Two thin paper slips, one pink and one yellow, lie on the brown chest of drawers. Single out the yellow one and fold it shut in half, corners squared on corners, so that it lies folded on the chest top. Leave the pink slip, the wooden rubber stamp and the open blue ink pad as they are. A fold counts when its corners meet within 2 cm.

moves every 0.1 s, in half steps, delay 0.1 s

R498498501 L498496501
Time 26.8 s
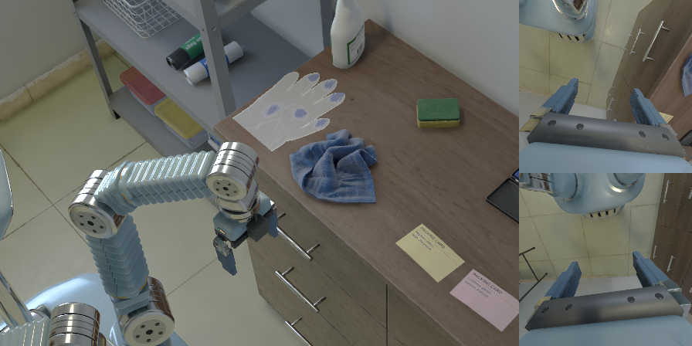C552 R403828394500600500570500571094e334810394 L458828463500600500570500571094e392809482

L499498503
L507500510503498497500
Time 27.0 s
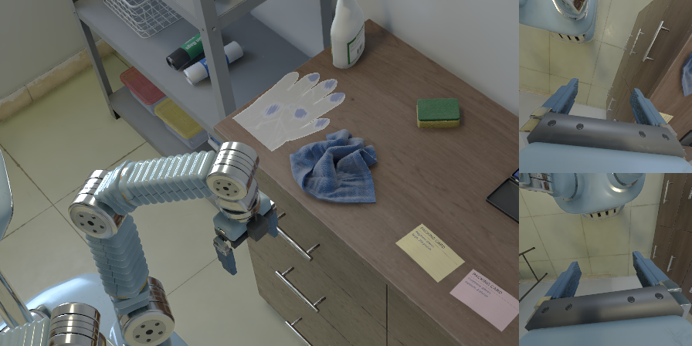C552 R403828394499600500570500571094e335810394 L458828463500600500570500571094e392809482

L522506523506496493500e509502516
L541512536508492490500e519504527
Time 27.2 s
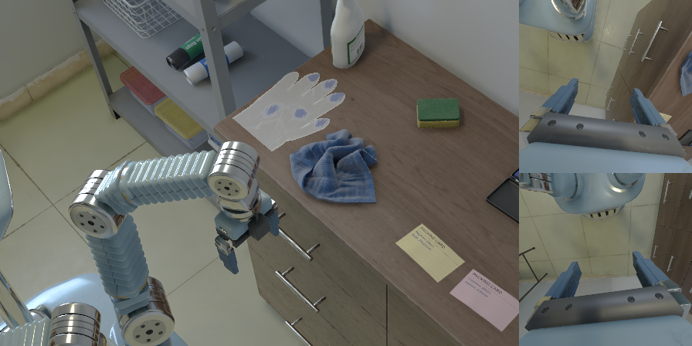C552 R403828394499600500570500571094e335810394 L460828465502600502569497572094e392809483

L560520550514490487500e529504535
L577524557520490482500e536506536
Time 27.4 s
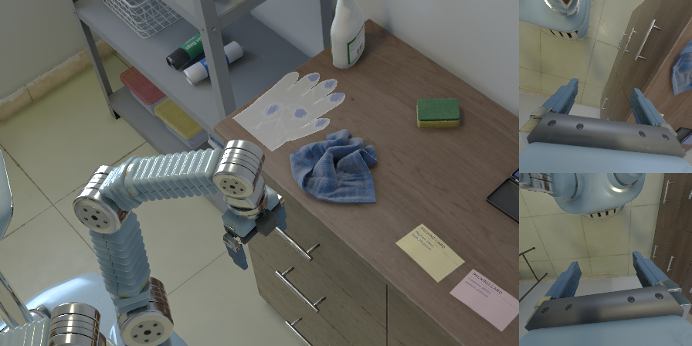C552 R403828394499600500570500571094e335810394 L466830470506600506566492574094e395810486

L590530558525492478500e543508536
L606532555528494474500e552512531
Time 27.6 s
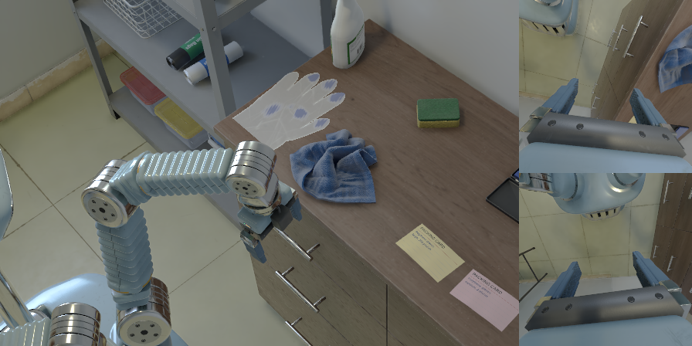C552 R403828394499600500570500571094e335810394 L474833475512598514563482575094e399811490

L617532546533498472500e559512524
L625528529536504468500e561512514
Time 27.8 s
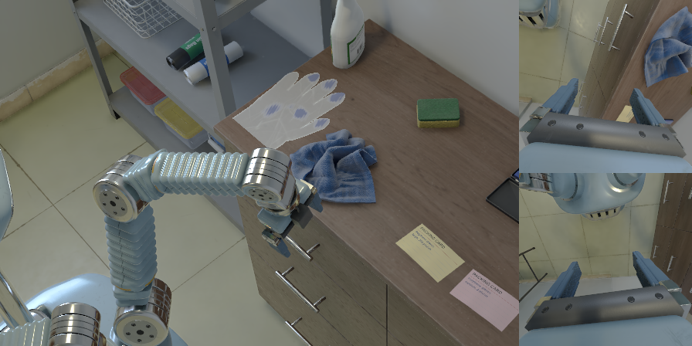C552 R403828394499600500570500571094e335810394 L486837480520595524560469573094e405812492

L625520509539510465500e561512503
R496496500 L620510487538514463500e556512492
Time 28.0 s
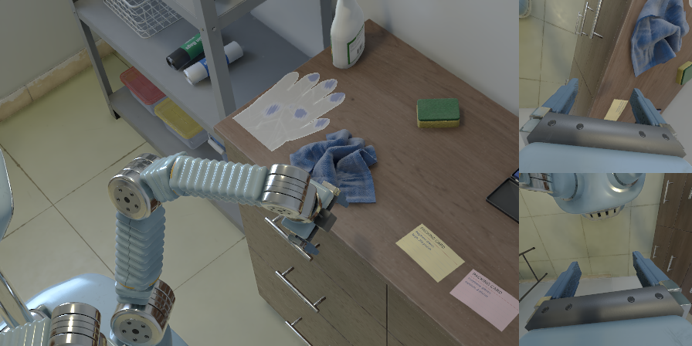C552 R403828394499600500570500571094e334810394 L498840482531588535558453567094e411813493

L611500469538518463500e552512483
L598492454534520465500
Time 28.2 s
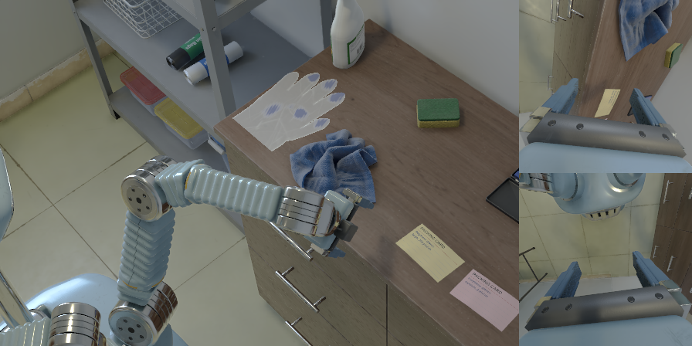C552 R403828394499600500570500571094e334810394 L510841479543579544555438557094e417814491

L581486446529522467500
L563484445524520471500
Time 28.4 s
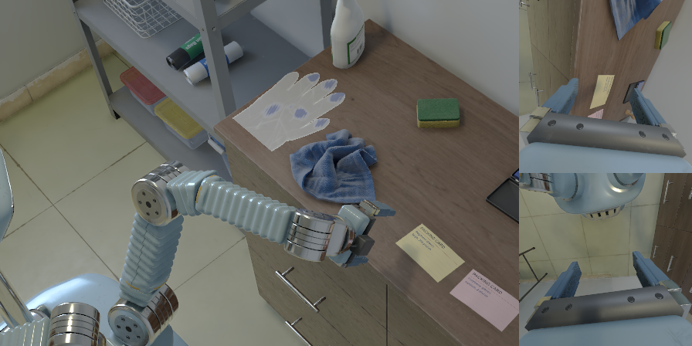C552 R403828394499600500570500571094e334810394 L518840474555569548551427546094e421815489

L545484453519518478500
L525488464513512485500
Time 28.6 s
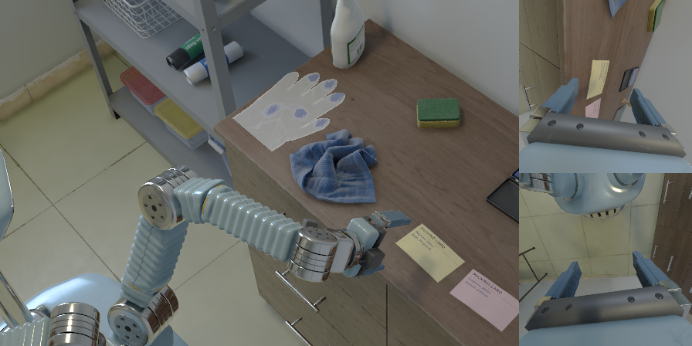C552 R403828394499600500570500571094e334810394 L524839469562561549548421537094e423816487

L510490482
hold
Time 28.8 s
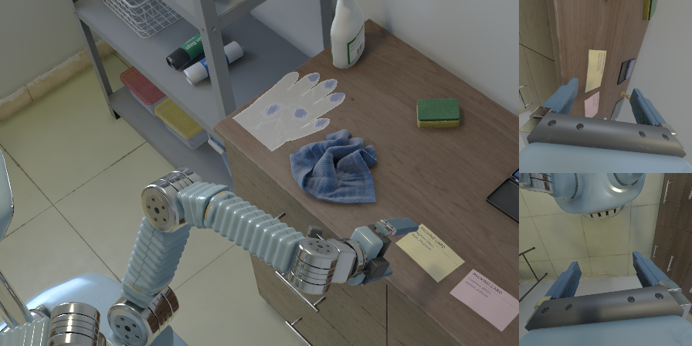C552 R402828394499600500570500571094e334810394 L525838466565558549546418534094e424816486

hold
hold
L498496501
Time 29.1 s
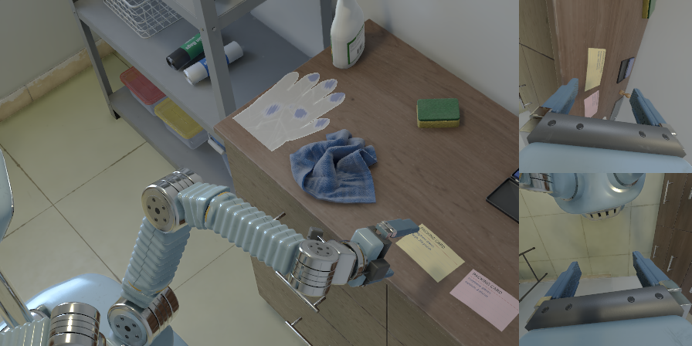C552 R402828394499600500570500571094e334810394 L525838467566557549546418534094e424816486

hold
L496494502
hold
L496492500
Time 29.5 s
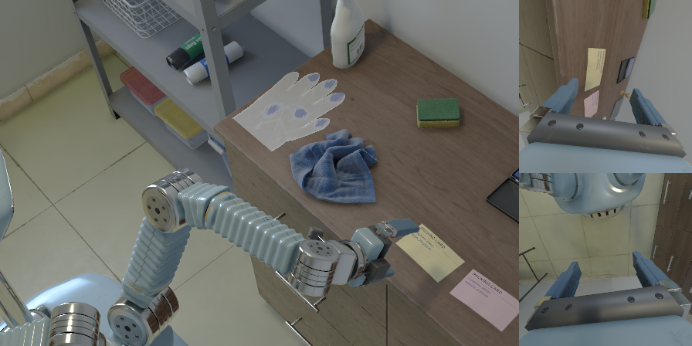C552 R403828394499600500570500571094e334810394 L525838467566557549546418534094e424816486

hold
hold
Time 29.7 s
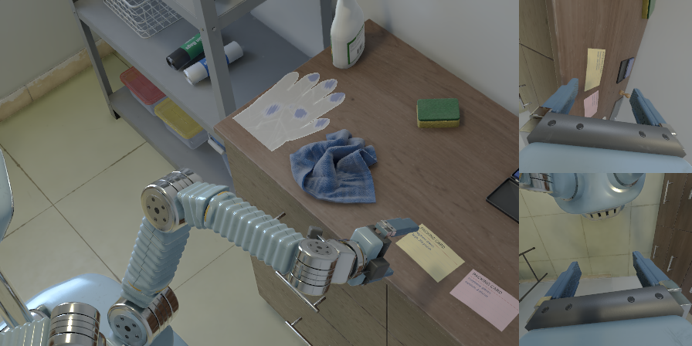C552 R403828394499600500570500571094e334810394 L525837467566557549546418534094e424816486

hold
L514518516500502500460
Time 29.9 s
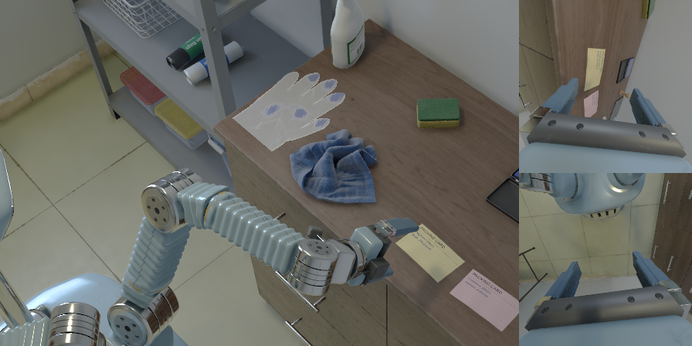C552 R403828394499600500570500571094e334810394 L525837467566558549546418534094e424816486

L532542532500502500460
L547562547500500500460
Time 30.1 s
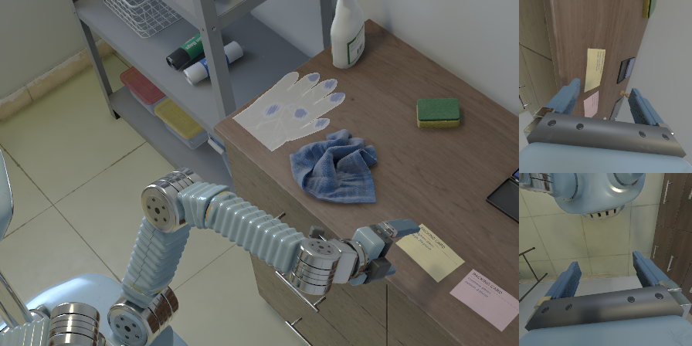C552 R402828394499600500570500571094e334810394 L528841470566558549546418534074e424816487

L550564548499500498460
L539550537499500498460
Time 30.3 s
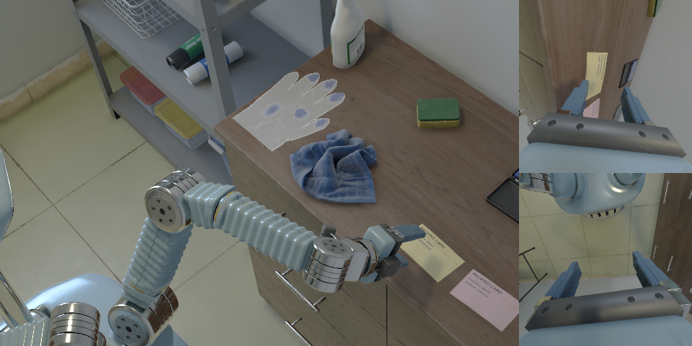C552 R403828394499600500570500571094e334810394 L534848474566557549546418534045e426817487

L521528521500500500460
L509510509500500500469
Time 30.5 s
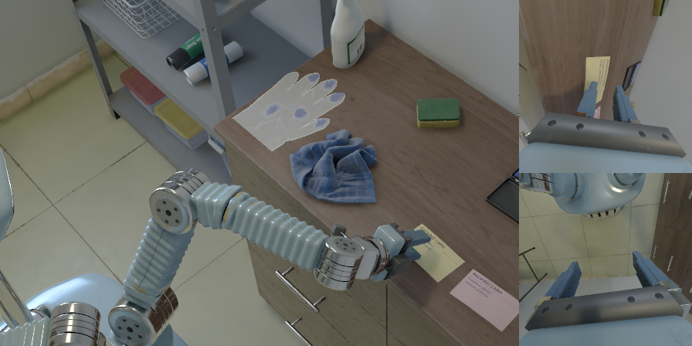C552 R403828394499600500570500571094e334810394 L536852477566557549546418534017e427818487

L502502505
L501498502
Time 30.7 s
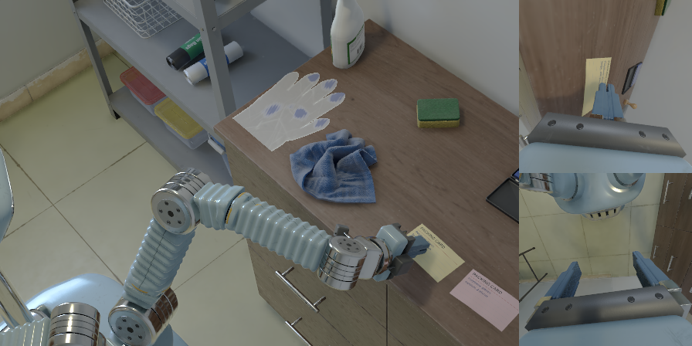C552 R402828394499600500570500571094e334810394 L537853478566558549546418534000e428818487

hold
hold
L497496499
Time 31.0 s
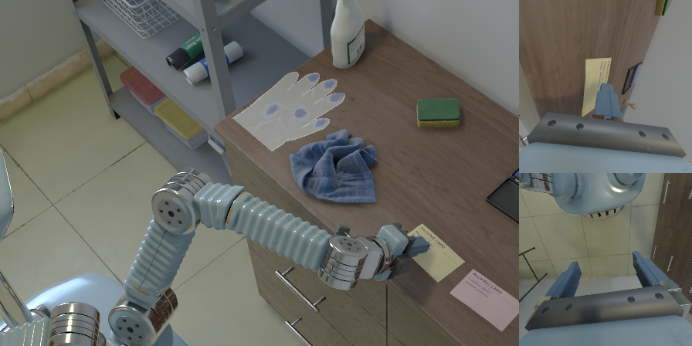C552 R403828394499600500570500571094e334810394 L537853478566557549546418534000e428818487

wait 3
L505510506
L514522511
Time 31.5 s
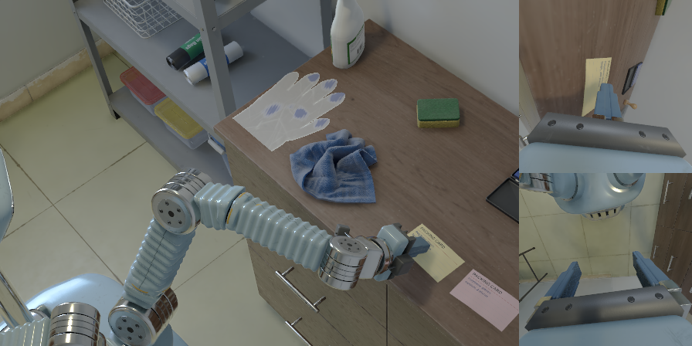C552 R402828394499600500570500571094e334810394 L537854478566557549546418534000e428818487

L511528510
L501522502
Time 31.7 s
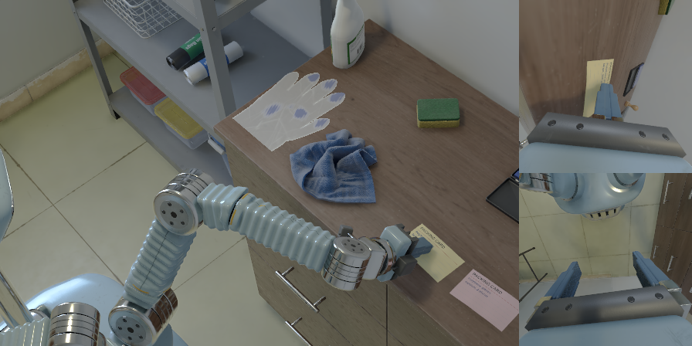C552 R403828394499600500570500571094e334810394 L539857479566557549546418534000e429818486

L488512492
L476508482500498500500
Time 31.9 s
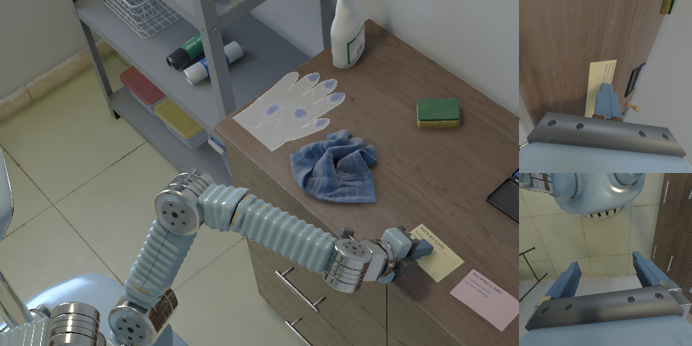C552 R402827394499600500570500571094e334810394 L539857479566557549545418534000e429818487

L460508465499496503500
L445508452499494503500
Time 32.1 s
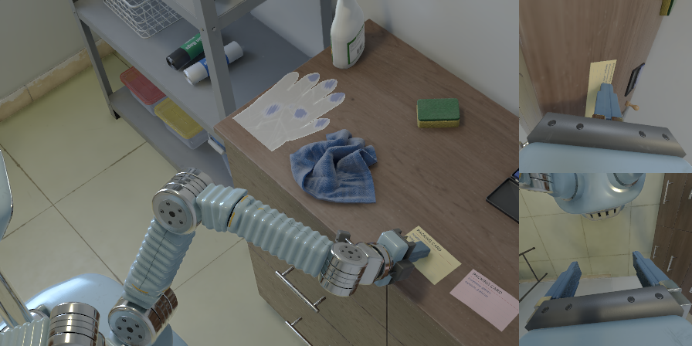C552 R402828394499600500570500571094e334810394 L535857476566556550544417534000e428818487

L438508447499492503500
L439508449499492503500
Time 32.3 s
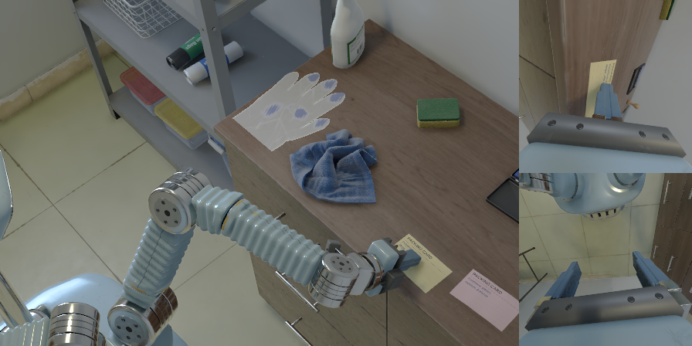C552 R402828394499600500570500571094e335810394 L530857471565556552543417535000e426817486

L450508457
L462508469497496503500
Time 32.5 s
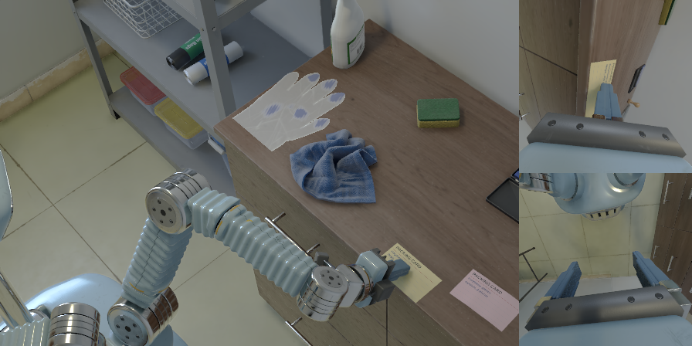C552 R402828394499600500570500571094e335810394 L525857467564555553542417536000e425817486

L476508482
hold
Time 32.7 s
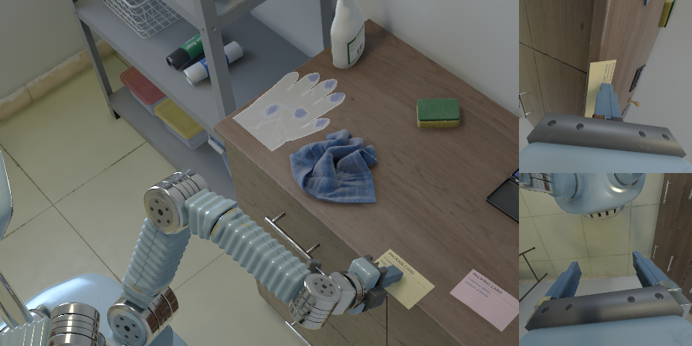C552 R402828394499600500570500571094e335810394 L522857465564555554542417536000e425816486

hold
hold
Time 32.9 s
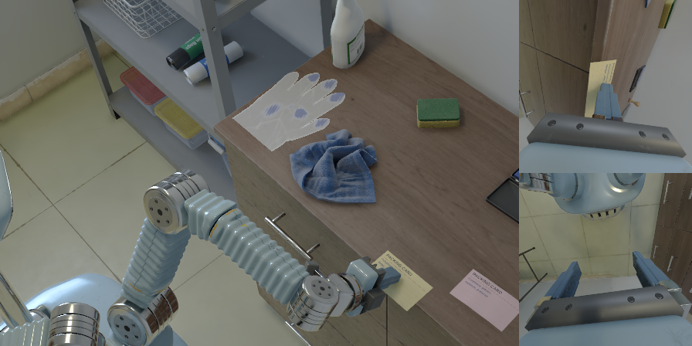C552 R402828394499600500570500571094e335810394 L522857465564555554542417536000e425816486

L497492497501500502500
L497476497504500498500
L493464494510500489500
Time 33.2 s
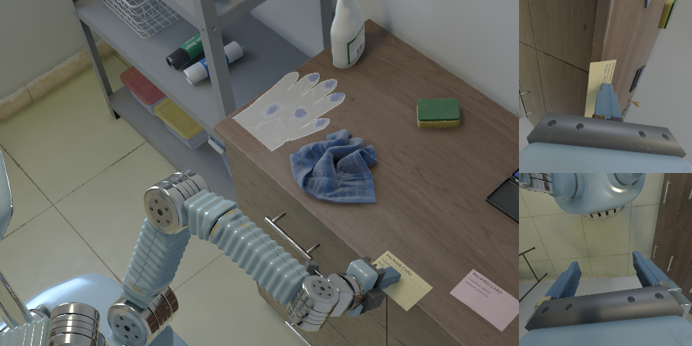C552 R403828394499600500570500571094e335810394 L522857464564555554542417536000e425816485

L485462491517500479500
L473474484522500475500
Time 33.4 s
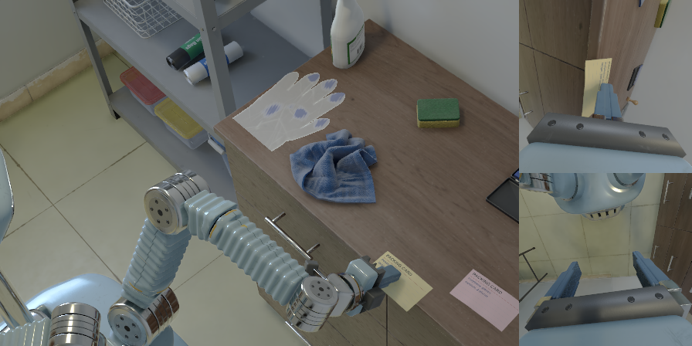C552 R402828394499600500570500571094e334810394 L522854464566550556538413532000e424816485

L460484479524500471514
L454494477524500471500
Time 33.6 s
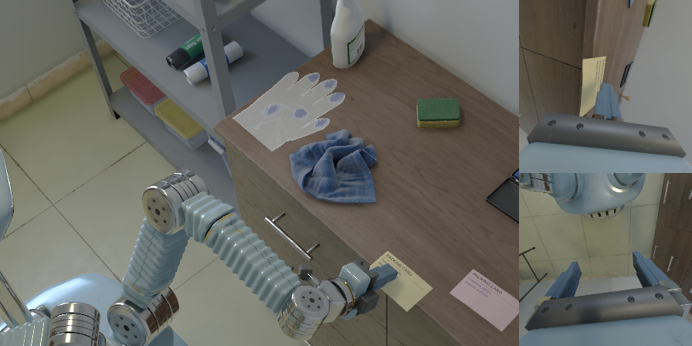C552 R402827394499600500570500571094e334810394 L519852462570540559530408526000e424816485

L455504479526500471518
L467516484524500471500
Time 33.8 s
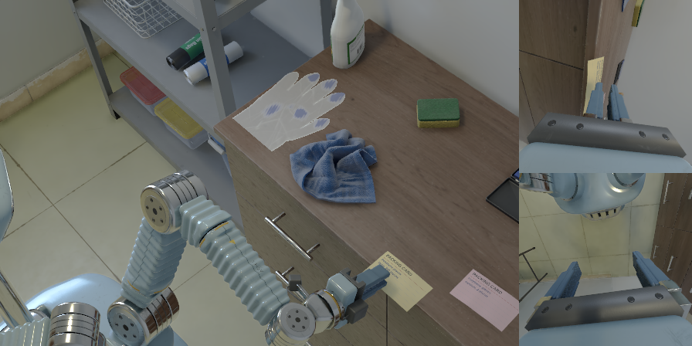C552 R402827394499600500570500571094e334810394 L514851460574527562521404517021e424816484

L479524492522500475500
L490530498519500478500
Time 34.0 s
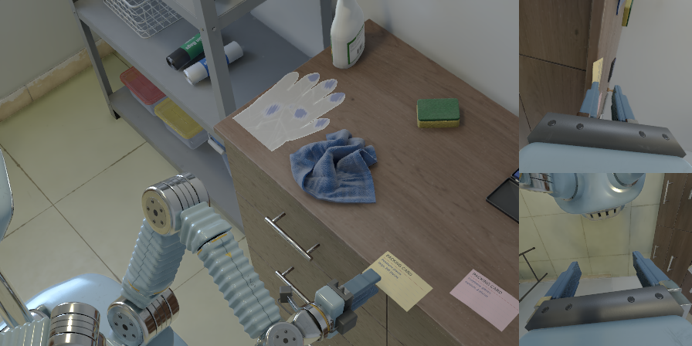C552 R402827394499600500570500571094e335810394 L511854458576514564511401509026e426816483

L496528502516498482500
L504520505510498489500
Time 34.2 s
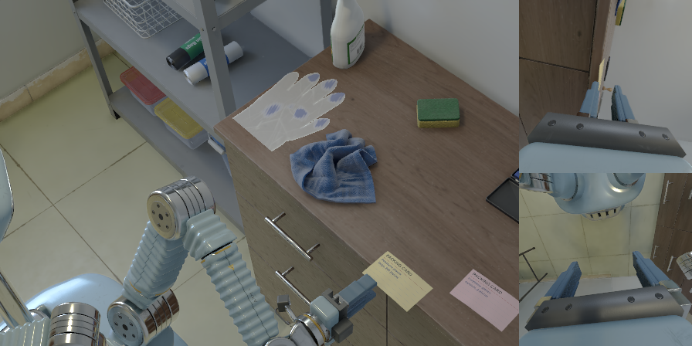C552 R402828394499600500570500571094e334810394 L511857458576505564504400503026e429817480

L511508510
L518500520501500497500
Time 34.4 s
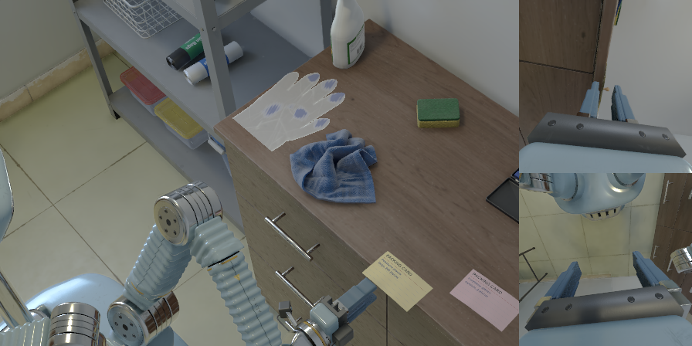C552 R403828394499600500570500571094e334810394 L511859459576501565501400500026e430818479

L524498524
L523498522
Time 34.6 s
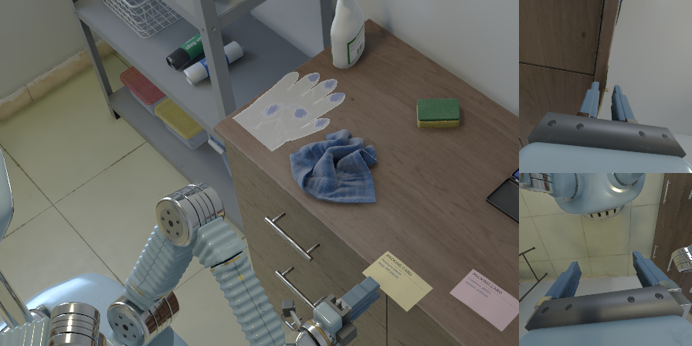C552 R402827394499600500570500571094e334810394 L514859461576500565500400500026e431818480

L516496517
L507496510
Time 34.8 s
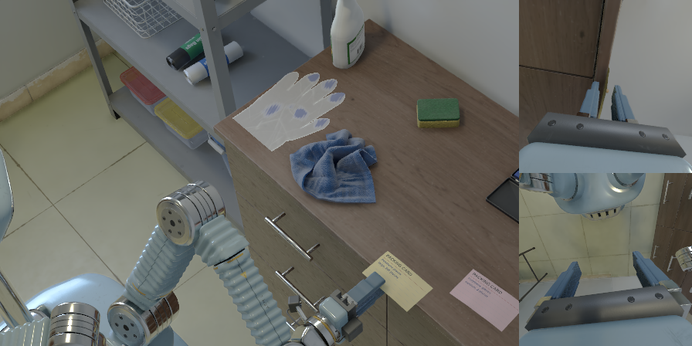C552 R403828394499600500570500571094e334810394 L516859463576500565500400500026e431818481

L502496504
hold
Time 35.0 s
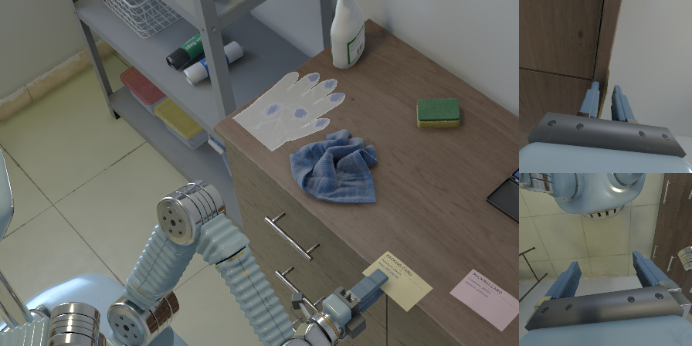C552 R402828394499600500570500571094e334810394 L517859464576500565500400500026e431818481

hold
L497496499500500500474
hold
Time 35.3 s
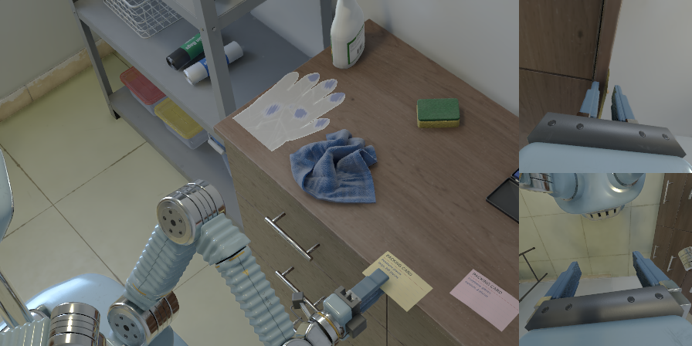C552 R402828394499600500570500571094e334810394 L517859464576500565500400500026e431818481

hold
hold
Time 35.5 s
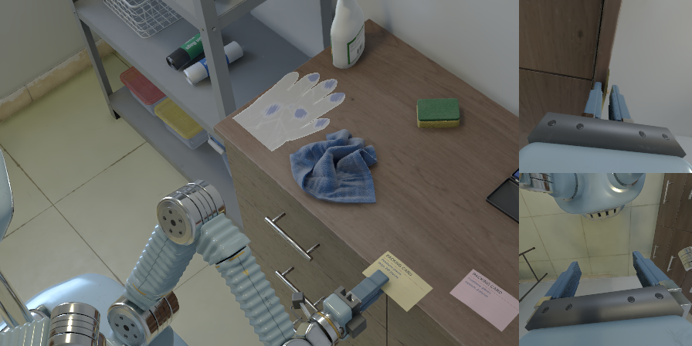C552 R403828394499600500570500571094e334810394 L517859464576500565500400500003e431818481

hold
hold
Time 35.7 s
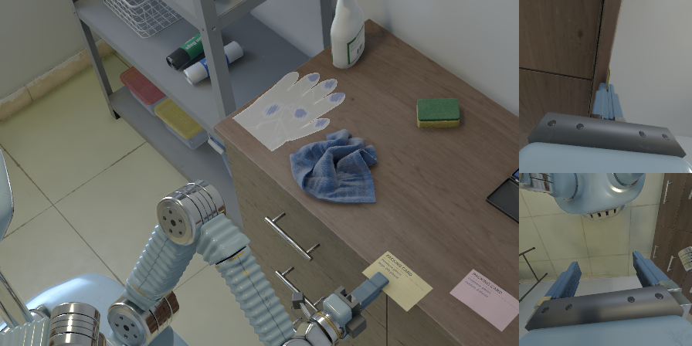C552 R403828394499600500570500571094e334810394 L517859464576500565500400500002e431818481

L500492500504500505500
L500484500512500512500
L501472502525500522500
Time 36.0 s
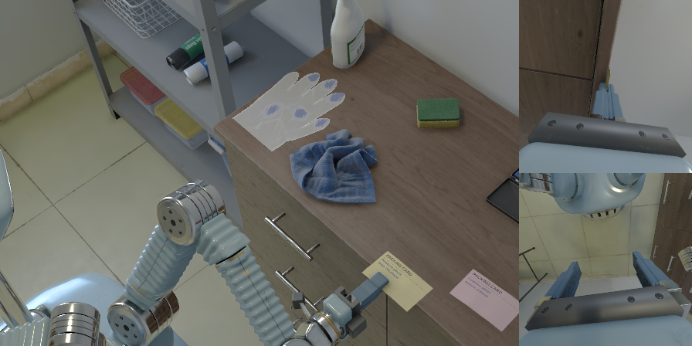C552 R403828394499600500570500571094e334810394 L518859464576500565502400498002e430818481

L501458502538500531500
L503452503549500539500
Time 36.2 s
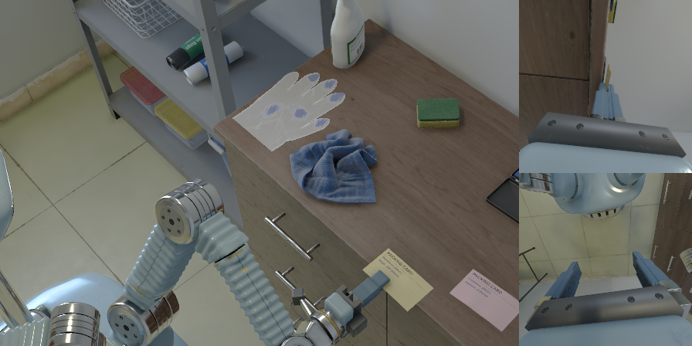C552 R403828394499600500570500571094e334810394 L518856464576500565510401488002e429818482

L505452502553500544500
L510452507560500550500
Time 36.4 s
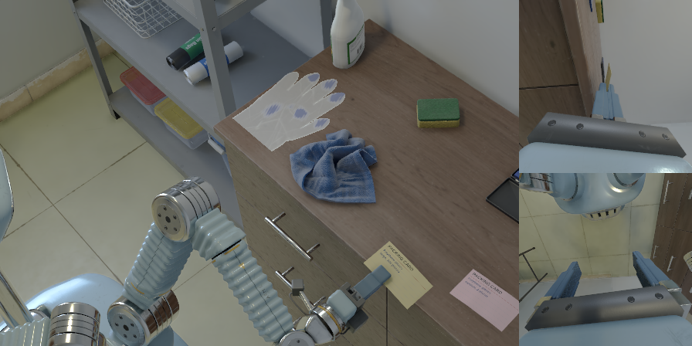C552 R402828394499600500570500571094e334810394 L518852464576500565524407472002e428817483

L514450511568500557500
L517452514573500564500
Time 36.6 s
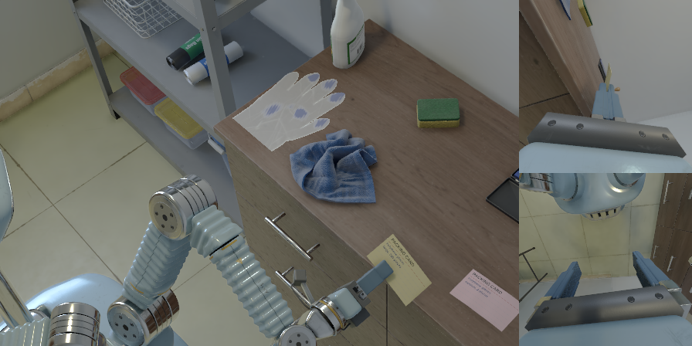C552 R402828394499600500570500571094e334810394 L520847465576500565539421454002e426817483

L520456515576500566500
L519464513575502563500
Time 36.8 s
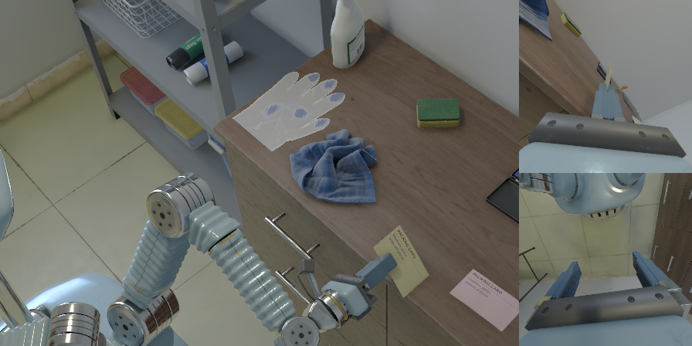C552 R402828394499600500570500571094e334810394 L522843466576501565555445437002e426816484

L516476510570502558500
L511488506563500552500
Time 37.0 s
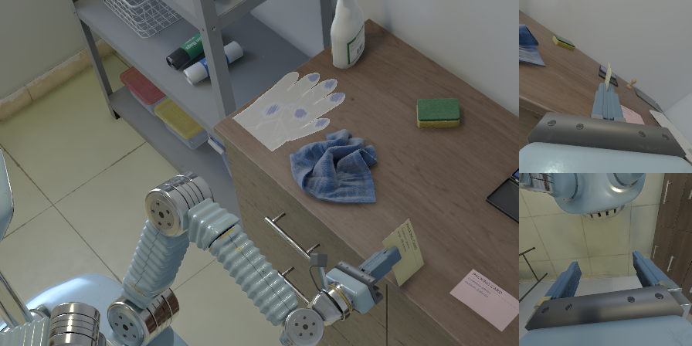C552 R403828394499600500570500571094e334810394 L524840468576501565563475426002e425816485

L508498503558500550500
L504504500550500543500
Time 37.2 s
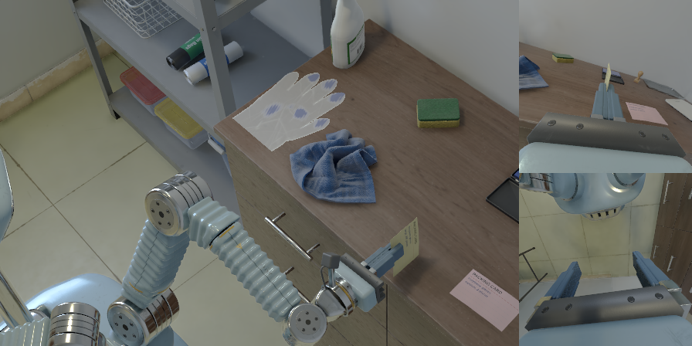C552 R402828394499600500570500571094e334810394 L525839468576500565565496424002e426816484

L502504499540500535500
L500502500525500522500
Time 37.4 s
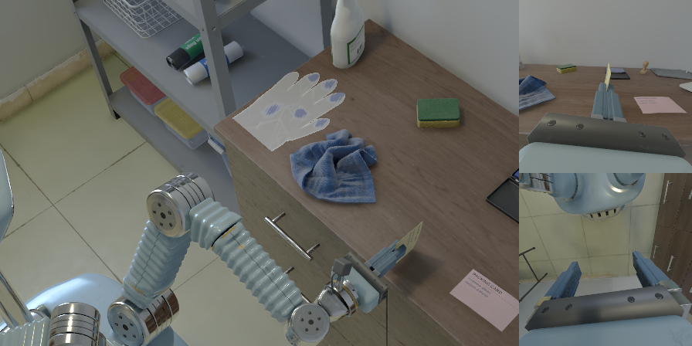C552 R402828394499600500570500571094e334810394 L526840468576500565563524426002e426817484

L498500501
hold
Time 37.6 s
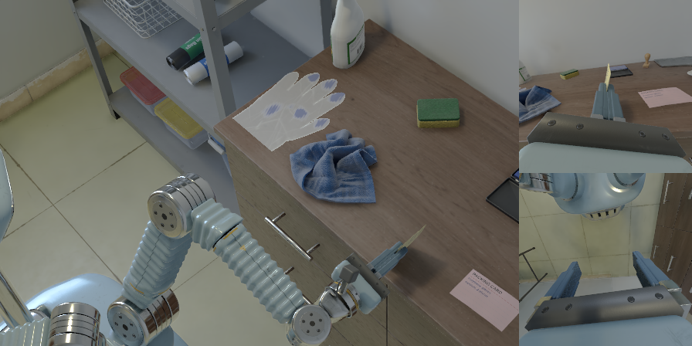C552 R403828394499600500570500571094e334810394 L526841468576501565561534428002e427817484

L497496499500500500500
hold
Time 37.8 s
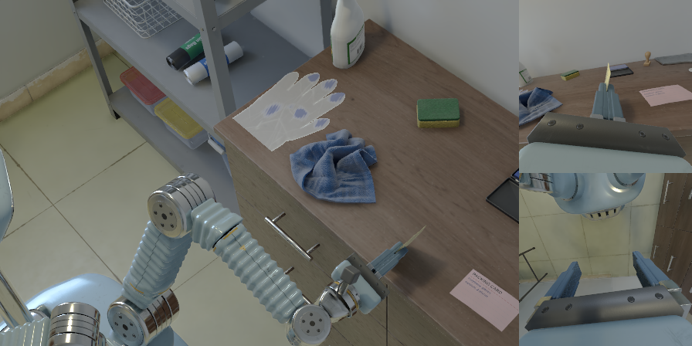C552 R402828394499600500570500571094e334810394 L526841468576501565561534428002e427817484

hold
L504504494
L509512487501500497500
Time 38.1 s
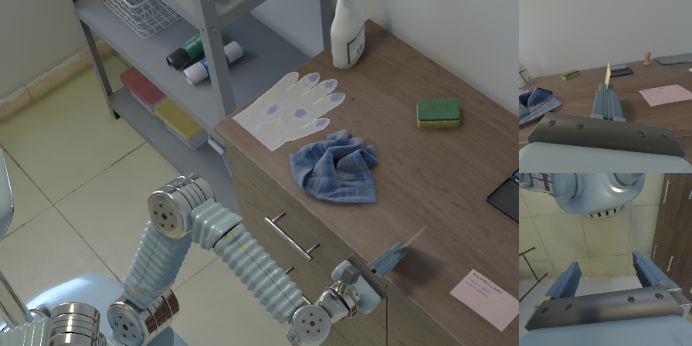C552 R402828394499600500570500571094e334810394 L526841468576501565561534428002e427817483

L515522480498500496500
L517526479496500495500
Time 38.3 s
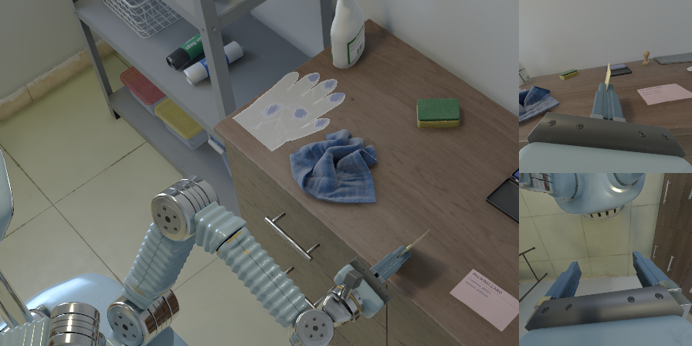C552 R403828394499600500570500571094e334810394 L528843466576500565561533428002e429818481

L515532480489500490500
L510534484481500482500
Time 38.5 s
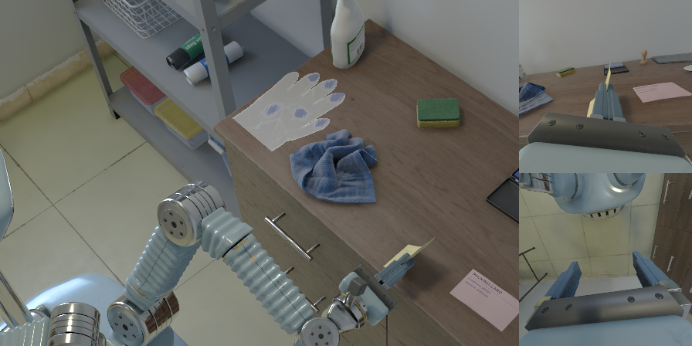C552 R403828394499600500570500571094e334810394 L530847464576500565562529428002e432819479

L506532489467500471500
L502528495454500462500e520510495
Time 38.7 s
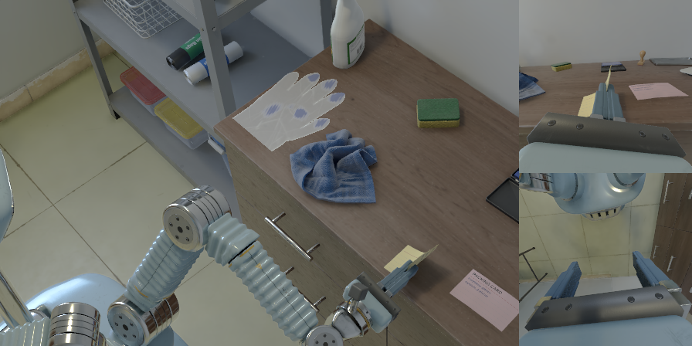C552 R403828394499600500570500571094e334810394 L531851463576500565564516425002e434820477

L496518502444500453500e511506504
L493508508436500450500
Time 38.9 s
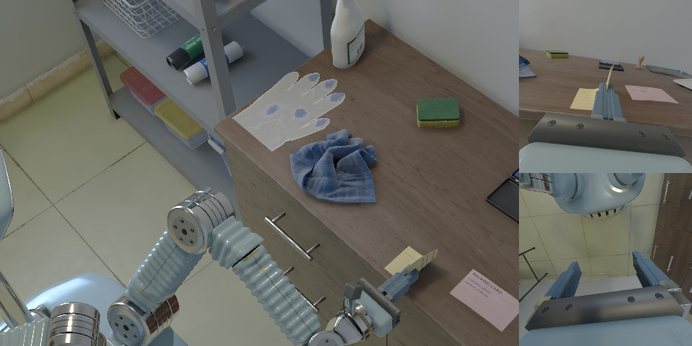C552 R403828394499600500570500571094e334810394 L531853463576500565565492424002e436821478

L489502509427498445500
L488502512421498442500
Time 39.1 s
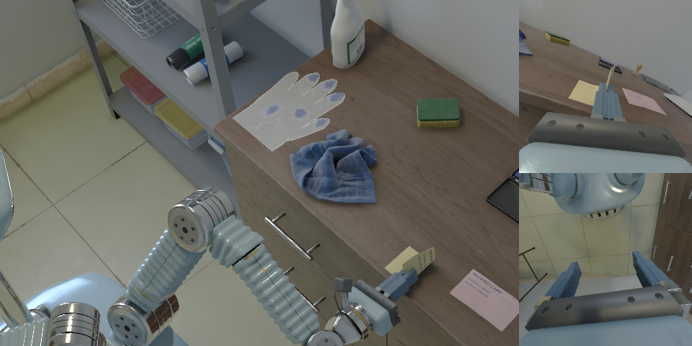C552 R402828394499600500570500571094e334810394 L530854464576502565561463430002e435820479

L487504510420496440500
L489504509419496438500
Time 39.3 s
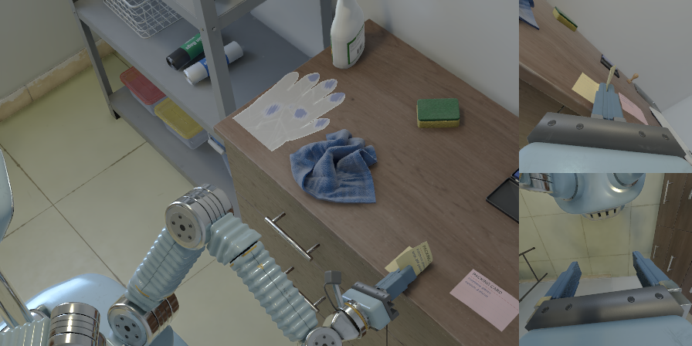C552 R402828394499600500570500571094e334810394 L529854465576504565551434445002e434820480

L493506508416494435500
L494506505416492435500
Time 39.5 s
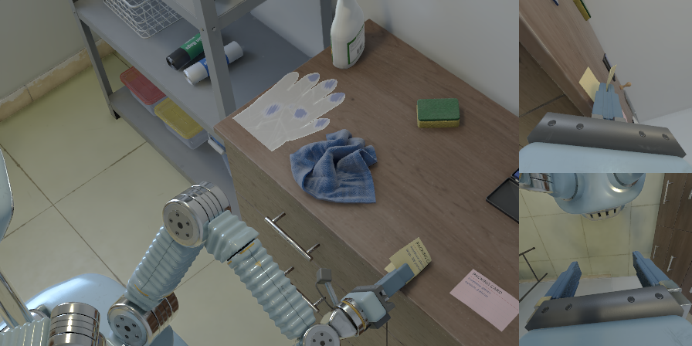C552 R402827394499600500570500571094e334810394 L528855466576506565535412467002e433819481

L495508502427494445500
L496504502448496462510
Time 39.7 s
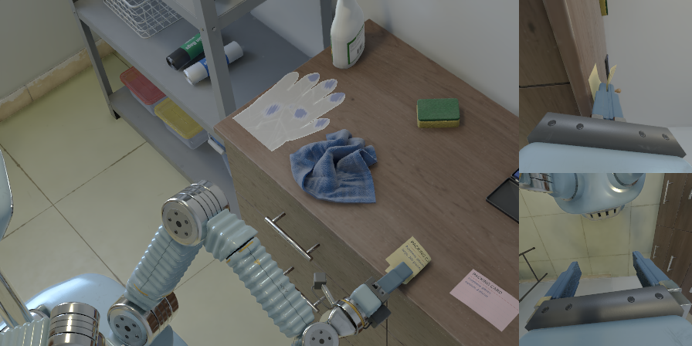C552 R402828394499600500570500571094e334810394 L528855466575507565516402492002e433819481

L498494501471498480507
L498486501491498495518
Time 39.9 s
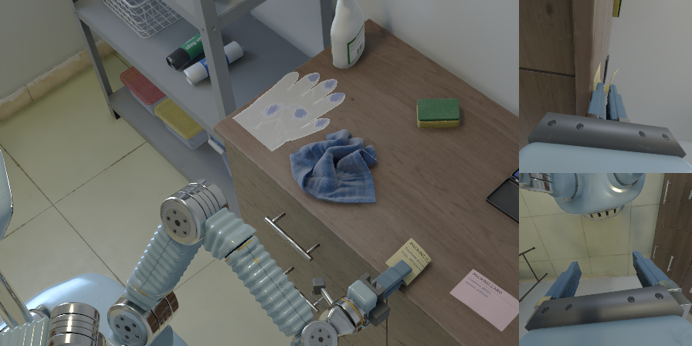C552 R402828394499600500570500571094e334810394 L528855466576509565508400505007e432819481

L496470502504500505500
L495460502511502510536
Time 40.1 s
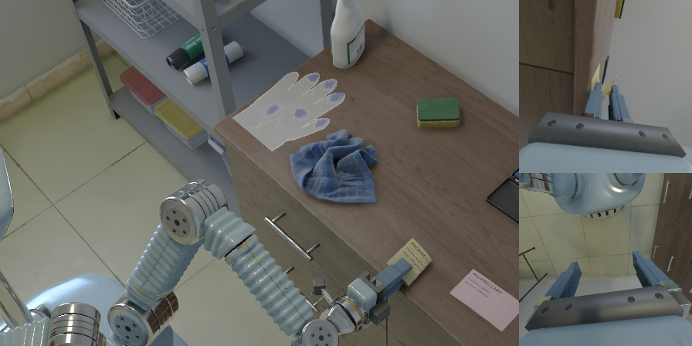C552 R403828394499600500570500571094e334810394 L528853466575509565508400504028e431819482

L496456502524502520500
L497454499537504527531
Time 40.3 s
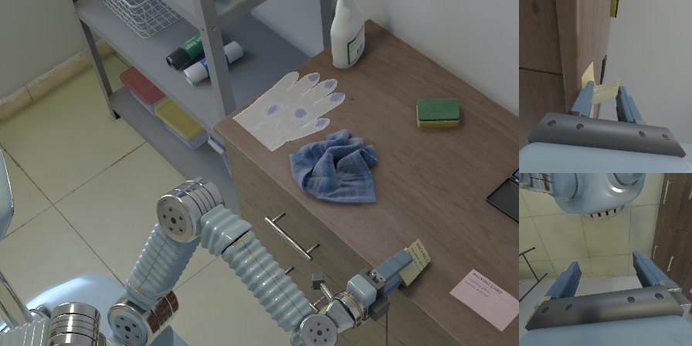C552 R403828394499600500570500571094e334810394 L528849467575509565514401497053e430818482

L502460495548504538500
L505468491556506545518
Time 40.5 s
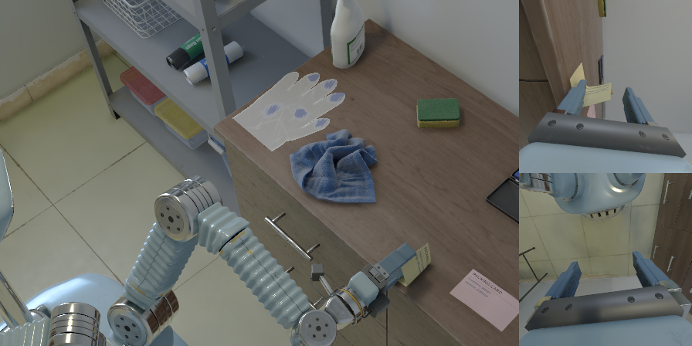C552 R402828394499600500570500571094e334810394 L528845466575508565526405482073e429818482

L507484490561506551500
L507496490563506552506
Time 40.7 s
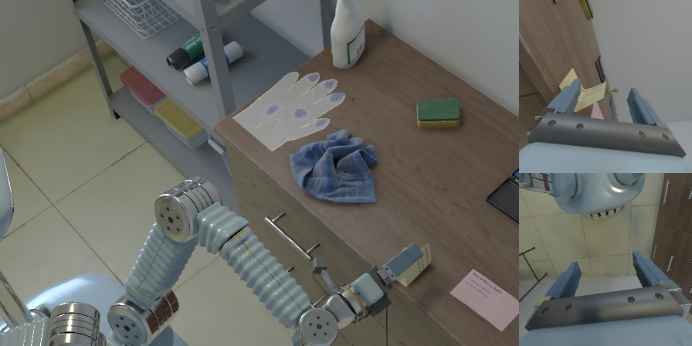C552 R402828394499600500570500571094e334810394 L529843465575508565541417463085e430818482

L507508490563506552500
L505514491560506550503
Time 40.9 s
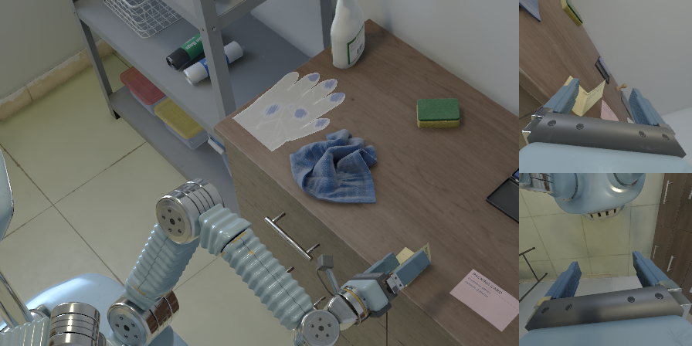C552 R403828394499600500570500571094e334810394 L530844464575507565554436445091e431819481

L502514495549506541500
L500512496536504532500
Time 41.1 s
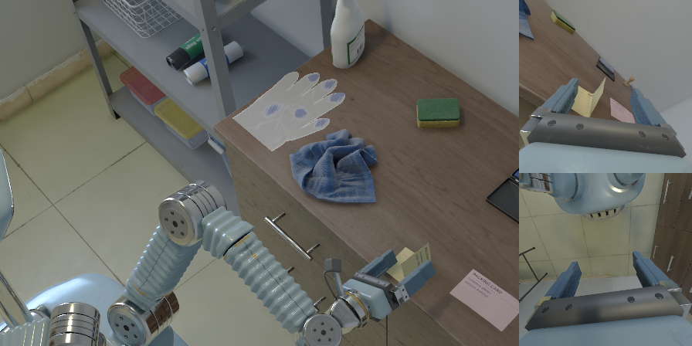C552 R403828394499600500570500571094e334810394 L530846464576507565561456434094e432819480

L497504499518502516500
L497500499507500506500
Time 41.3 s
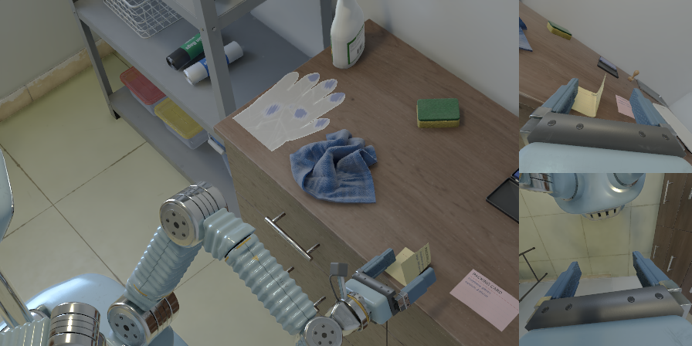C552 R403828394499600500570500571094e334810394 L530847463576507565563466430094e432819480

hold
hold
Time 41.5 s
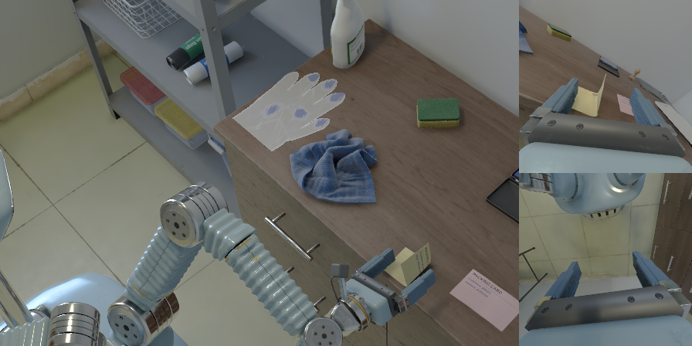C552 R402828394499600500570500571094e334810394 L530848463576507565563466430094e432819480

hold
L506496508499498498500
L516498517499494498500
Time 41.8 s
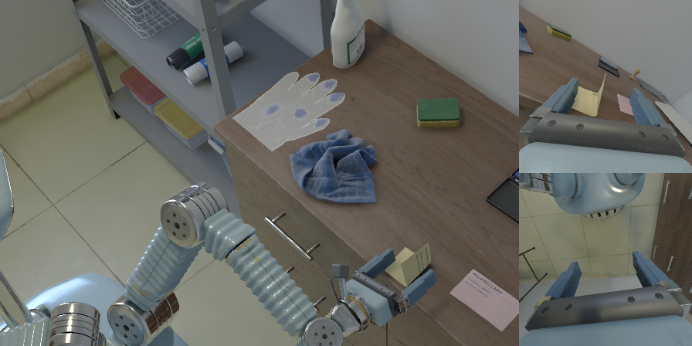C552 R402828394499600500570500571094e334810394 L530847463576507565563466430094e432819479

L529500524499490498500
L531502525500490500500
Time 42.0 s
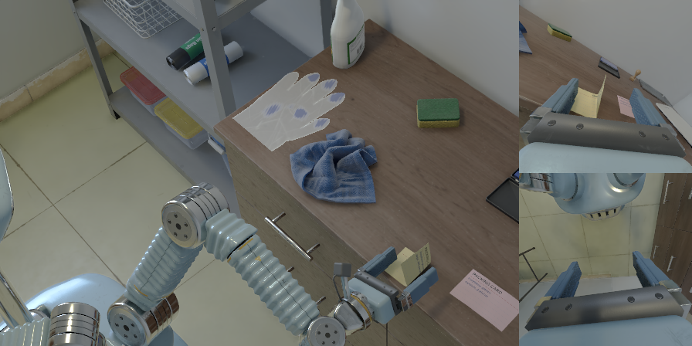C552 R402828394499600500570500571094e334810394 L533848466574507567565465432094e434820479

L527506521500492500500
L517508514500494500500
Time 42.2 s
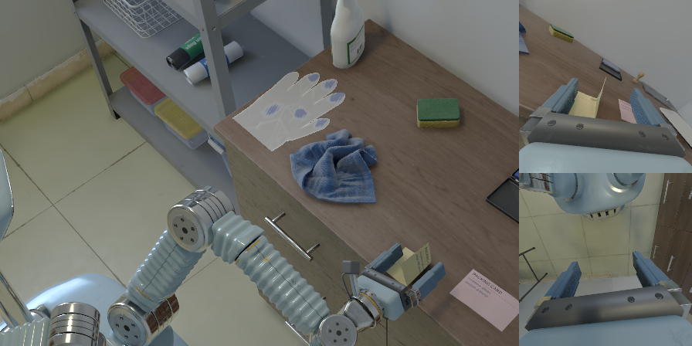C552 R403828394499600500570500571094e334810394 L536848468571507570567466434094e437821477

L508514507e517510499
L500516504500500500495e512508503
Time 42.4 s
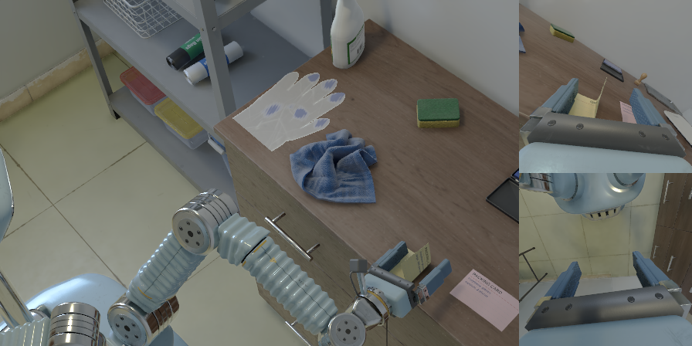C552 R403828394499600500570500571094e334810394 L538849469570507571568466436094e438822477

L495512504
L492506506500500500485
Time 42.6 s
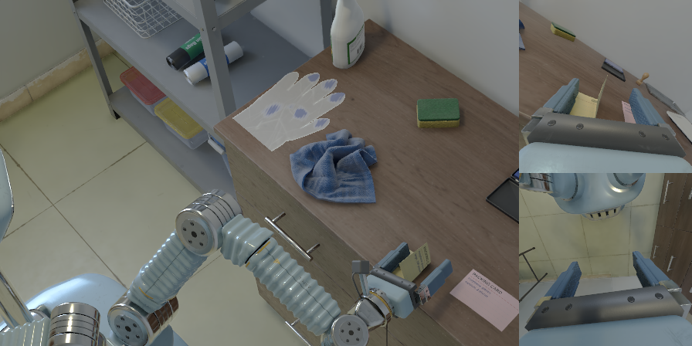C552 R402828394499600500570500571094e334810394 L538851470570507571568466436088e439823478

L488508512
L483508516499500498477
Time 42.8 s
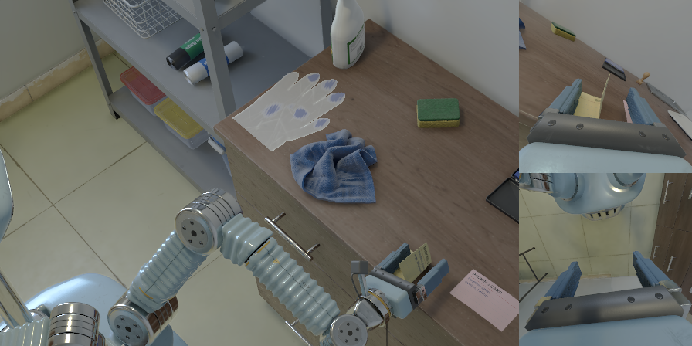C552 R402828394499600500570500571094e334810394 L537852470570507571569466436073e438822478

L481510522
L482510519497500499477
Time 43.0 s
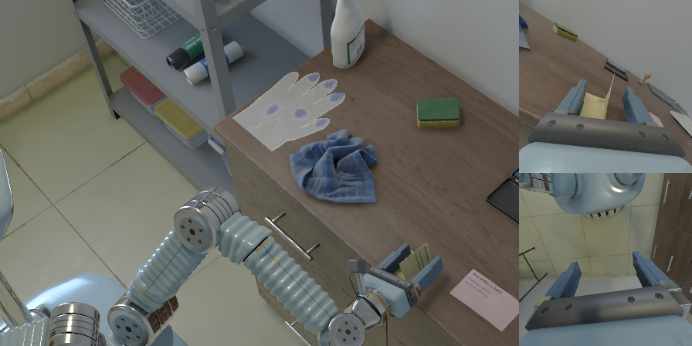C552 R402828394499600500570500571094e334810394 L536853472570506571568466436052e437822480

L486508517
L488506512500500500493
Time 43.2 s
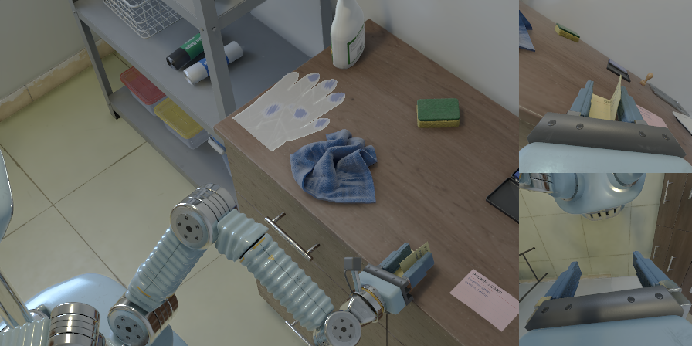C552 R402828394499600500570500571094e334810394 L534854474570507571568466436035e436821481

L493506508508500507500
L498506501517500514500
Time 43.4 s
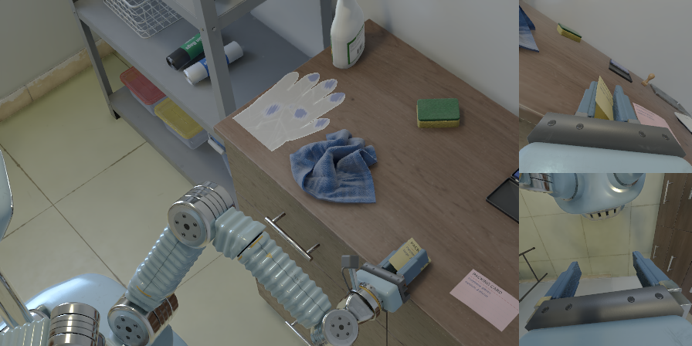C552 R402828394499600500570500571094e334810394 L533854475570506571568466435029e435821481

L501508497528502523500
L503508497534502526500
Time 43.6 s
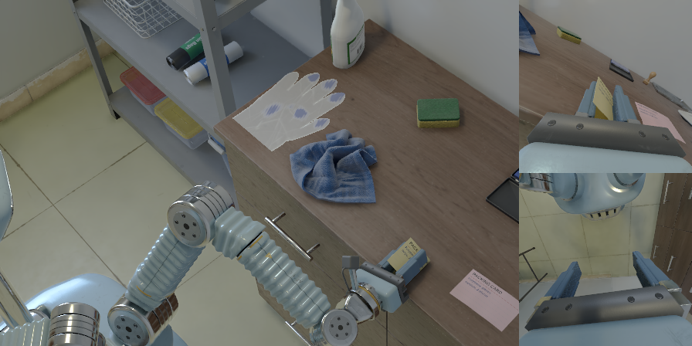C552 R402828394499600500570500571094e334810394 L534854475570505571570475433030e436821480

L501508497533502525500
L499506498526500519508
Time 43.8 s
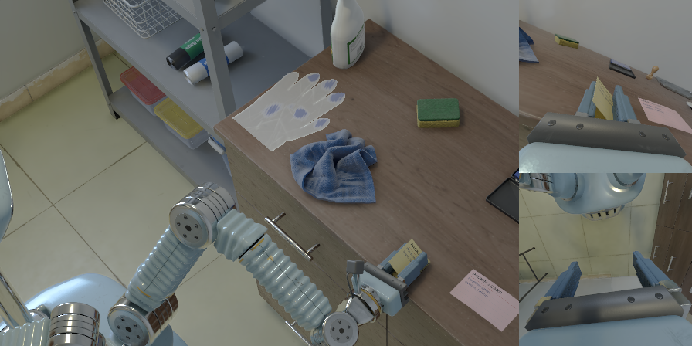C552 R402828394499600500570500571094e334810394 L534855474570503571571489430030e437822480

L495504504517500512500
L491502509507500506528
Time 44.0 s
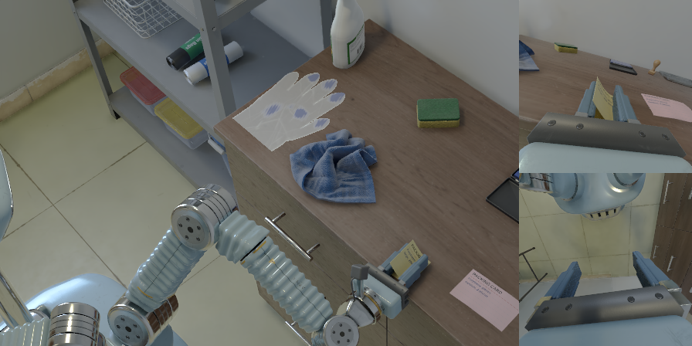C552 R402828394499600500570500571094e334810394 L534855474570502571571497430031e437822480

L488502512
L488500512
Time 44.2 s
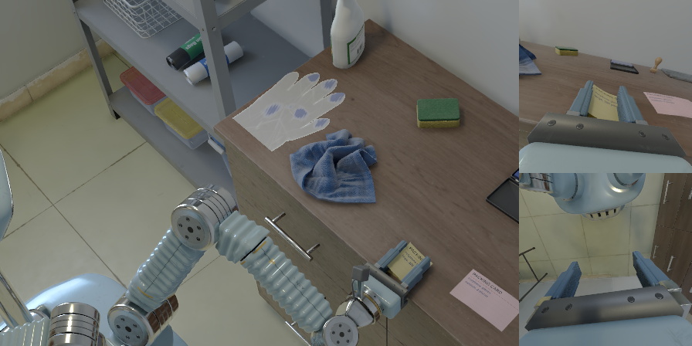C552 R402828394499600500570500571094e334810394 L533856475570501571571500430058e436821480

L491500509501500502500
hold
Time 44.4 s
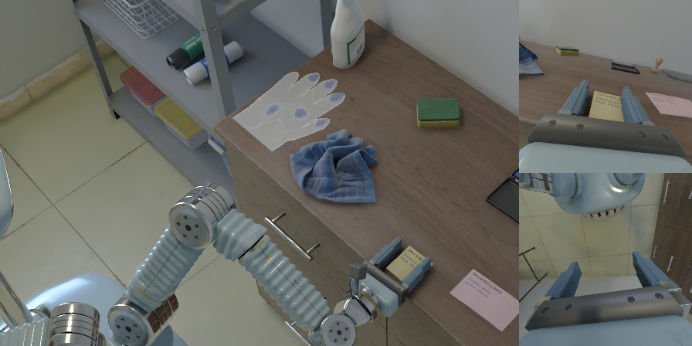C552 R402828394499600500570500571094e334810394 L532856476570501571571500430059e435821481

hold
hold
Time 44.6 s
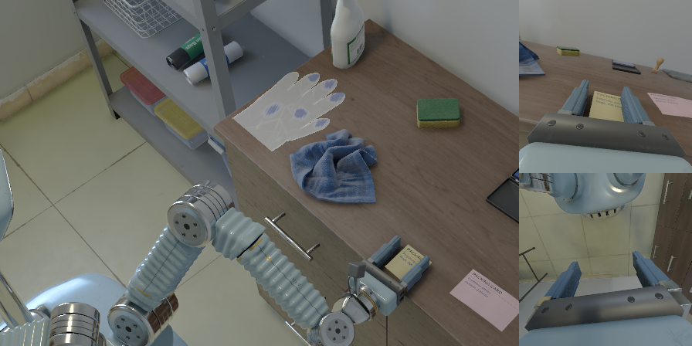C552 R402828394499600500570500571094e334810394 L532856476570501571571500430059e435821481

L496492502493500510500
L496486502486500517500
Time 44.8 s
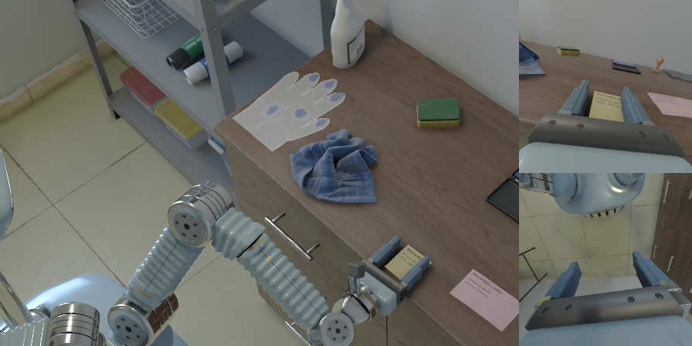C552 R403828394499600500570500571094e334810394 L532856477570503571571501430059e435820481

L498486505478500523500
L501492506473500528500
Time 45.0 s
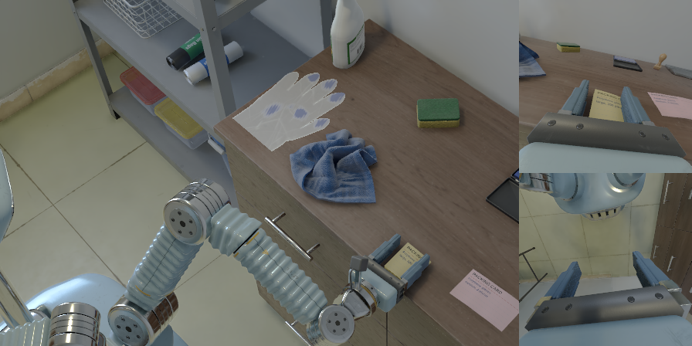C552 R403828394499600500570500571094e334810394 L532855477569514571571501430059e432819483

L504498509469500534500
L504498509469502534500
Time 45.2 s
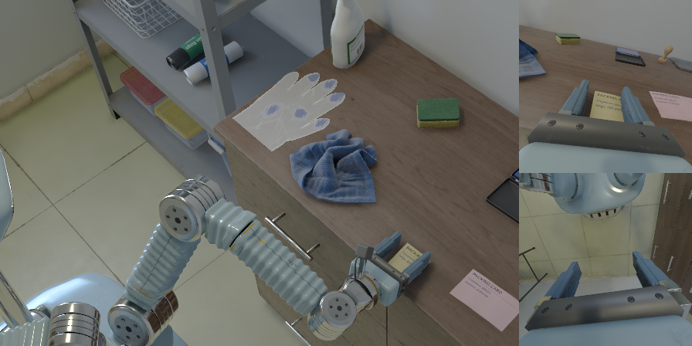C552 R402828394499600500570500571094e334810394 L533855478567529569571502430059e431819484

L502500505475502527500
L502502504481502517500
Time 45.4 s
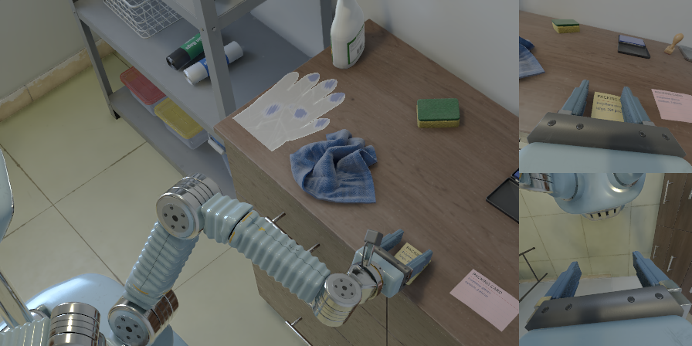C552 R402827394499600500570500571094e334810394 L533855479564542565570503429059e430818485

L501508502490500511500
L499510503494500505500
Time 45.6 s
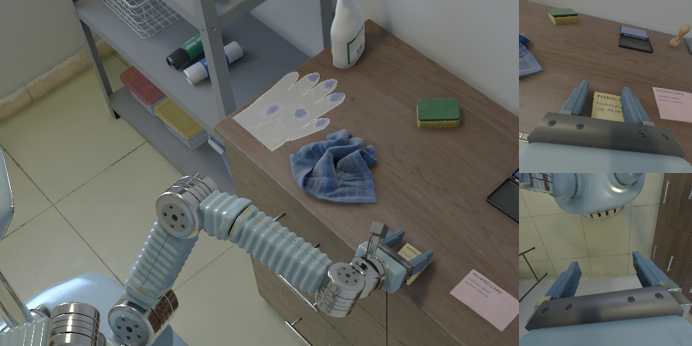C552 R402827394499600500570500571094e334810394 L534856479562547563570502429059e430818485

L506506508
L513502514
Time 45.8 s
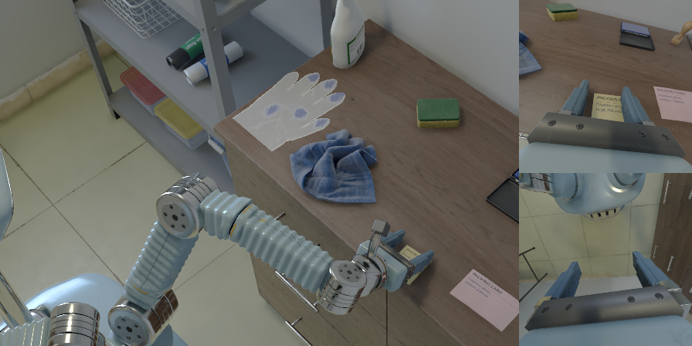C552 R402827394499600500570500571094e334810394 L534856479562548562570502429059e430818485

L512490512
L502474504501500502505
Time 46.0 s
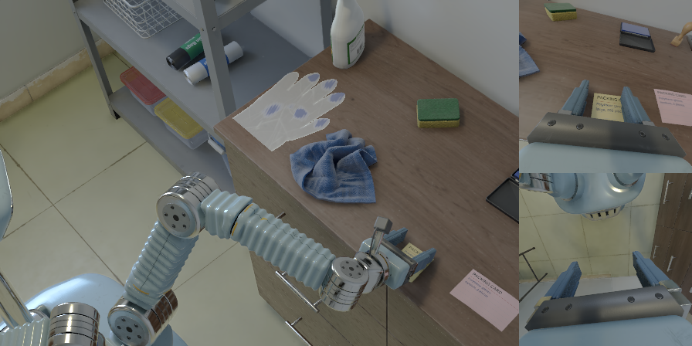C552 R403828394499600500570500571094e334810394 L535856480562548562570502429059e431819485

L491458491503498497500
L482452480505498491513
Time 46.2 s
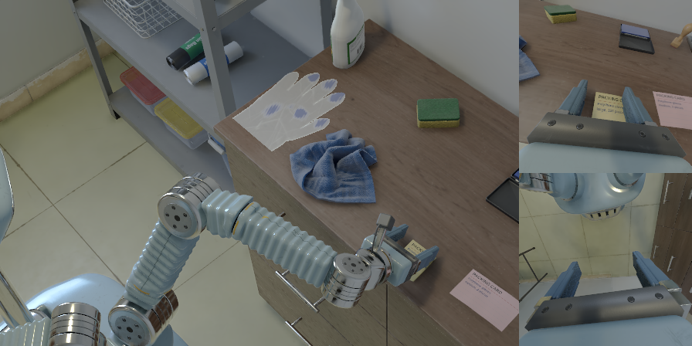C552 R403828394499600500570500571094e334810394 L535853480562548562570502429064e430819485

L474456466509498485500
L464460459512498483510
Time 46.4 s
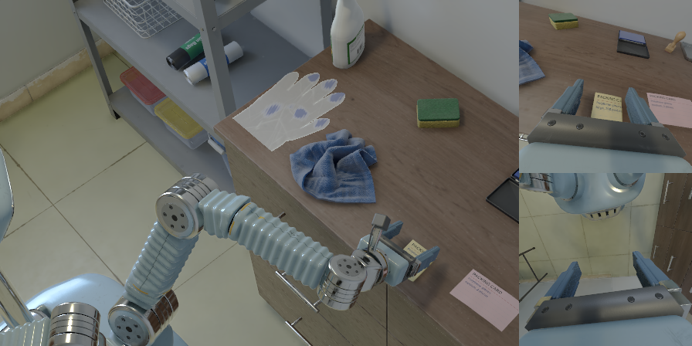C552 R402827394499600500570500571094e334810394 L533848477563544564571500429077e429818484

L456468452514498483500
L450474452513498485504
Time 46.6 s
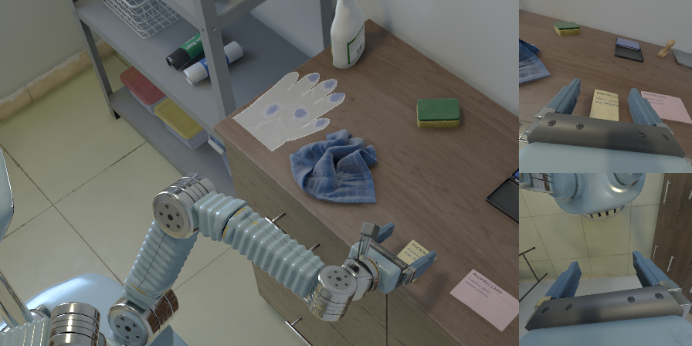C552 R402828394499600500570500571094e334810394 L529845472565537566571500430087e428817484

L445480450512500488500
L439482449512500488500
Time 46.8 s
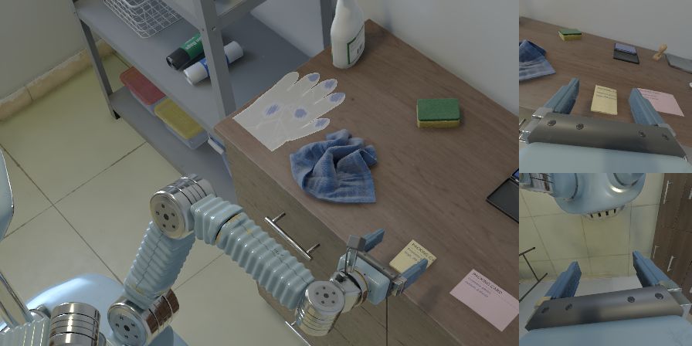C552 R403828394499600500570500571094e334810394 L524843467567531568571499430091e427817483

L441484448510500489500
L445486452509500491503
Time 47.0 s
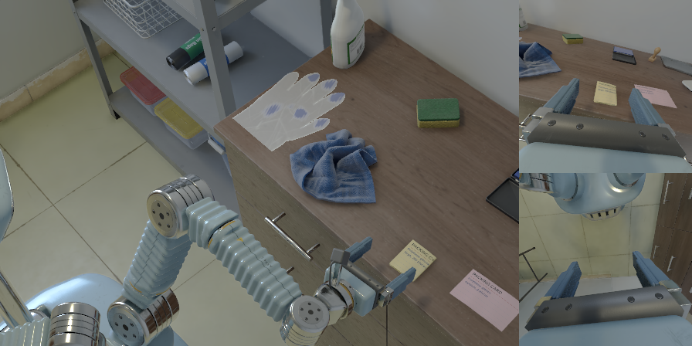C552 R402828394499600500570500571094e334810394 L518842462568526568571499430091e426816482

L457490464506498495500
L470492476505498496500
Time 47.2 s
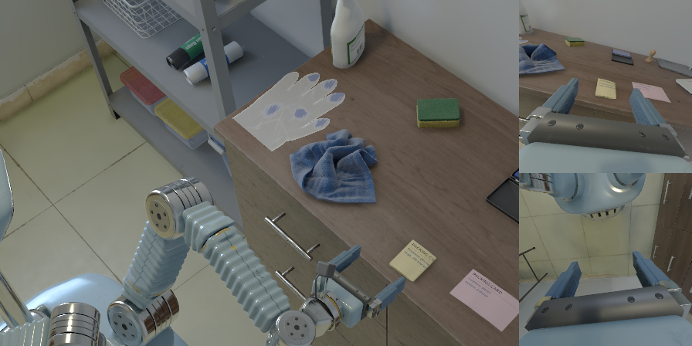C552 R402828394499600500570500571094e334810394 L513841458569522569571499429094e426816481

L483496488
hold
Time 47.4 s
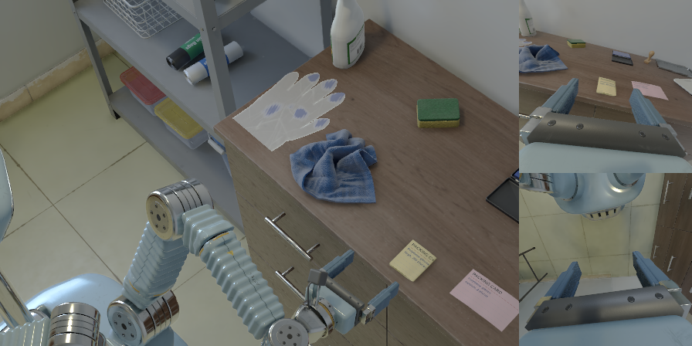C552 R402828394499600500570500571094e334810394 L511841457569521570571499430094e426816481

hold
hold
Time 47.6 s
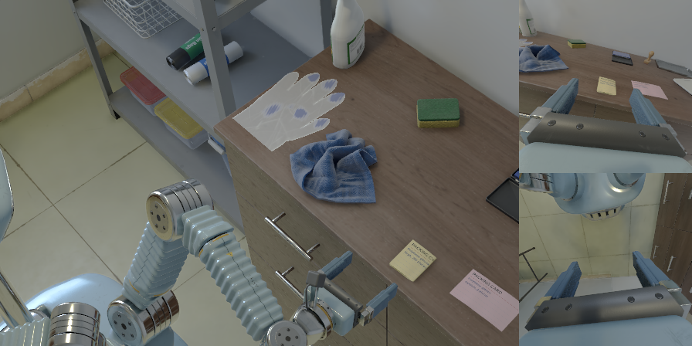C552 R402828394499600500570500571094e334810394 L511841457569521570571499430094e426816481

hold
hold
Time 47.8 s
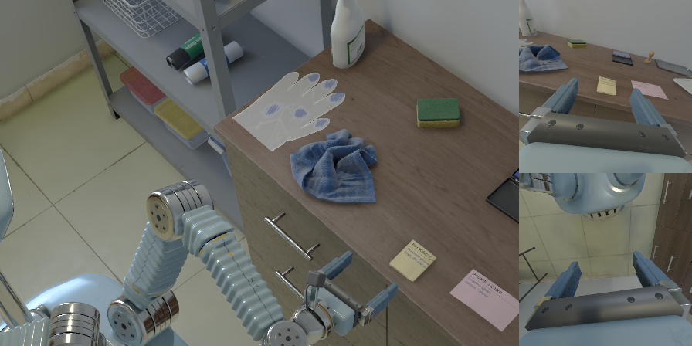C552 R402828394499600500570500571094e334810394 L511841457569521570571499430094e426816481

hold
hold
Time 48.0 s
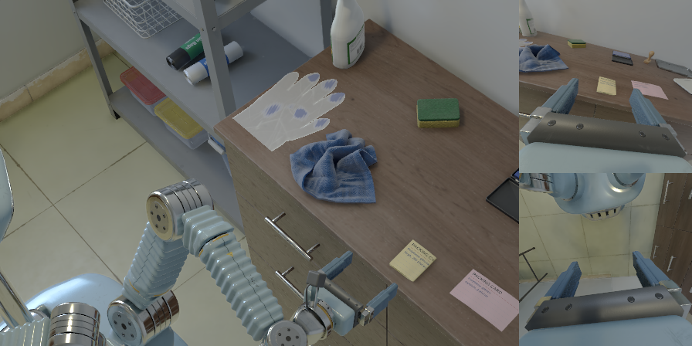C552 R402828394499600500570500571094e334810394 L511841457569521570571499430094e426816481

hold
hold
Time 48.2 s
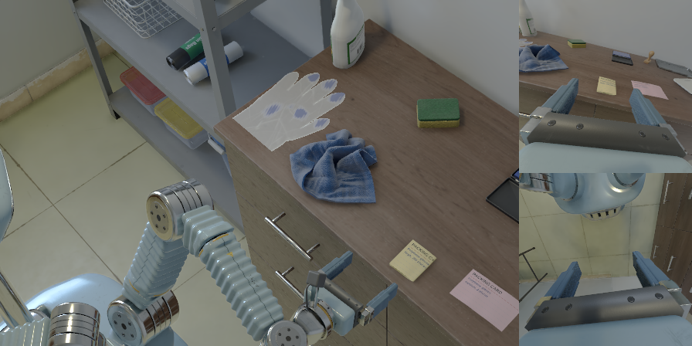C552 R402828394499600500570500571094e334810394 L511841457569521570571499430094e426816481

done
